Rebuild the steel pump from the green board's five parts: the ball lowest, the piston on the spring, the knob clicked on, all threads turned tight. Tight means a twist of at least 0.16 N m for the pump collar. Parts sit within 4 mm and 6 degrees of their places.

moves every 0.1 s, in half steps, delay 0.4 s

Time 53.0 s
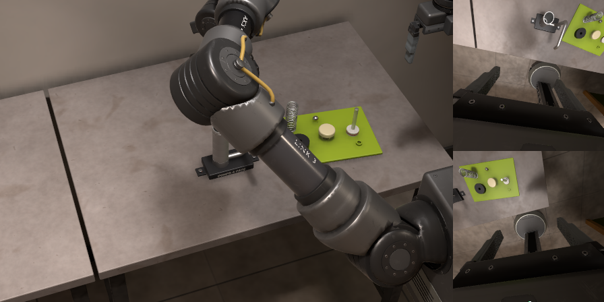C547 R614752553500600500595500531110e666662510 L502750510500600500595500531110e500677448

hold
B501500504
B504500513
B509500527
L496502499 B513500540
R493502502 B517501552
B520501562
R496500499 L497500497 B523501569
B525502573
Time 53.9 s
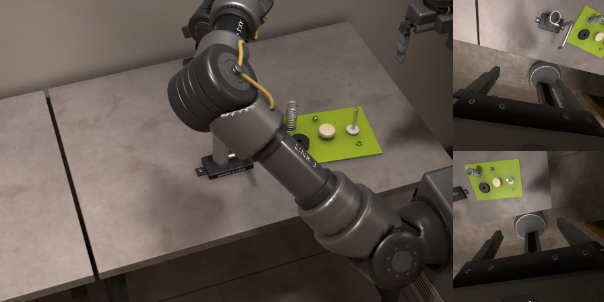C547 R607752554500600500593500536110e662662513 L497750505500600500593500536110e498677444

R499498498 B526502578
B525502577
B524502572
B523502568
B520501561
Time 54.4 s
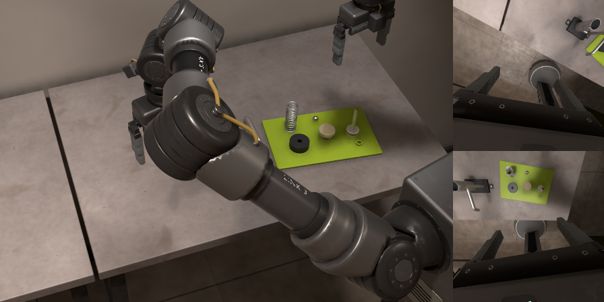C547 R566753553500600500580500560110e628662530 L473750476500600500580500560110e491677416

R504500500 B517501551
B514501541
L503498501 B509501528
L503498503 B504500515
R505498503 L503498505
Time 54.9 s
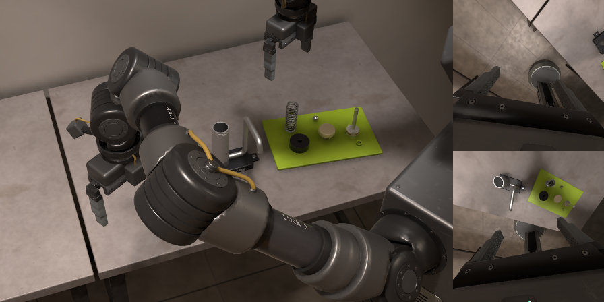C547 R531753544500600500563500577110e598662536 L460750446500600500563500577110e492677393

hold
hold
L500500500
hold
hold
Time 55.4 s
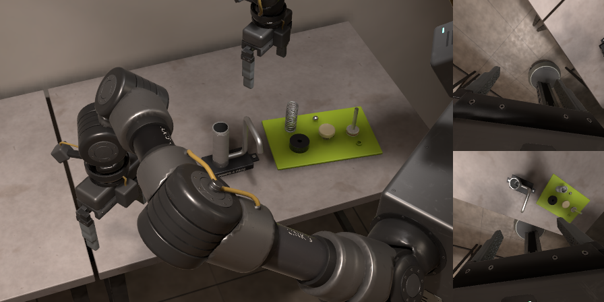C547 R525752540500600500559500581110e591662536 L458750440500600500559500581110e493677388

R502500499
hold
hold
hold
hold
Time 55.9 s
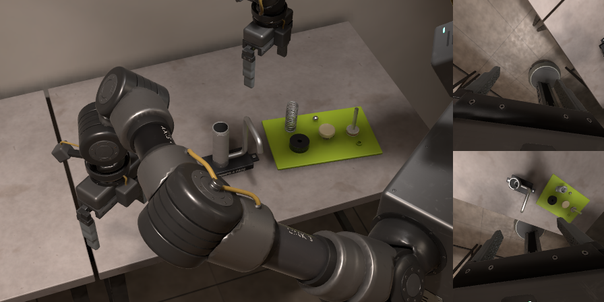C547 R525752540500600500559500581110e592662536 L458750440500600500559500581110e493677388

E490503
E466510
E432520
E399529
E377535
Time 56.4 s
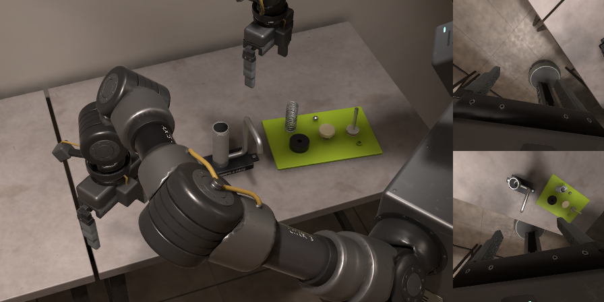C547 R525753541500600500559500581110e592662536 L458750440500600500559500581110e493677388

E372537
E382534
E409527
E445516
hold
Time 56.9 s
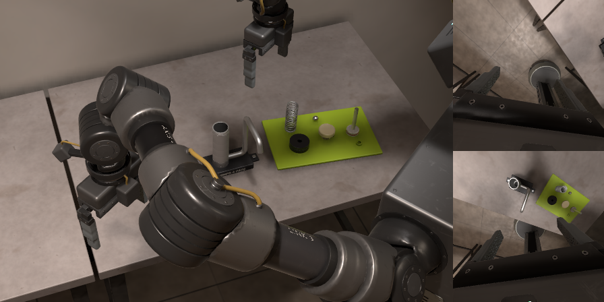C547 R525753541500600500559500581110e592662536 L458750440500600500559500581110e493677388

hold
hold
hold
hold
hold
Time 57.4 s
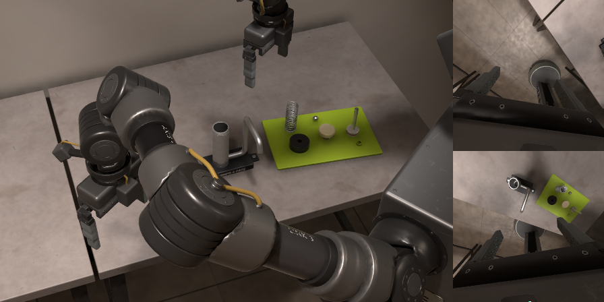C547 R525753541500600500559500581110e592662536 L458750440500600500559500581110e493677388

R511516513500508500460
R523534526500518500460
R537556545500532500460e509522568
R544568557500540500460e514540598
R551580566500544500460e517558618
R551580566500544500463e521568618
R552580564500544500500e524578617
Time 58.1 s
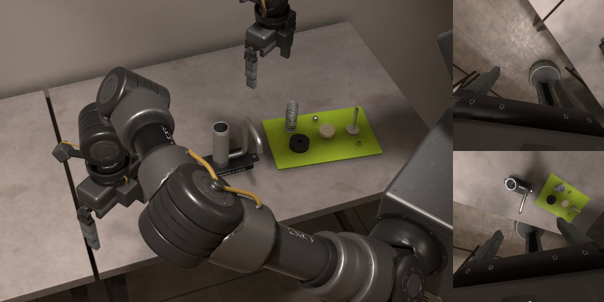C547 R527756543500600500564500577102e592662539 L458750440500600500559500581110e493677388

R553580562500544500500e528584610
R553580562500546500500e532586598
R553580562500546500500e535582584
R551582561500544500500e535584575
R550584560501544498500e537582567
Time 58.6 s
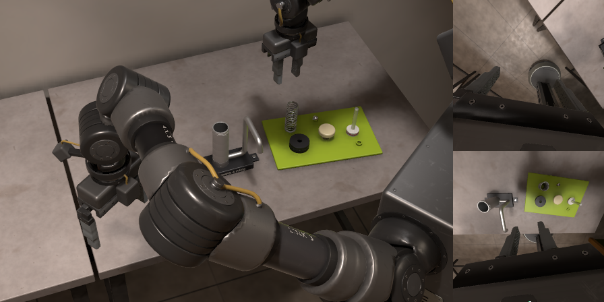C547 R540776559500600499589500546036e598681571 L458750440500600500559500581110e493677388

R547586557503546499500e538588561
R544590553502546501500e535590553
R539596546500544500500
R533598540500544500500
R523592528500538500500
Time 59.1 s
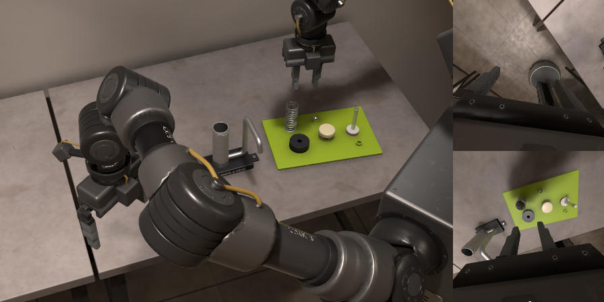C547 R552795573500600499599500513036e606697587 L459750440500600500559500581110e493677388

R514578516502532501500e509572518
R507558508502524501500e505558512
R503538504502516501500e502542508
R500522500e498520504
R501512498500502500500e497508501
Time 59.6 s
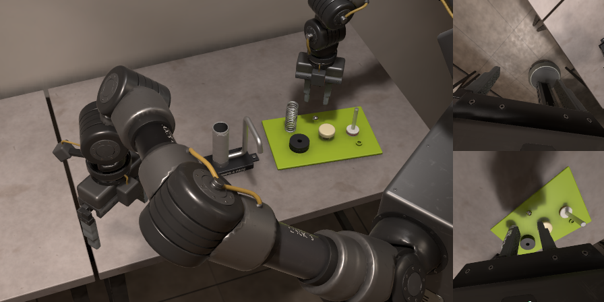C547 R561820584500600499596500473036e612721597 L459750440500600500559500581110e493677388

hold
hold
R500500500
R500500500
hold
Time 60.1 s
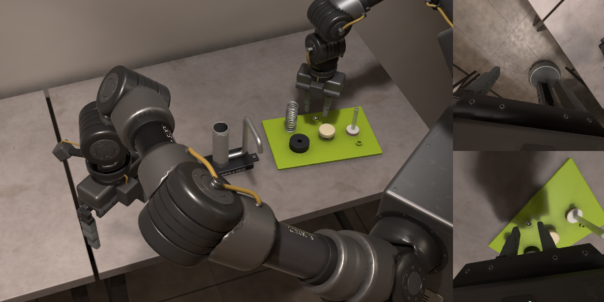C547 R562828585500600500593500464036e612727598 L459750440500600500559500581110e493677388

R500508500
R499524502
R501534503
R502534501
R500522500
hold
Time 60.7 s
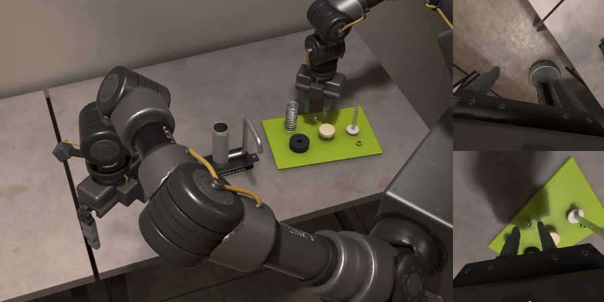C547 R561829585500600500593500464036e611728598 L459750440500600500559500581110e493677388

R500502500
hold
R502500501500500500464
hold
hold
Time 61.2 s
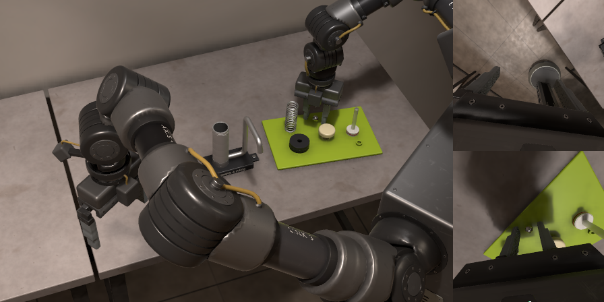C547 R561834585500600500593500464036e610731598 L458750440500600500559500581110e493677388

hold
hold
hold
hold
hold
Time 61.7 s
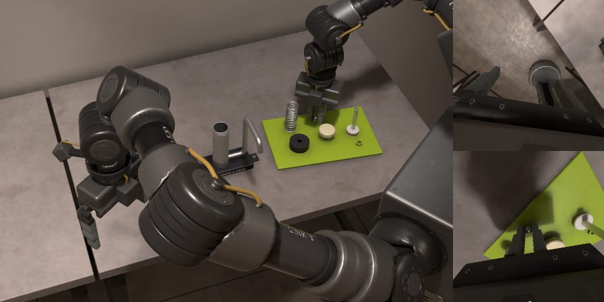C547 R562834585500600500593500464015e611731598 L458750440500600500559500581110e493677388

R498476499
R499448497
R492414494
R485396490
R473386483e493424483
R461390475
R444400464
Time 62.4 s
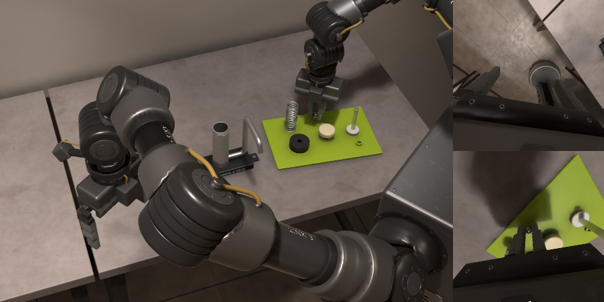C547 R561830585500600500593500464014e612728599 L458750440500600500559500581110e493677388

R429412455
R415434446
R407450441
R401464439
R399470438e410472427
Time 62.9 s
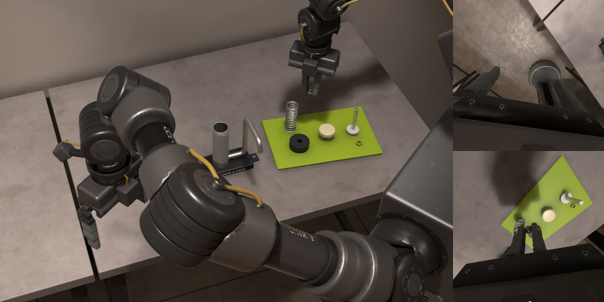C547 R554804580500600500593500464014e609712594 L459750440500600500559500581110e493677388

R400476436e412470417
R398476437e415478412
R398482437
R401490439
R412512444
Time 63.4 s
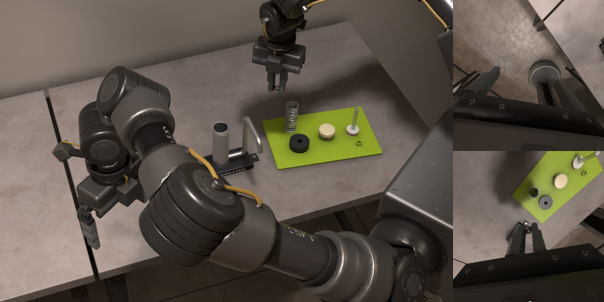C547 R531792566501600500593499464014e588704580 L458750440500600500559500581110e493677388

R429528455
R456536472
R481532490
R496522498
R500514500
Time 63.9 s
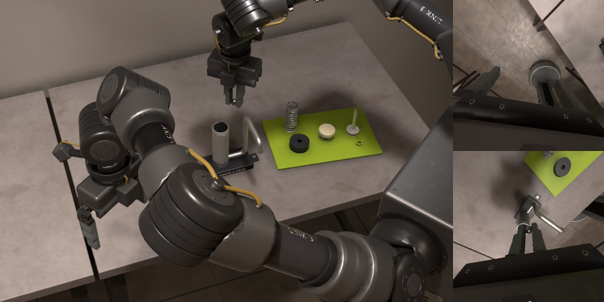C547 R505790550501600500593499464014e564706554 L458750440500600500559500581110e493677388

hold
hold
R500500500
hold
hold
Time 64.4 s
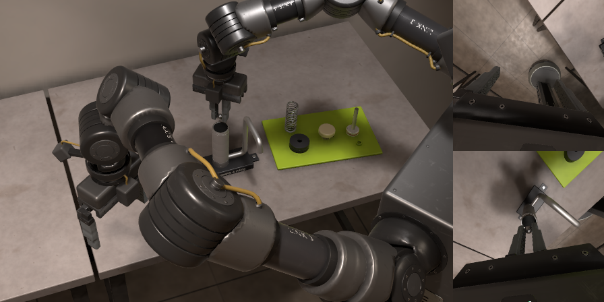C547 R501795547500600500593500464014e561710552 L459750440500600500559500581110e493677388

hold
R502514501
R504526500
R504532500
R502524501
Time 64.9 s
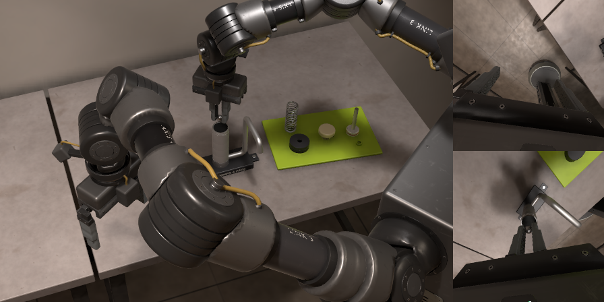C547 R501796547500600500593500464014e561710552 L458750440500600500559500581110e493677388

R500514500
hold
hold
hold
hold
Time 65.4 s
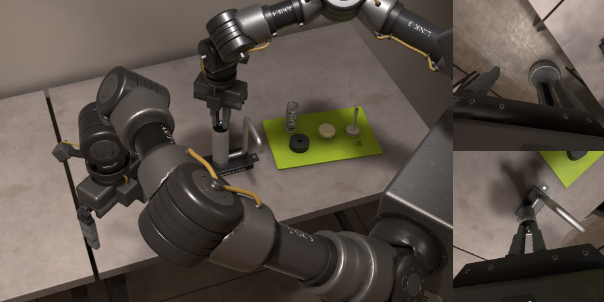C547 R501802547500600500593500464014e561714553 L458750440500600500559500581110e493677388

R502500501500500500512
hold
hold
hold
hold
hold
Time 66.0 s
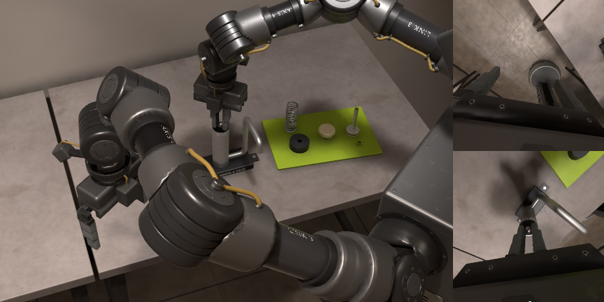C547 R501802547500600500593500464014e561714553 L458750440500600500559500581110e493677388

R502476501500500500524
R506452506
R526430519
R550428533
R573446550
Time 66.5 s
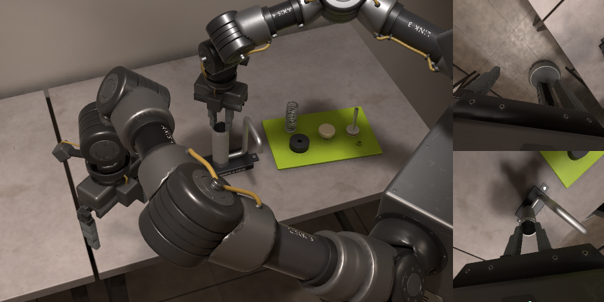C547 R501802547500600500593500464026e561714553 L458750440500600500559500581110e493677388

R589472563
R597498569
R595512568
R593526563
R590534561
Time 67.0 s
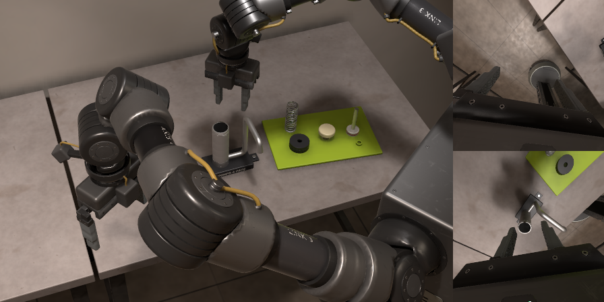C547 R509788553500600500593500464050e570703560 L458750440500600500559500581110e493677388

R586550559
R577564552
R555574538
R534572525
R517558511
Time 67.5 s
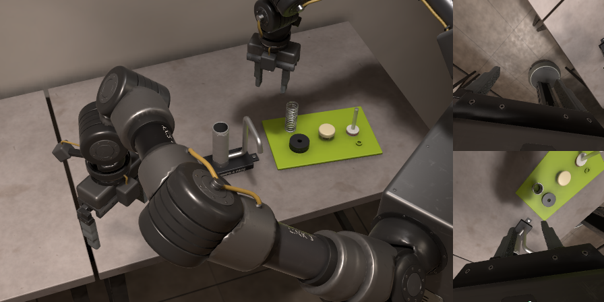C547 R532791569500600500593500464050e590702580 L458750440500600500559500581110e493677388

R505538503
R503522499
R500514500
R500506500
R500502500
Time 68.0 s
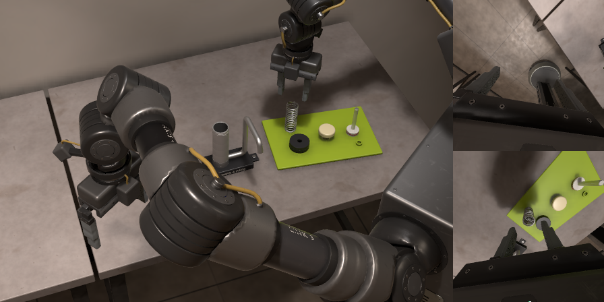C547 R545807578500600500593500464050e599712590 L459750440500600500559500581110e493677388

hold
hold
R500514500
R499528502
R499534502
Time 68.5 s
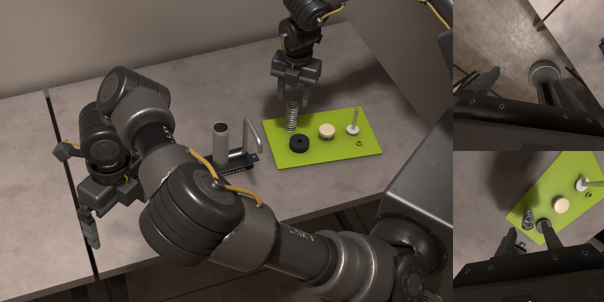C547 R545811578500600500593500464050e599714590 L458750440500600500559500581110e493677388

R499528502
R500516500
hold
hold
R501498498500500500460
R500500500500500500460
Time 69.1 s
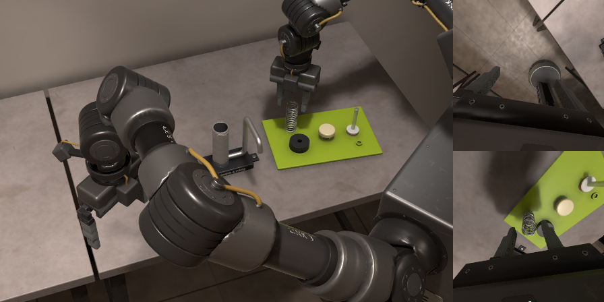C547 R545816578500600500593500464050e597718591 L458750440500600500559500581110e493677388

R500500500500500500460
R500500500500500500460
R500500500500500500470
hold
hold
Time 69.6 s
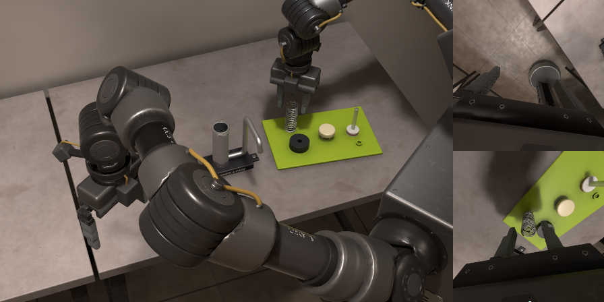C547 R545817578500600500593500464044e597718591 L459750440500600500559500581110e493677388

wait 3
R501478498
R501454498e509464496
R496422498e514444491
R495402497e515432485
R487390491500500500500
R479390484
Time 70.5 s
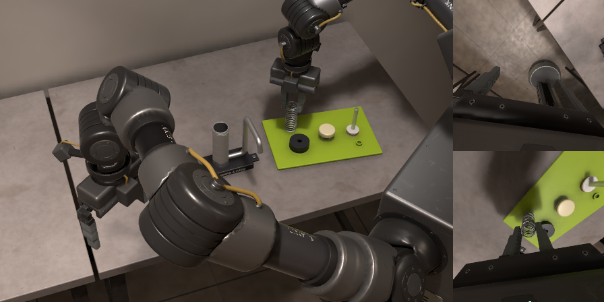C547 R545815578500600500593500464029e598716590 L458750440500600500559500581110e493677388

R466396475
R456404468
R442414460
R433428451e445452433
R423444445e436456421
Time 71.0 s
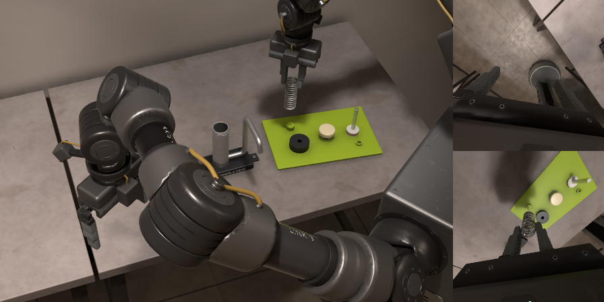C547 R542791576500600500593500464029e599700585 L459750440500600500559500581110e493677388

R415456442e430468415
R411468437
R409482436
R411502437
R417522443
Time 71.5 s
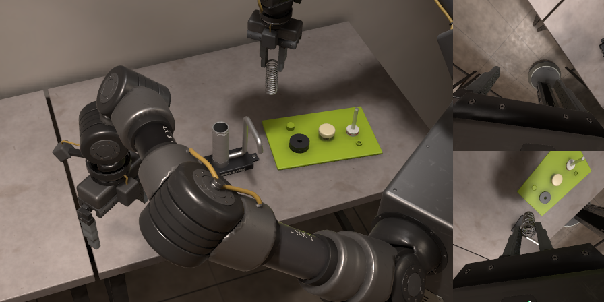C547 R528773566500600500593500464029e589690572 L459750440500600500559500581110e493677388

R438544456
R462554473
R483550489
R495536497
R500520500
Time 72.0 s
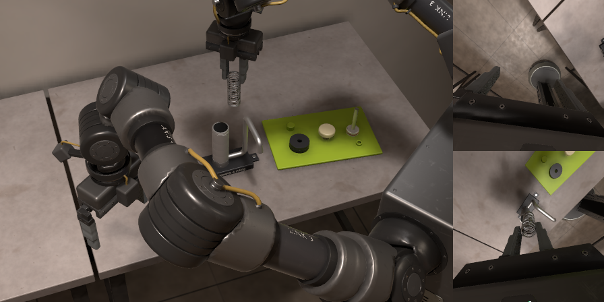C547 R506771551501600500593499464029e569692551 L458750440500600500559500581110e493677388

R502512501
R500506500
hold
hold
hold
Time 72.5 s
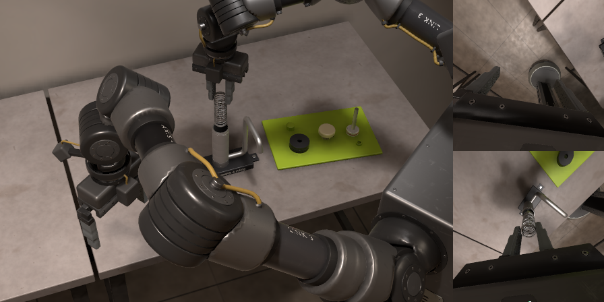C547 R501781547500600500593500464029e564700548 L459750440500600500559500581110e493677388

hold
hold
R502500501
R502504501
R502508501
R502510501
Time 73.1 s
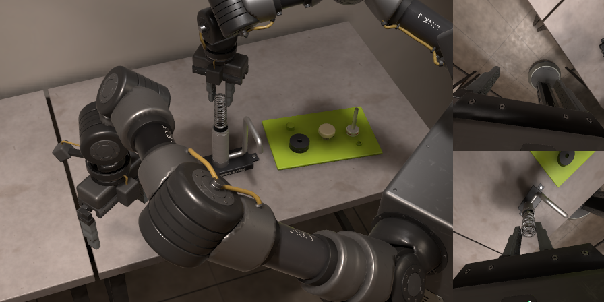C547 R501782547500600500593500464029e564700548 L458750440500600500559500581110e493677388

R500510500
R500510500
R500510500
R502510501
R502508501
hold
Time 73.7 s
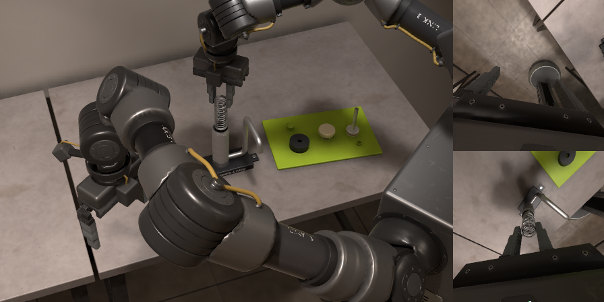C547 R501783547500600500593500464029e563701549 L458750440500600500559500581110e493677388

R500500500
hold
hold
R500520500
R500542500
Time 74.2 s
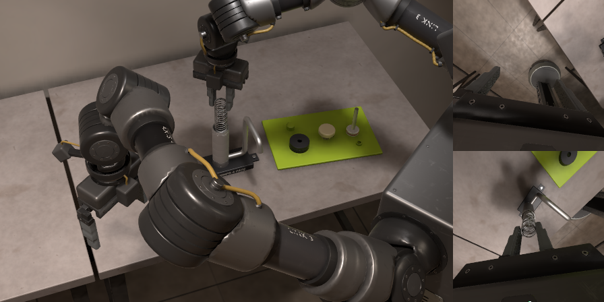C547 R501786548500600500593500464029e563702550 L458750440500600500559500581110e493677388

R500562500
R500566500
R500558500
R501542498
R500522500
hold
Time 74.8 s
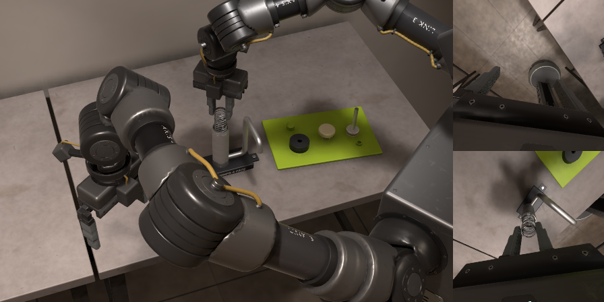C547 R501794547500600500593500464029e562706551 L458750440500600500559500581110e493677388

hold
hold
R500500500500500500510
R501500498500500500509
hold
hold
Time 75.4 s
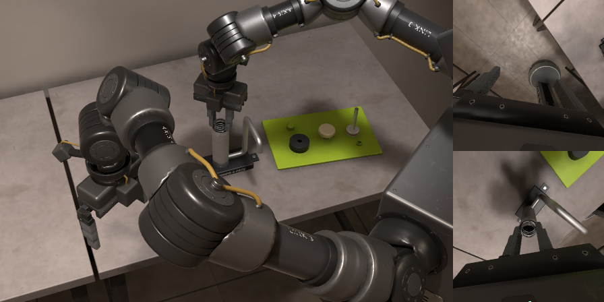C547 R501802548500600500593500464029e561712552 L458750440500600500559500581110e493677388

hold
hold
hold
hold
R505476503500500500492
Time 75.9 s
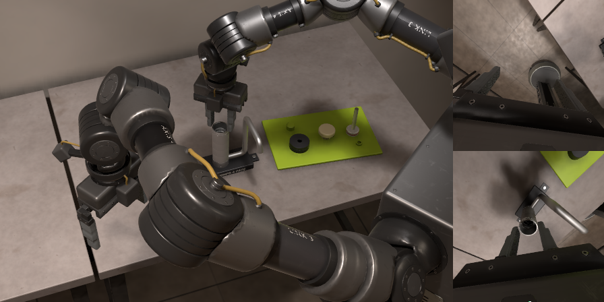C547 R501802547500600500593500464038e561712552 L458750440500600500559500581110e493677388

R515456506
R546446515
R579456526
R599470535
R611488538
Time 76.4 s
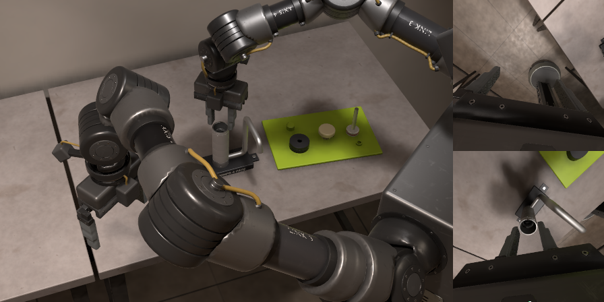C547 R502798548500600500593500464037e562709553 L458750440500600500559500581110e493677388

R615504538
R614510538
R614514538
R614512538
R614514538
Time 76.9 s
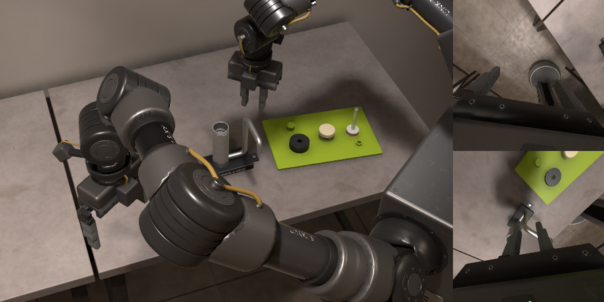C547 R525792556500600500593501464030e581700572 L459750440500600500559500581110e493677388

R615514538
R614516538
R610516536e602510543
R610524536e600516537
R604534535e596526533
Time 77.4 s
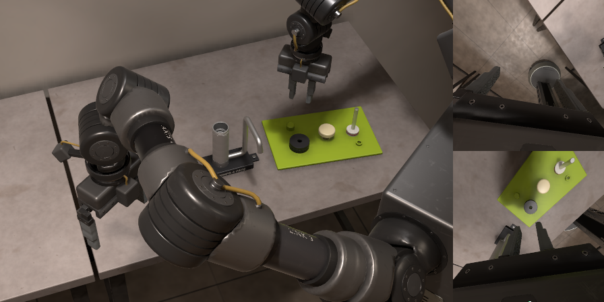C547 R553795565500600500593500464030e605701588 L458750440500600500559500581110e493677388

R587546528e578536528
R567554522
R538548513
R517536507e511534513
R504522500e502526508
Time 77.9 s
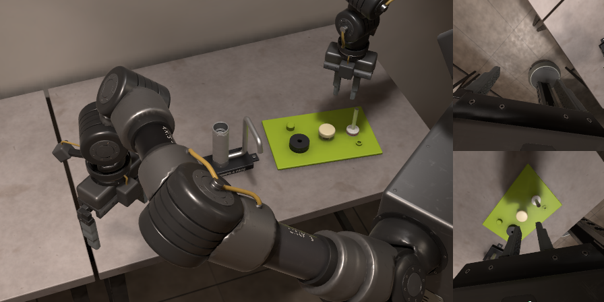C547 R579802573500600500593500464030e629707597 L459750440500600500559500581110e493677388

R501514498e501524507
hold
hold
hold
hold
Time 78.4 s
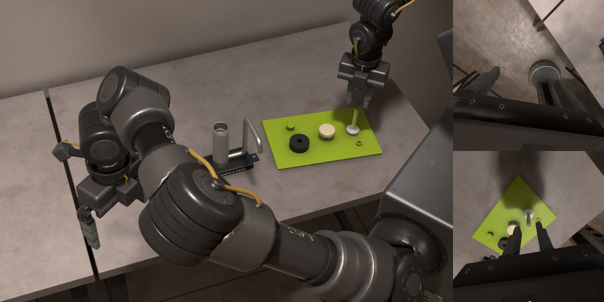C547 R584810575500600500593500464030e632714600 L458750440500600500559500581110e493677388

R498516499
R498534499
R500552500
R502556501
R502550501
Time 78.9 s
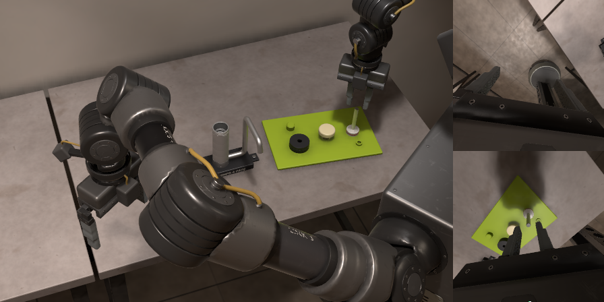C547 R584811575500600500593500464030e632715601 L458750440500600500559500581110e493677388

R500534500
R500518500
hold
hold
R500500500500500500470
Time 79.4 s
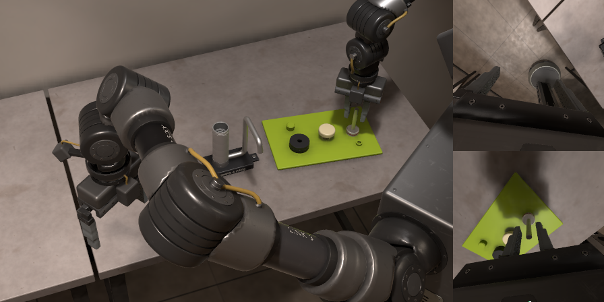C547 R584823575500600500593500464030e629724602 L458750440500600500559500581110e493677388

hold
hold
hold
hold
hold
hold
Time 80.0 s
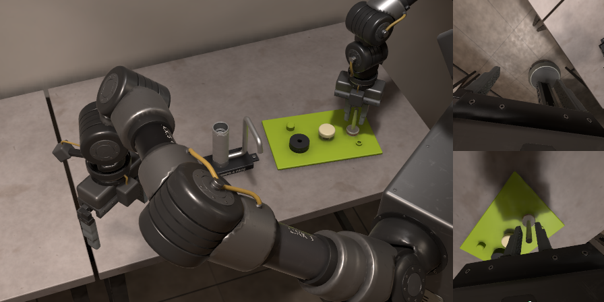C547 R584824575500600500593500464012e629724602 L458750440500600500559500581110e493677388

hold
R500476500
R496452498
R488422496
R478406491
R460400486500500500500
R443404479
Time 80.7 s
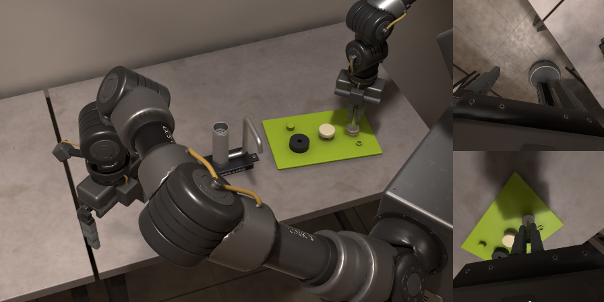C547 R584822575500600500593500464009e629724602 L458750440500600500559500581110e493677388

R427418475
R415432473
R404446467
R401456465
R399464465e411458446
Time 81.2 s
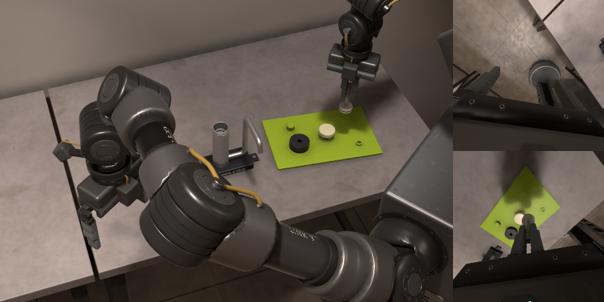C547 R575799572500600500593500464009e627710598 L459750440500600500559500581110e493677388

R396466465e412452435
R394466464e415460434
R394464464
R396466465
R396468465
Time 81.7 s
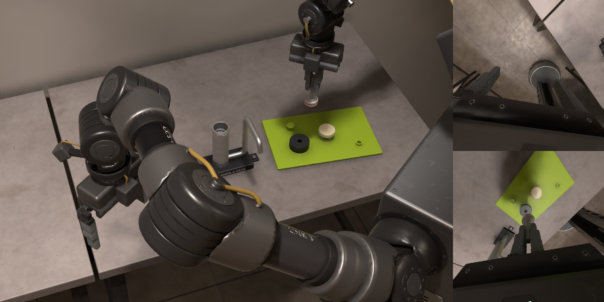C547 R551787564501600500593499464009e607700589 L458750440500600500559500581110e493677388

R396472465
R397478464
R397496464
R402516466
R425540476
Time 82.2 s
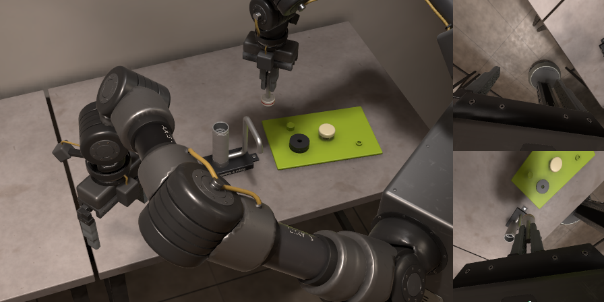C547 R523778554501600499593499464009e581694568 L458750440500600500559500581110e493677388

R451554485
R478552495
R493536501
R501520503
R502512501
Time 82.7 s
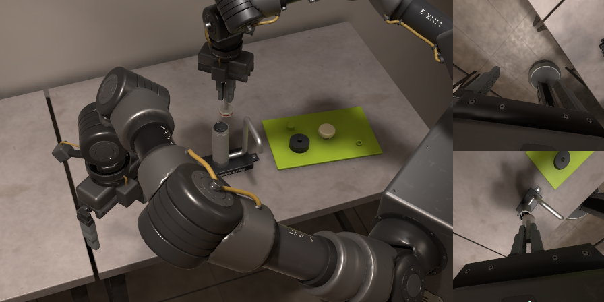C547 R502784547501600500593499464009e564701550 L458750440500600500559500581110e493677388

R501506498
hold
hold
hold
hold
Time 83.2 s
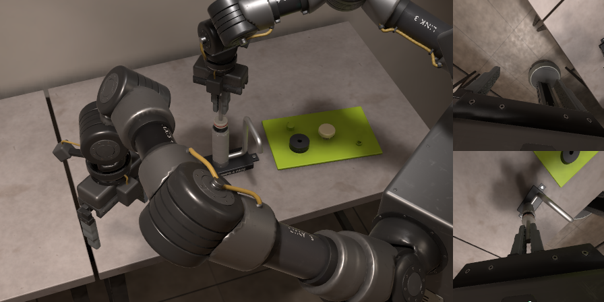C547 R501789547500600500593500464009e562705551 L459750440500600500559500581110e493677388

hold
R500502500
R500506500
R502510501
R502510501
R502510501
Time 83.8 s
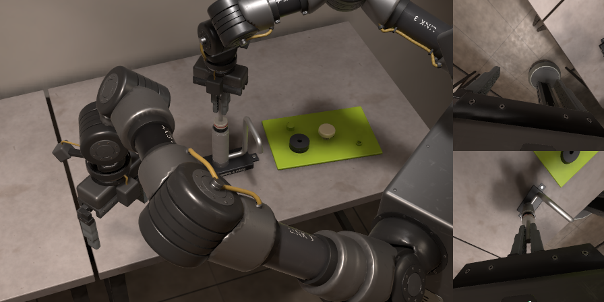C547 R501789547500600500593500464009e562705551 L458750440500600500559500581110e493677388

R500510500
R500512500
R502512501
R502512501
R500510500
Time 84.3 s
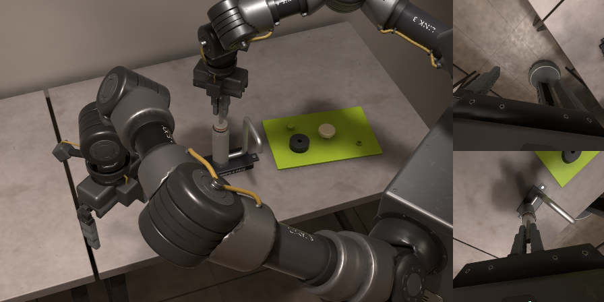C547 R501792547500600500593500464009e562706551 L458750440500600500559500581110e493677388

R500510500
R500510500
R500508500
hold
hold
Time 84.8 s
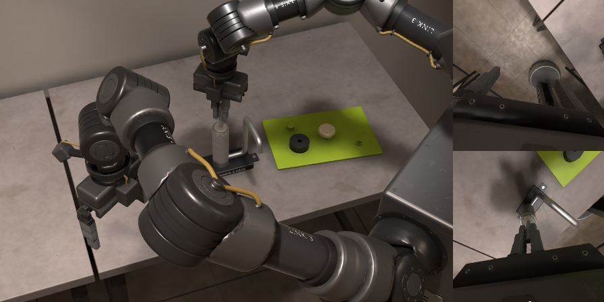C547 R501795547500600500593500464009e562709552 L458750440500600500559500581110e493677388

hold
R502500501500500500521
hold
hold
hold
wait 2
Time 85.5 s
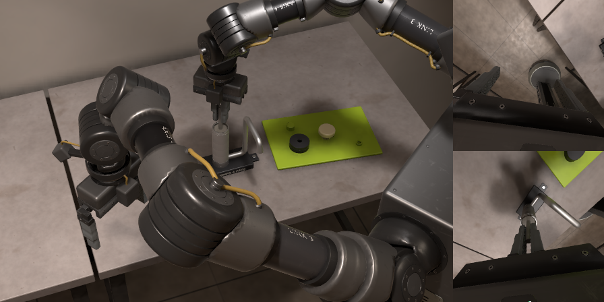C547 R501796547500600500593500464009e562709552 L458750440500600500559500581110e493677388

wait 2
R500478500
R503454499500500500540
R510432503
R524428506500498500500
R552446516
R581472527500498500500
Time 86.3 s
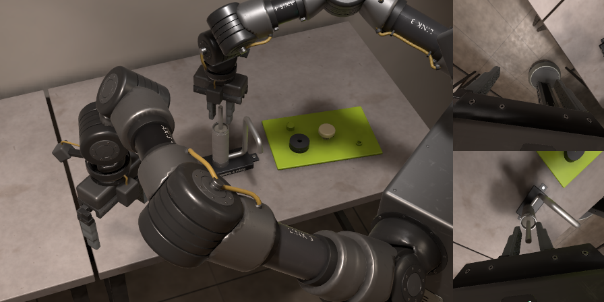C547 R501794547500600500593500464030e562707551 L458750440500600500559500581110e493677388

R601500535500496500500
R605518537
R606532536498496499500
R601542531
R592554528501496498500
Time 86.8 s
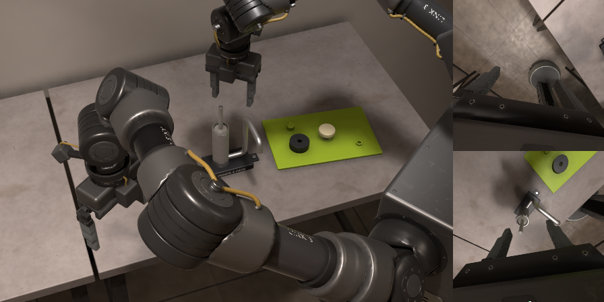C547 R510782550500600500594500465070e571698559 L458750440500600500559500581110e493677388

R583568526
R572584522501496498500
R558594519e525550538
R543602514498496499500
R531604510
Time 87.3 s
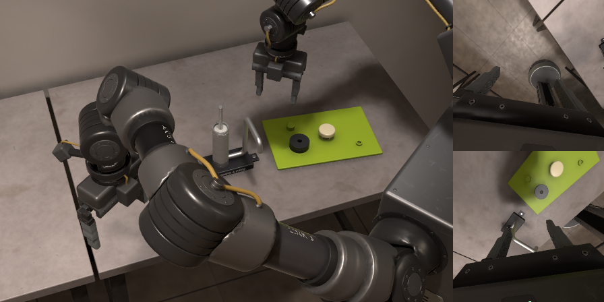C547 R537791559499600500595501468070e592701581 L459750440500600500559500581110e493677388

R520596506500496500500
R510580503
R506558501
R502536501
R500520500
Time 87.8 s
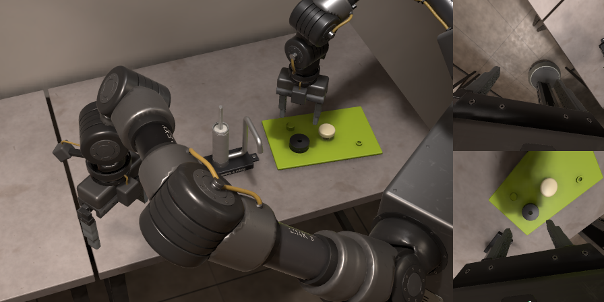C547 R548813562500600500596500470070e595713588 L459750440500600500559500581110e493677388

R500512500
hold
R500502500
hold
hold
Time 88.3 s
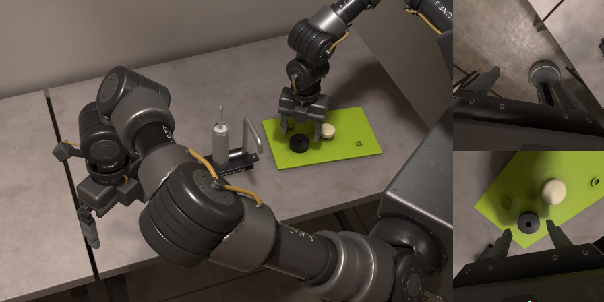C547 R550826563500600500596500472070e593723589 L458750440500600500559500581110e493677388

R501516498
R501530498
R500536500
R499530502
R500518500
hold
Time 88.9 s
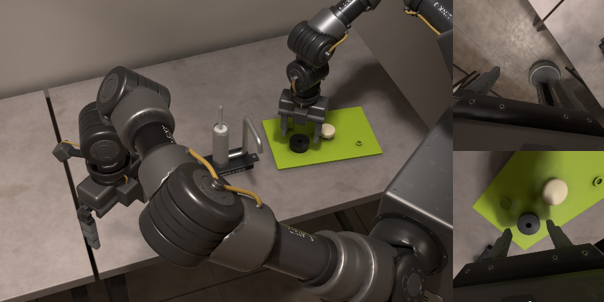C547 R550829563500600500596500472070e592726589 L459750440500600500559500581110e493677388

hold
R500500500500500500460
R500500500500500500460
R500500500500500500460
R500500500500500500460
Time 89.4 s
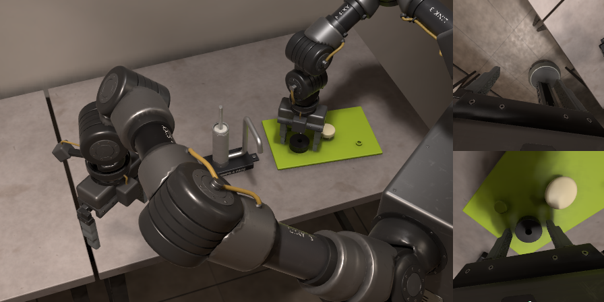C547 R550834563500600500596500472070e592729589 L458750440500600500559500581110e493677388

R500500500500500500460
R500500500500500500490
R500498500500500500490
R500498500500500500490
hold
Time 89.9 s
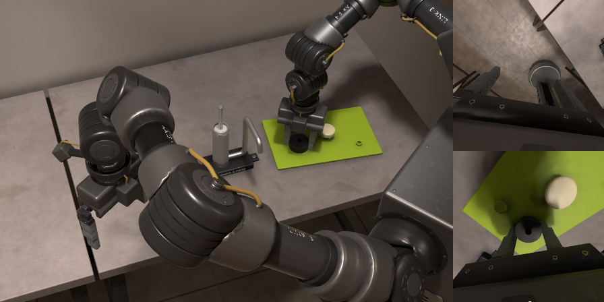C547 R550834563500600500596500472048e591729589 L458750440500600500559500581110e493677388

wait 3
R500478500500496500500
R500454500500492500500
R498420499500488500500e514438499
R496400498500484500500e517420493
R493386496500480500500e516410486
R488388496498480499500
R481388492498480499500
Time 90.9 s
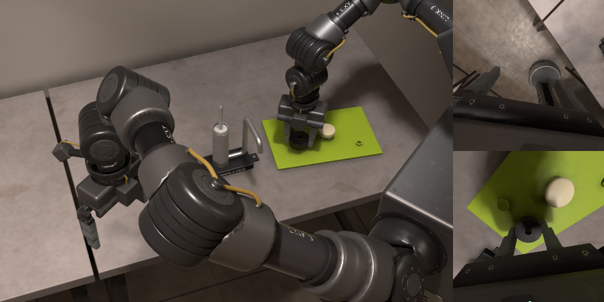C547 R549828563500600500597500475048e593723589 L458750440500600500559500581110e493677388

R472390492501480498500
R462392487501480498500
R450400483500480500500
R431418477500480500500
R415436473500480500500
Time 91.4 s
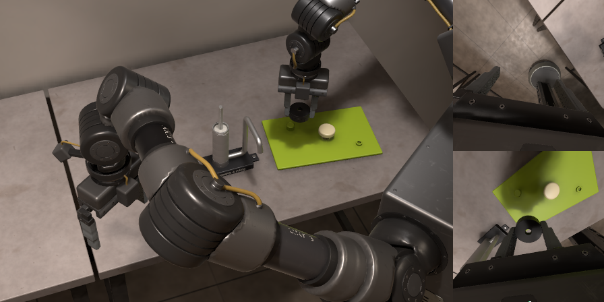C547 R547804562499600500599500489048e597706586 L459750440500600500559500581110e493677388

R401464468500480500500
R394486464500480500500
R393504464500480500500
R393510466502480501500
R405514470501482503500
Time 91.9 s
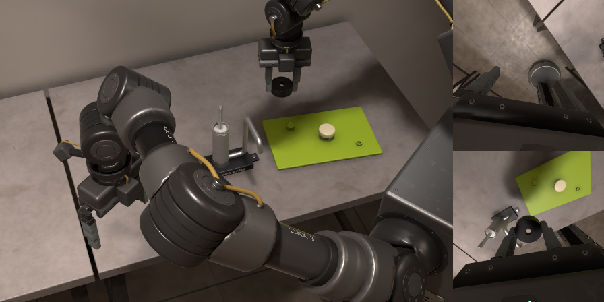C547 R533781557500600500600500507048e590693575 L459750440500600500559500581110e493677388

R423518475501486503500
R456522486502492501500
R480524496502496501500
R496520500
R501512503
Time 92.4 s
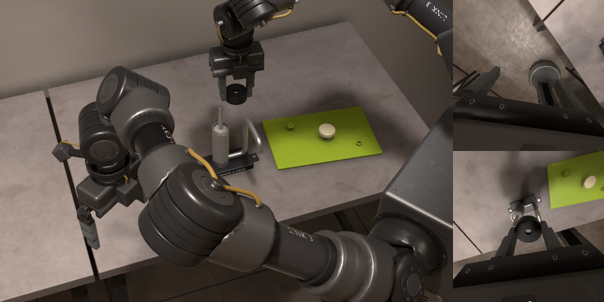C547 R505781548500600500597500525048e566698551 L458750440500600500559500581110e493677388

R502506501
R500502500
hold
hold
hold
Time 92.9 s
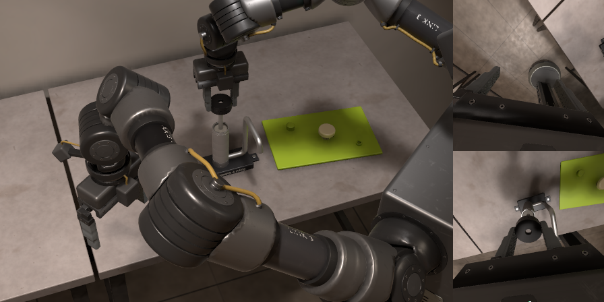C547 R501785547500600500596500527048e563701549 L458750440500600500559500581110e493677388

R502502501
R502506501
R500510500
R500512500
R500512500
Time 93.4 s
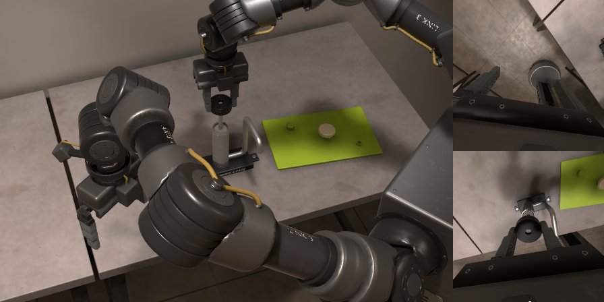C547 R501786547500600500596500527048e563701549 L458750440500600500559500581110e493677388

R500510500
R500508500
hold
hold
hold
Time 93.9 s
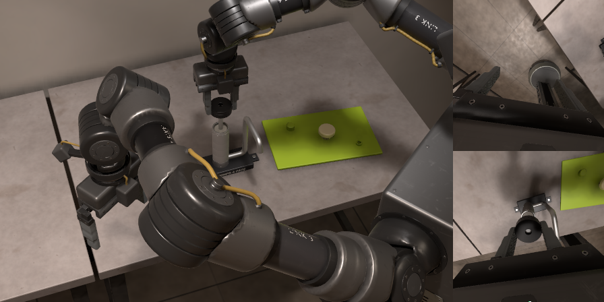C547 R501789547500600500596500527048e563703550 L458750440500600500559500581110e493677388

R500520500
R500540500
R502554501
R502550501
R500538500
R500526500
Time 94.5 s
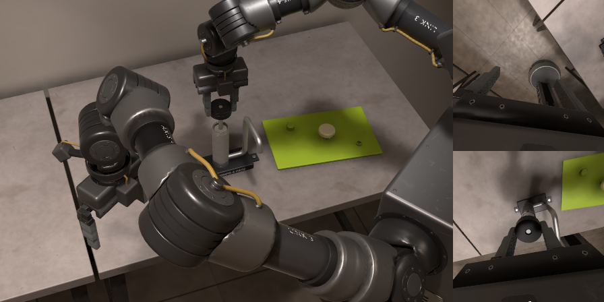C547 R501790547500600500596500527048e563704550 L458750440500600500559500581110e493677388

R500514500
R503510499
hold
hold
hold
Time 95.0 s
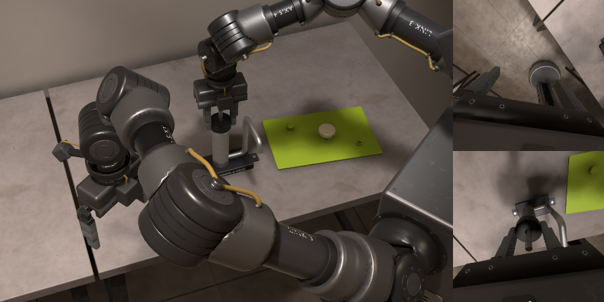C547 R501801547500600500596500527048e561710552 L458750440500600500559500581110e493677388

R500502500500544500500
R500502500498588499500
R500502500498614499500
R502502501500618500500
R502502501500618500500e500518509
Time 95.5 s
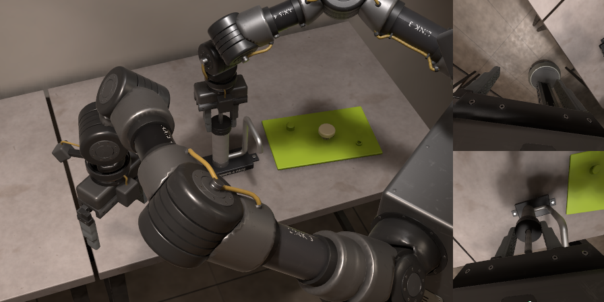C547 R501802547500600500597500526048e561712552 L458750440500600500559500581110e493677388

R502502501500616500500e502510505
R502502501500618500500e501504503
R502502501500618500500e502500501
R503502499500618500500e502496501
R503502499500616500500
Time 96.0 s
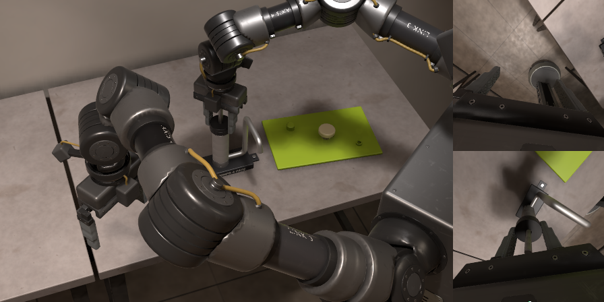C547 R501802547500600500583500444048e560716554 L458750440500600500559500581110e493677388

R503502499500616500500e501502503
R503502499500616500500e502498501
R503502499500618500500e500498500
R503502499500618500500e501502503
R503502499500616500500e501502503
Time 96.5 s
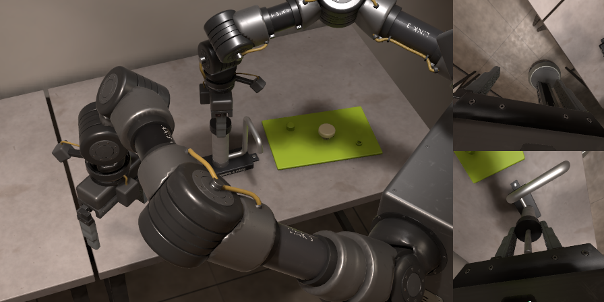C547 R501802547500600500498500400048e560717554 L458750440500600500559500581110e493677388

R503502499500616500500e498502499
R503502499500616500500e498500499
R501502498500616500500e500500500
R501502498500618500500e500500500
R501502498500616500500e498504499
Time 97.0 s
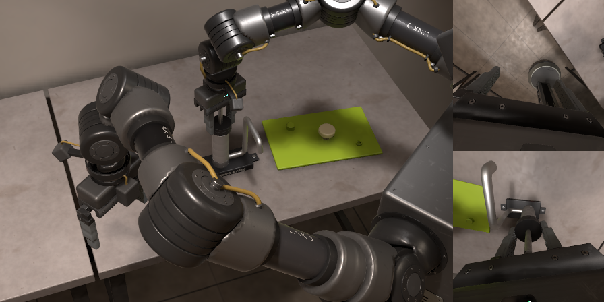C547 R501802547500600500410500456048e561717554 L458750440500600500559500581110e493677388

R501502498500616500500e498504499
R501502498500614500500e498502499
R501502498500616500500e498502499
R501502498500616500500e500500500
R501502498500618500500e499498497
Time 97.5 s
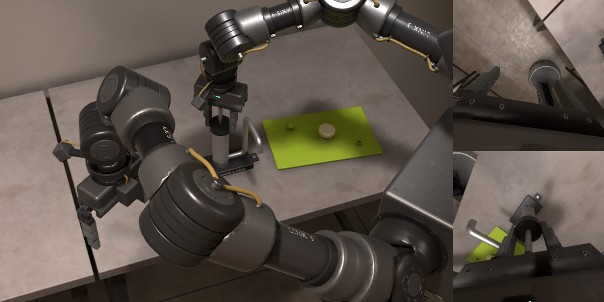C547 R501802547500600500410500543048e561717554 L459750440500600500559500581110e493677388

R501502498500618500500e498502499
R500502500500616500500e498504499
R500502500500610500500
R500502500500572500500
hold
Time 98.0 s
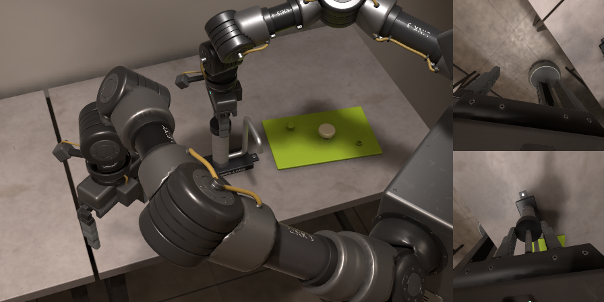C547 R501802547500600500496500600048e561717554 L459750440500600500559500581110e493677388

hold
hold
R500502500500500500510
R500502500500500500509
hold
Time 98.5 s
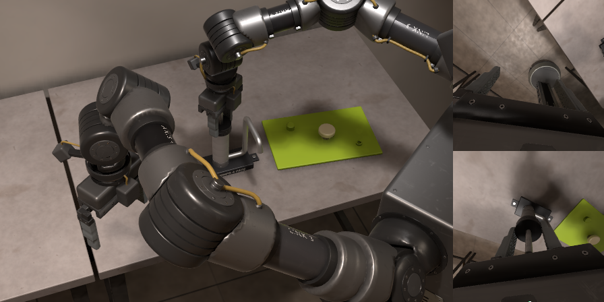C547 R501803547500600500555500584048e560719555 L458750440500600500559500581110e493677388

hold
R500498500500474500500
R500498500500430500500
R500500500500394500500e501472489
R500500500500380500500
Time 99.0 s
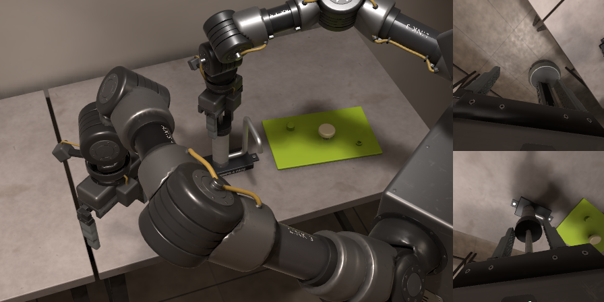C547 R501803547500600500555500583057e560719555 L458750440500600500559500581110e493677388

R502500501500378500500
R502498501500378500500
R500498500500378500500
R500500500500376500500e500490496
R501500498500378500500e500498500
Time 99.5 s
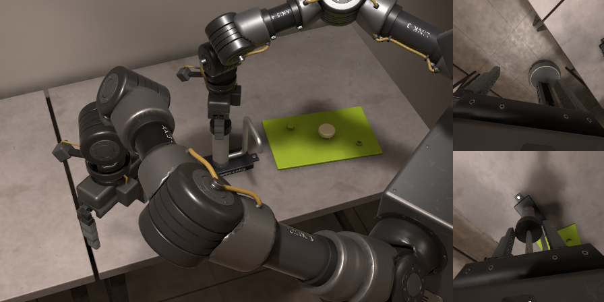C547 R501803547500600500487500599057e561713553 L458750440500600500559500581110e493677388

R500500500500378500500
R500500500500378500500e501498498
R502500501500378500500e499504502
R502500501500378500500e500506504
R499498502500378500500e500498500
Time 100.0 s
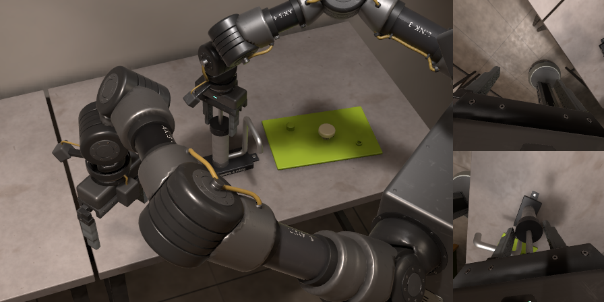C547 R501803547500600500408500539057e561710551 L458750440500600500559500581110e493677388

R500500500500378500500e500500500
R500500500500378500500e500500500
R501500498500378500500e500500500
R500500500500378500500e499498497
R500500500500378500500e500502500
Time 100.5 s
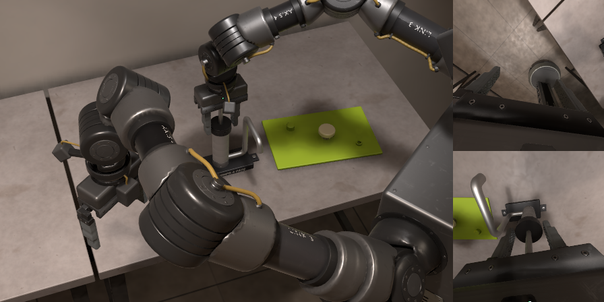C547 R501803547500600500414500448057e561711551 L458750440500600500559500581110e493677388

R500500500500378500500e502500501
R500500500500376500500e502498501
R502500501500378500500e500498500
R502500501500404500500
R500498500500446500500e501502503
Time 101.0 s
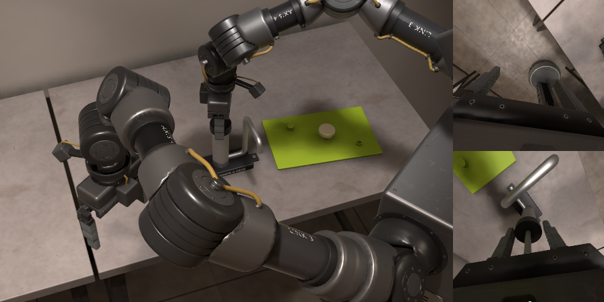C547 R501803547500600500501500400057e561711551 L458750440500600500559500581110e493677388

R500498500
hold
R500500500500500500460
R500500500500500500460
R500500500500500500460
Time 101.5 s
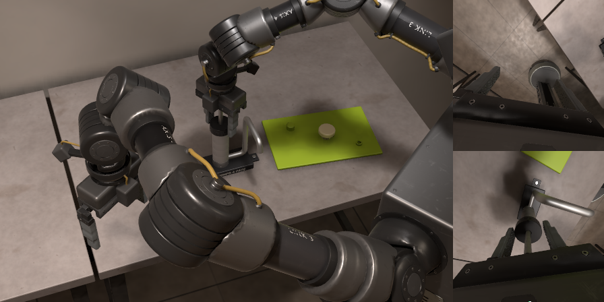C547 R501803547500600500577500437057e561710551 L458750440500600500559500581110e493677388

R500500500500502500460
R501500498500502500490
R501500498500500500490
R501500498500524500490
R501500498500568500500
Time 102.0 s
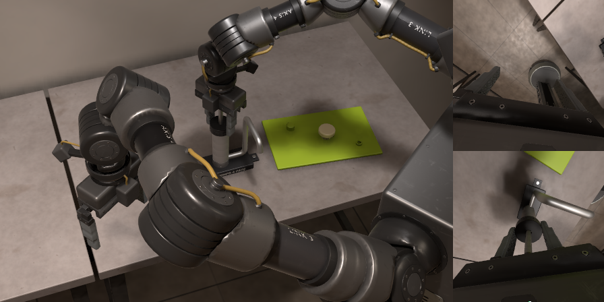C547 R501803547500600500577500437048e561711551 L458750440500600500559500581110e493677388

R501500498500606500500
R501500498500622500500
R501500498500624500500
R501500498500624500500e501516507
R501500498500622500500e503504504
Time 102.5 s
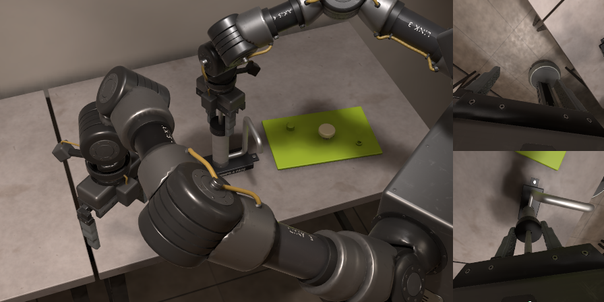C547 R501803547500600500564500423048e561712552 L458750440500600500559500581110e493677388

R501500498500622500500e500502500
R501500498500622500500e503502504
R501500498500622500500e502498501
R501500498500624500500e502498501
R501500498500622500500e503502504
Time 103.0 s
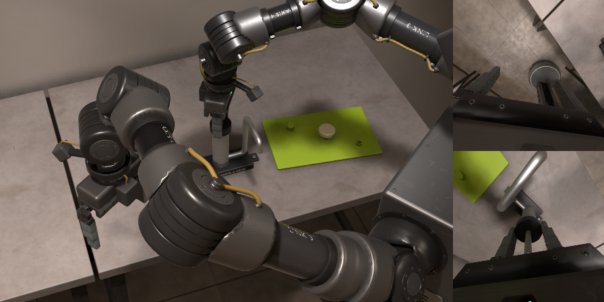C547 R501803547500600500456500410048e560717554 L458750440500600500559500581110e493677388

R501500498500624500500e501504503
R501500498500622500500e500500500
R501500498500622500500e500500500
R501500498500622500500e503502504
R501500498500622500500e503502504
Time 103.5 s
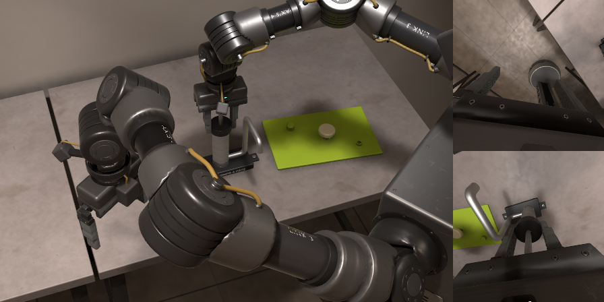C547 R501803547500600500400500493048e560717554 L458750440500600500559500581110e493677388

R501500498500624500500e500502500
R501500498500622500500e500502500
R501500498500622500500e500502500
R501500498500622500500e500500500
R501500498500624500500
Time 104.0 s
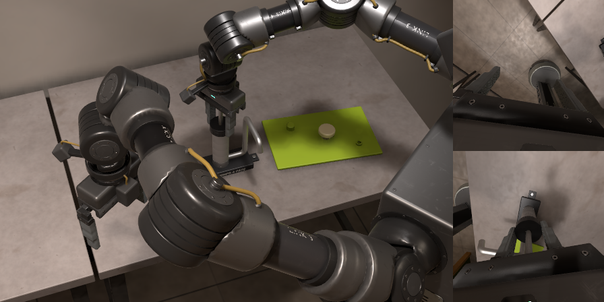C547 R501803547500600500444500583048e560717554 L458750440500600500559500581110e493677388

R501500498500596500500e500510504
R501500498500552500500
hold
hold
hold
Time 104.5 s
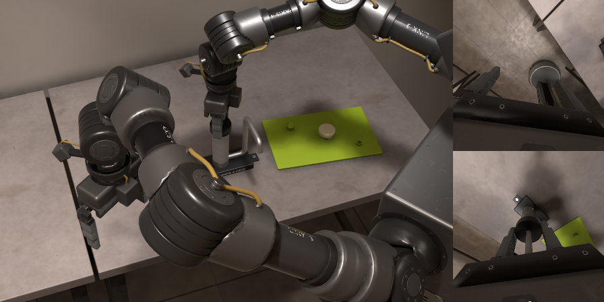C547 R501803547500600500543500590048e560719555 L458750440500600500559500581110e493677388

R501500498500500500510
R501500498500500500509
hold
hold
R501500503500474500500
R501500503500430500500
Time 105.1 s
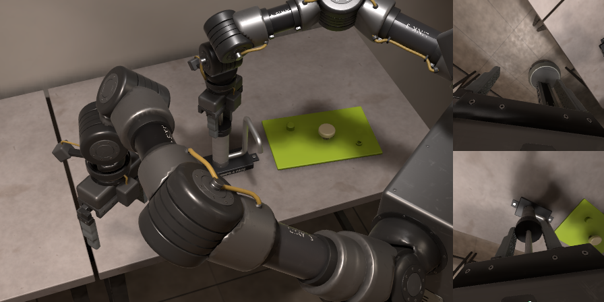C547 R501803547500600500555500583048e560719555 L458750440500600500559500581110e493677388

R500498500500394500500
R500498500500380500500e500470487
R500500500500378500500
R502500501502378501500
R503500499500378500500
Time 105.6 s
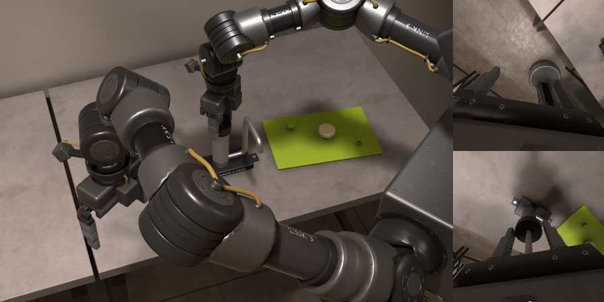C547 R501804547500600500537501593057e560718555 L458750440500600500559500581110e493677388

R500498500500378500500e502484492
R500498500500380500500e499498497
R500500500500380500500e500500500
R500500500500378500500e500500500
R499500502500378500500e501498498
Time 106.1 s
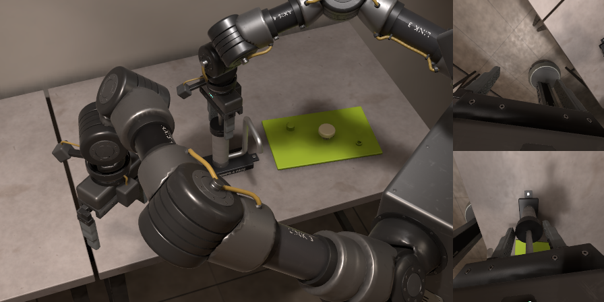C547 R501804547500600500439500579057e561712552 L458750440500600500559500581110e493677388

R500500500500378500500e503504504
R502500501500378500500
R502500501500378500500e502498501
R500498500500378500500e503502504
R500500500500378500500e502506505
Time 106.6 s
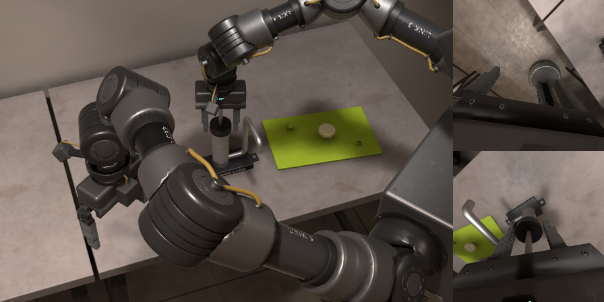C547 R501803547500600500401500487057e561711551 L458750440500600500559500581110e493677388

R500500500500378500500e502498501
R500500500500376500500e501496498
R500500500500378500500e500500500
R500500500500378500500e502500501
R500500500500376500500e502498501
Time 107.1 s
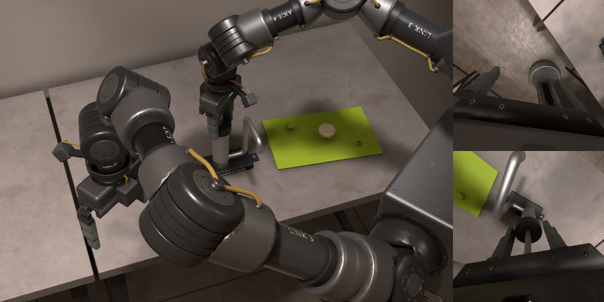C547 R501803547500600500461500408057e561711551 L458750440500600500559500581110e493677388

R500498500500402500500
R500500500500448500500
hold
hold
R502500501500502500460
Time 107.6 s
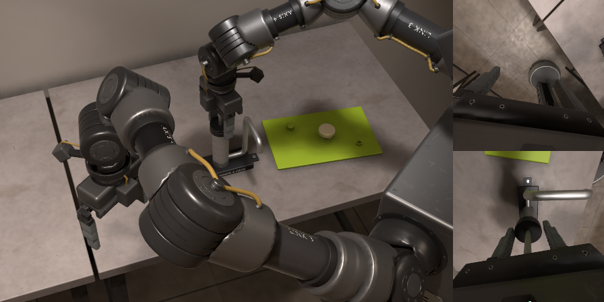C547 R501803547500600500561500421057e561711551 L458750440500600500559500581110e493677388

R502500501500500500460
R502498501500500500460
R501498498500500500490
R501498498500526500490
R501498498500570500490
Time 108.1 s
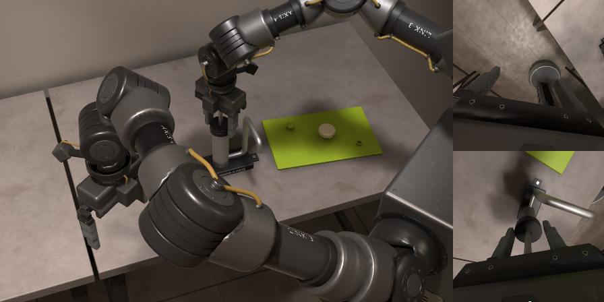C547 R501803547500600500577500436054e561710551 L458750440500600500559500581110e493677388

R501500498500606500500
R501500498500620500500
R501500498500622500500
R501500498500622500500
R501500498499622502500e500516509
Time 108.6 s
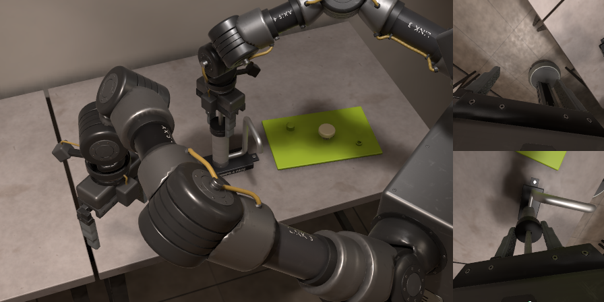C547 R501804547500600500556500417049e561713552 L458750440500600500559500581110e493677388

R501500498499622502500e502504505
R501500498500622500500e502500501
R501500498500622500500e503504504
R501500498500622500500e502498501
R501500498500622500500e502498501
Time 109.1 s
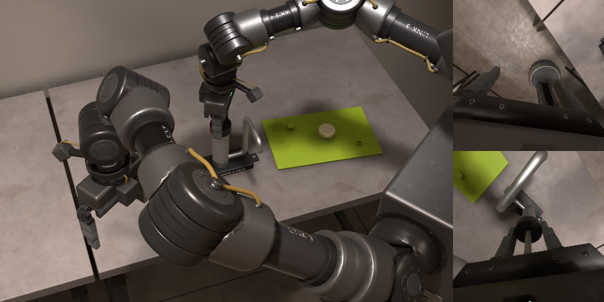C547 R501804547500600500456500410049e560718554 L458750440500600500559500581110e493677388

R501500498500622500500e502498501
R501500498500624500500e503504504
R501500498500622500500e504502505
R501500498500622500500e502500501
R501500498500622500500e502498501
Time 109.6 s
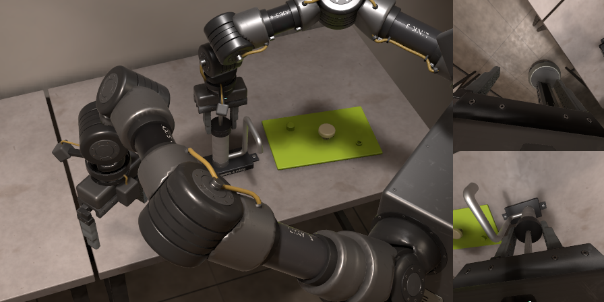C547 R501804547500600500402500482049e560718554 L458750440500600500559500581110e493677388

R501500498500624500500e503502504
R501500498500622500500e503502504
R501500498500624500500e502496501
R501500498500624500500
R501500498500622500500e501502503
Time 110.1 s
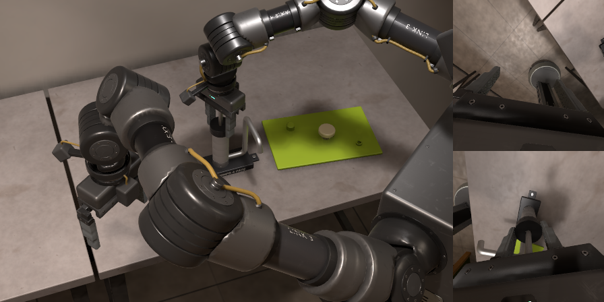C547 R501804547500600500444500583049e560718554 L458750440500600500559500581110e493677388

R501498498500598500500
R501498498500554500500
hold
hold
hold
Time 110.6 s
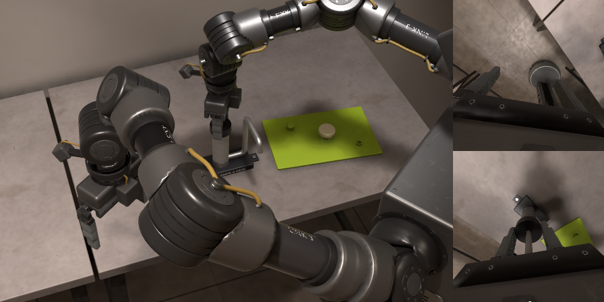C547 R501804547500600500534500594049e560719555 L458750440500600500559500581110e493677388

R501498498500500500510
R501498498500500500508
hold
hold
R501500503500474500500
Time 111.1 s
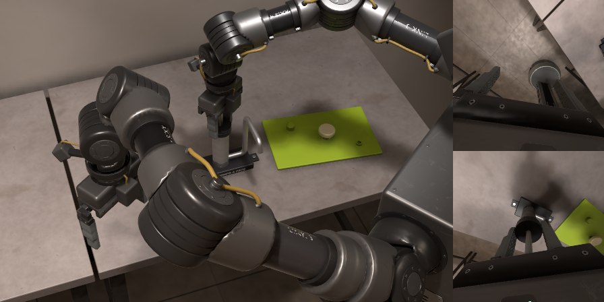C547 R501804547500600500555500584051e560719555 L458750440500600500559500581110e493677388

R501500503500430500500
R500500500500396500500e501474489
R501500498500380500500
R503500499500378500500
R500498500500378500500
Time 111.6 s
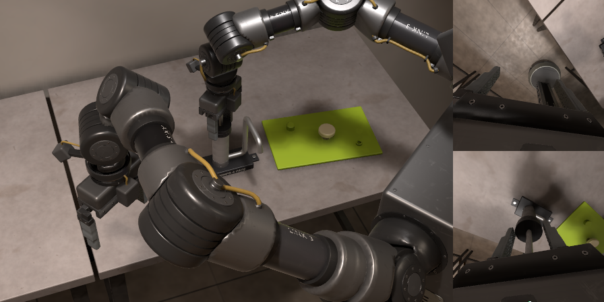C547 R501804547500600500537500593057e560718555 L458750440500600500559500581110e493677388

R500498500500380500500
R500500500500378500500e502492496
R502500501500378500500e503500504
R499500502500378500500e503506506
R499500502500378500500
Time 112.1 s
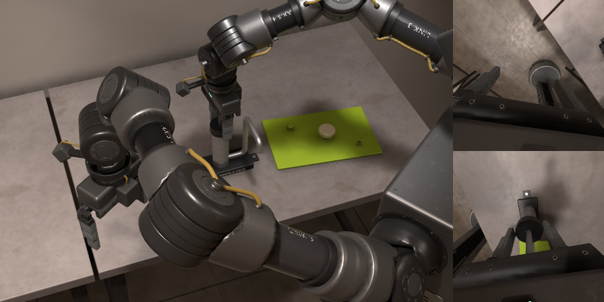C547 R501804547500600500448500585057e560713552 L458750440500600500559500581110e493677388

R500500500500378500500e501498498
R501498498500378500500e502498501
R500500500500378500500e503504506
R500500500500378500500e502498501
R500500500500378500500e502498501
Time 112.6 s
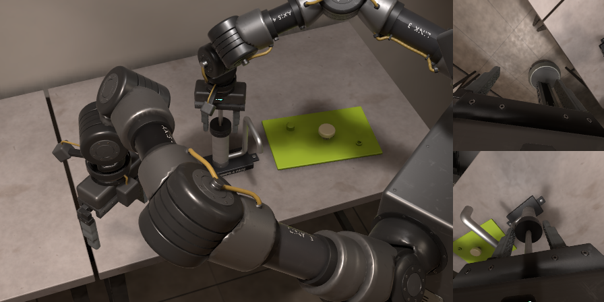C547 R501804547500600500400500498057e560712551 L458750440500600500559500581110e493677388

R500498500500378500500e502498501
R500500500500378500500e500500500
R502500501500378500500e501502503
R500500500500378500500e502500501
R500500500500402500500
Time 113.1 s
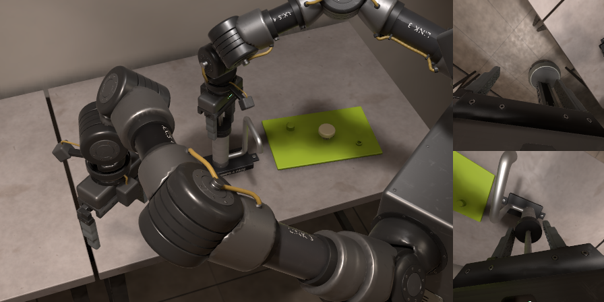C547 R501804547500600500452500412057e560711551 L458750440500600500559500581110e493677388

R500500500500446500500
hold
hold
R502500501500502500460
R502500501500502500460
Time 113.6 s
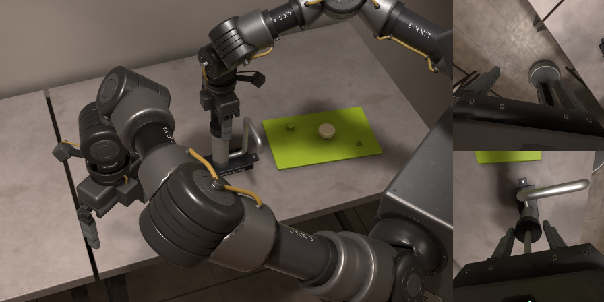C547 R501804547500600500544500410057e561711551 L458750440500600500559500581110e493677388

R500500500500500500460
R501500498500500500490
R501500498500522500490
R501500498498564499490
R501500498500598500500
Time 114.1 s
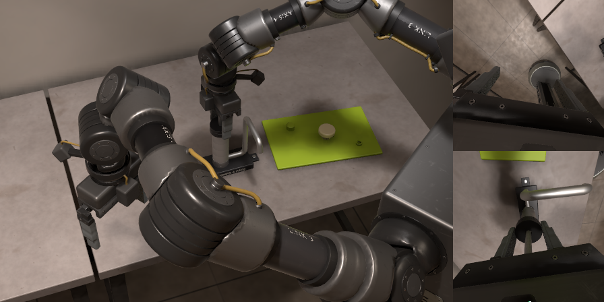C547 R501804547500600500545500410049e561710551 L458750440500600500559500581110e493677388

R501500498500610500500
R501500498500612500500
R501500498500612500500
R500500500499612502500e500516509
R500500500500610500500e502510505
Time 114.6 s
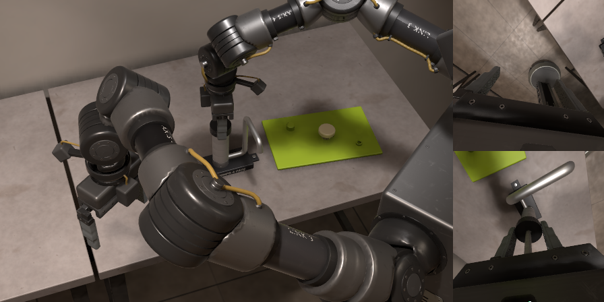C547 R501804547500600500501500400049e561713552 L458750440500600500559500581110e493677388

R500500500500612500500e503502504
R500500500500612500500e502498501
R500500500500610500500e502498501
R500500500500610500500e502500501
R500500500500612500500e502500501
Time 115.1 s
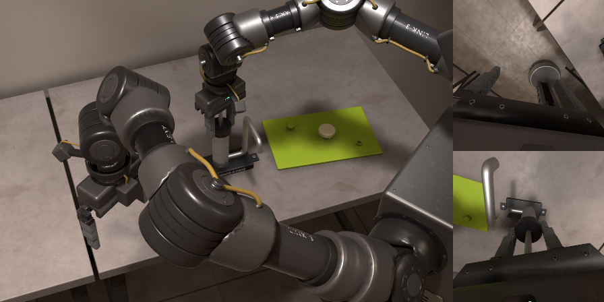C547 R501804547500600500419500442049e560718554 L458750440500600500559500581110e493677388

R500500500500612500500e503502504
R502500501500612500500e501502503
R502500501500612500500e501502503
R503500499500612500500e501502503
R503500499500612500500e501502503
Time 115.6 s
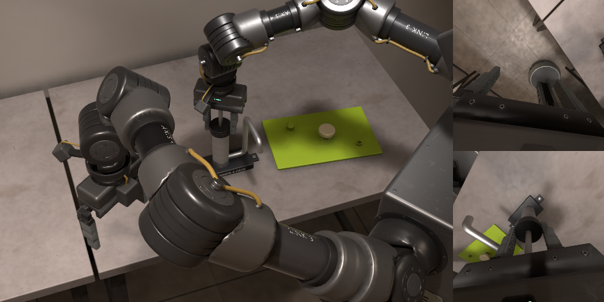C547 R501804547500600500405500532049e560718554 L458750440500600500559500581110e493677388

R503500499500604500500e500496500
R503500499500588500500
R503500499500572500500e498500499
R503500499500558500500
R503500499500546500500e499496497
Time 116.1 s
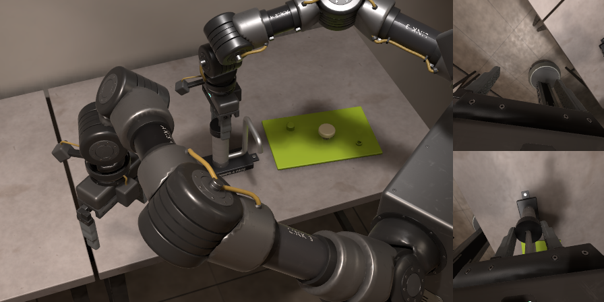C547 R501804547500600500472500596049e560719555 L458750440500600500559500581110e493677388

R503500499500538500500
R503500499500528500500
hold
hold
hold
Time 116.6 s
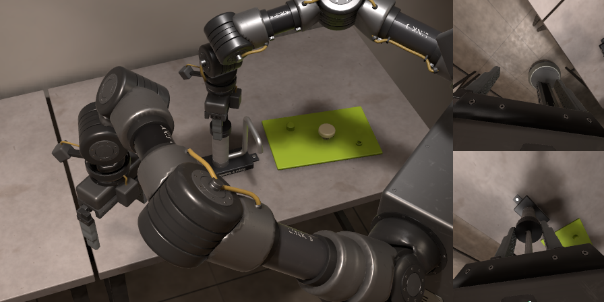C547 R501804547500600500525500597049e560719555 L458750440500600500559500581110e493677388

R503500499500500500511
hold
hold
hold
hold
hold
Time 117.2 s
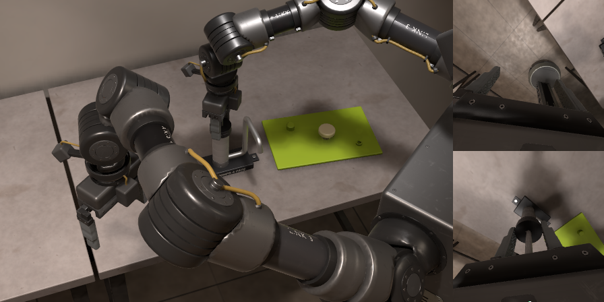C547 R501805547500600500533500594059e560719555 L458750440500600500559500581110e493677388

R498478499
R500452500e505462491
R500426500e508440484
R503416499e509438482
R508428502e512450490
R517452507500500500503e520460506
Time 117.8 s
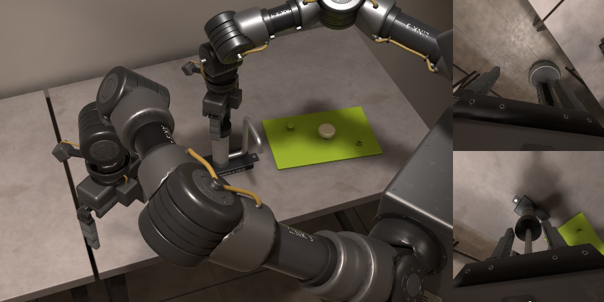C547 R501802547500600500533500594060e561718555 L458750440500600500559500581110e493677388

R544482519e536470539
R571500528
R594512536
R605518537
R606520538
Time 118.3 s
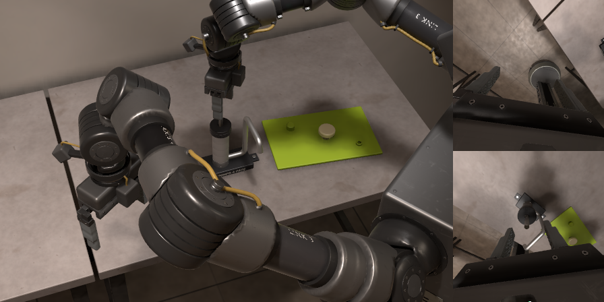C547 R503786548500600500533500594060e564705553 L458750440500600500559500581110e493677388

R605522537e582502575
R605524537
R605524537
R604528539
R604536539
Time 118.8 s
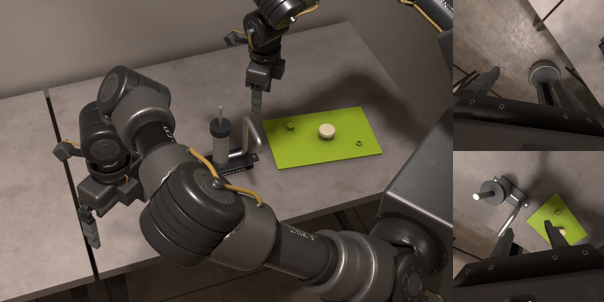C547 R529790557499600500533500594063e585703577 L459750440500600500559500581110e493677388

R595550534e573528546
R585564532
R573580525
R555590520
R536588512
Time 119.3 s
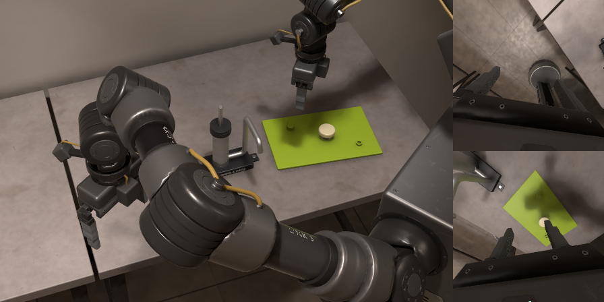C547 R552797566499600500533500594063e602706589 L459750440500600500559500581110e493677388

R520578509
R508554502e492532502
R503538499
R501520498
R500512500
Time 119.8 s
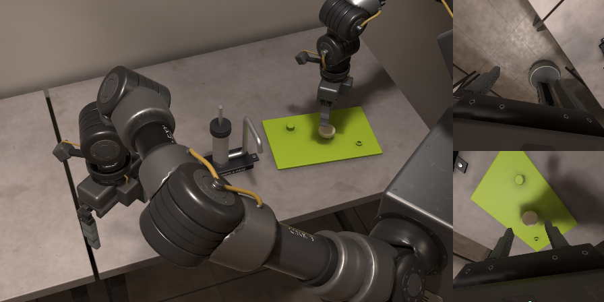C547 R567818571500600500533500594063e614719598 L459750440500600500559500581110e493677388

hold
hold
R500500500
hold
hold
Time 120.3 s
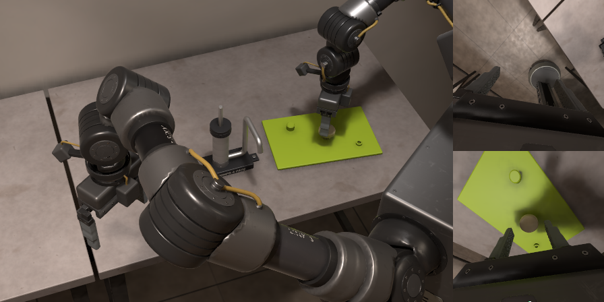C547 R567825571500600500533500594063e612725598 L458750440500600500559500581110e493677388

R500518500
R502536501
R503542499
R500534500
R500518500
hold
R500500500
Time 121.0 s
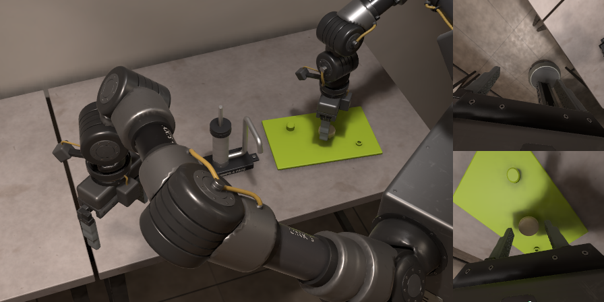C547 R567830571500600500533500594063e611729598 L459750440500600500559500581110e493677388

R500500500500500500460
R500500500500500500460
R500500500500500500460
R500500500500502500460
R500500500500502500490
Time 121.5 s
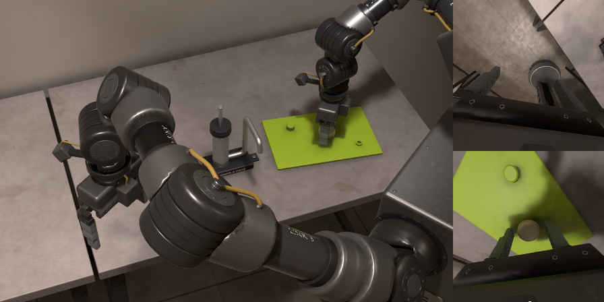C547 R567833571500600500533500594061e611731599 L459750440500600500559500581110e493677388

R500500500500500500490
R500500500500498500490
hold
hold
hold
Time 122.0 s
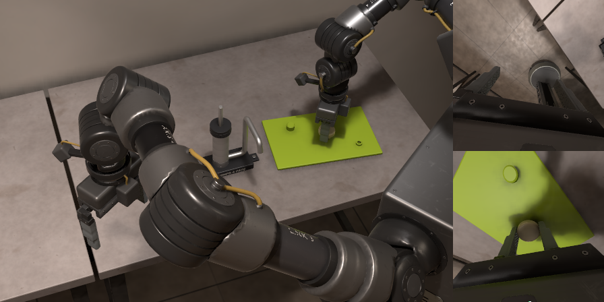C547 R567833571500600500534500594040e611731599 L459750440500600500559500581110e493677388

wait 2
R500476500
R498450499
R488418496500498500500e500440491
R478402491500494500500e492428485
R461394484501494498500
R446400478501494498500
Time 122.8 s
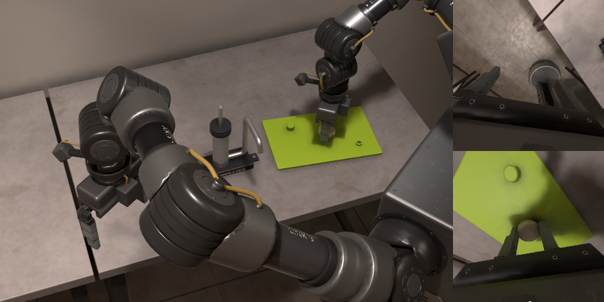C547 R567830571500600500533500594040e612728599 L458750440500600500559500581110e493677388

R432412475500494500500
R420420471500494500500
R411434467
R404442463500496500500e423460444
R402448464500494500500e424464439
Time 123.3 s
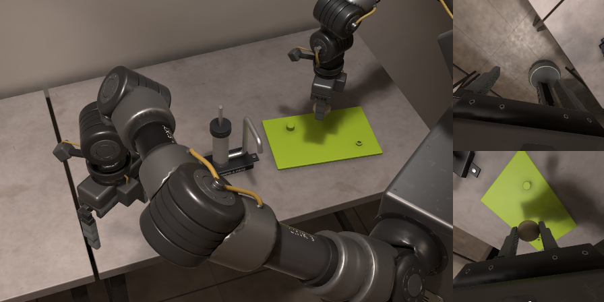C547 R559807568500600500529500596040e606712593 L459750440500600500559500581110e493677388

R400450463500494500500e425468433
R400452463500494500500
R402454464499494502500e427468416
R400454463499494502500e430466406
R401458465502494501500
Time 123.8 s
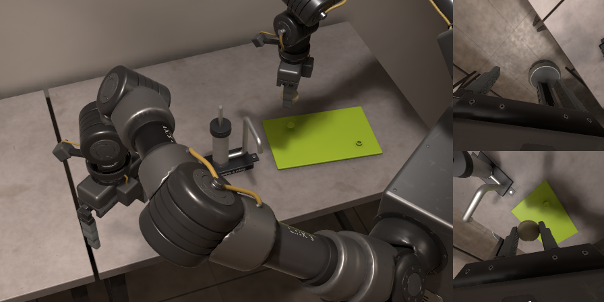C547 R536791560500600500525500597040e588702579 L458750440500600500559500581110e493677388

R407468467
R420482471502496501500
R445498480
R470512489
R490516497
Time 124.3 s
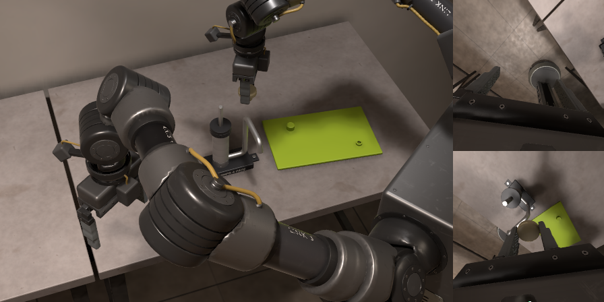C547 R513781552501600499520500598040e573697561 L459750440500600500559500581110e493677388

R497512501
hold
R500502500
hold
hold
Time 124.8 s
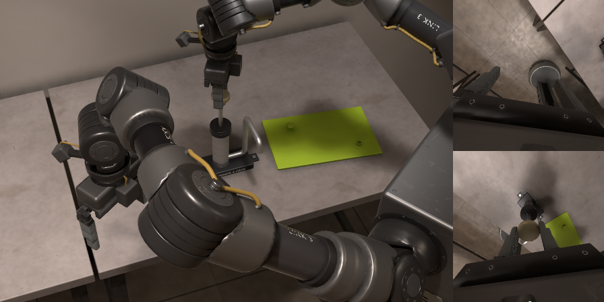C547 R501781547500600500519500598040e563701548 L458750440500600500559500581110e493677388

hold
hold
hold
R500504500
R502506501
R502510501
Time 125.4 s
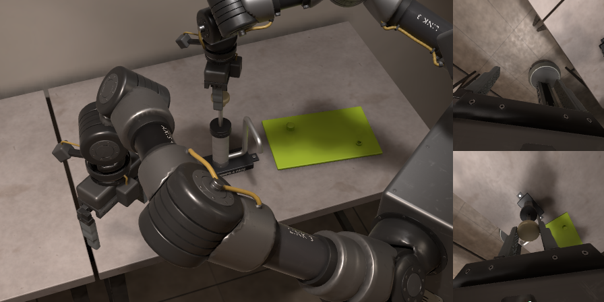C547 R501781547500600500519500598040e563701548 L459750440500600500559500581110e493677388

R502510501
R502510501
R500510500
R501510498
R501508498
R500504500
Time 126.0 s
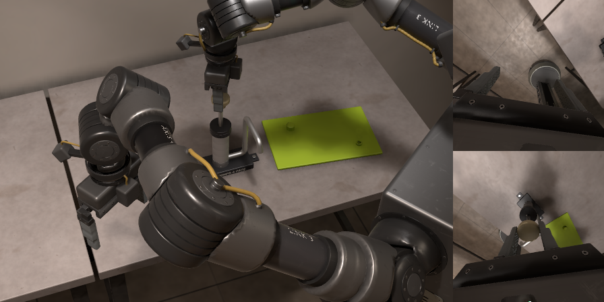C547 R501783547500600500519500598040e563702549 L458750440500600500559500581110e493677388

hold
hold
hold
R502508501
R502516501
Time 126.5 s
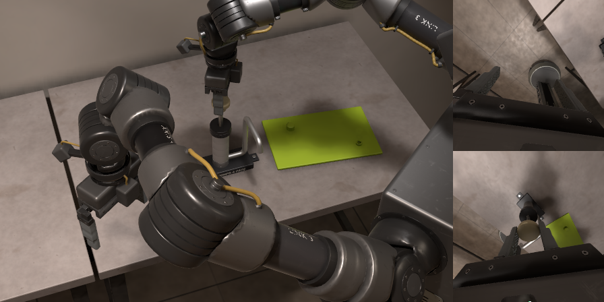C547 R501785547500600500519500598040e563703550 L458750440500600500559500581110e493677388

R502520501
R500524500
R500526500
R500524500498498499500
hold
hold
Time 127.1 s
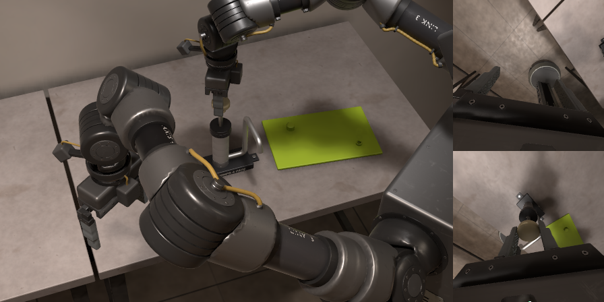C547 R501786547500600500519500598040e563704550 L459750440500600500559500581110e493677388

hold
R500514500
R500504500
R500494500
R500486500
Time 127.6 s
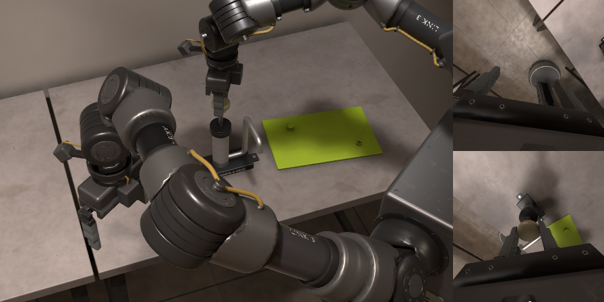C547 R501786547499600500518500598040e563704551 L459750440500600500559500581110e493677388

R501484498
hold
hold
hold
R503502499
R503508499500500500520
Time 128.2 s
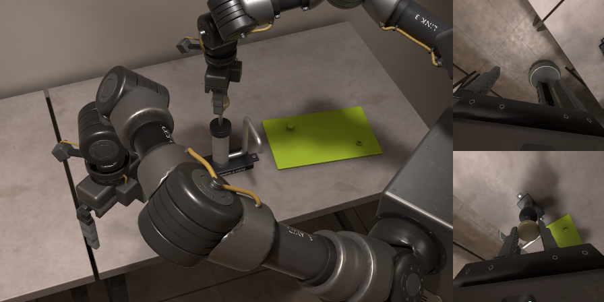C547 R501785547500600500518500598040e563703550 L458750440500600500559500581110e493677388

R503510499
R500506500
hold
hold
hold
R502496501e502490496
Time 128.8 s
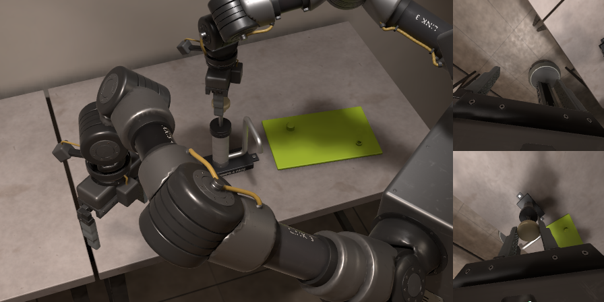C547 R501786547500600500518500598054e563704550 L459750440500600500559500581110e493677388

R502478501
R502454501
R501424498
R500406500
R500408500
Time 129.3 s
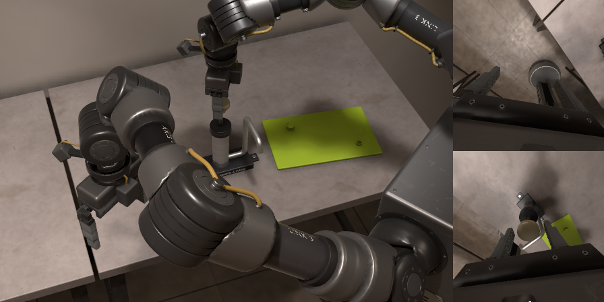C547 R501786547500600500518500598060e563703550 L458750440500600500559500581110e493677388

R501430498
R501458498
R499478502
R501492503
hold
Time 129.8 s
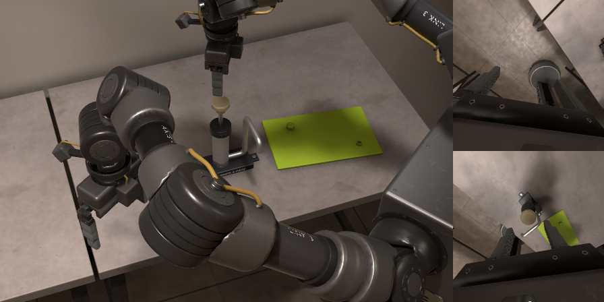C547 R501766547500600500518500598060e565692543 L459750440500600500559500581110e493677388

hold
hold
hold
hold
hold
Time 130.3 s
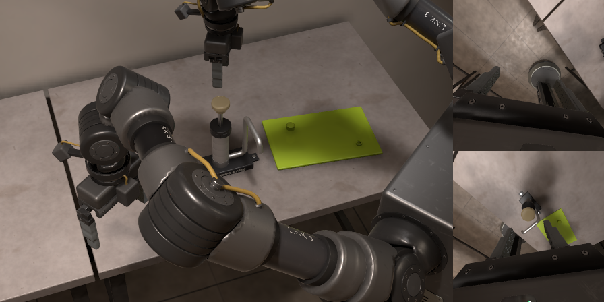C547 R501763547500600500518500598060e565691541 L458750440500600500559500581110e493677388

R500500500
hold
hold
hold
hold
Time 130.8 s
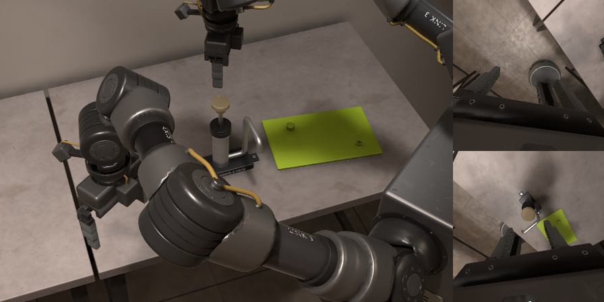C547 R501763547500600500518500598060e565691541 L458750440500600500559500581110e493677388

done
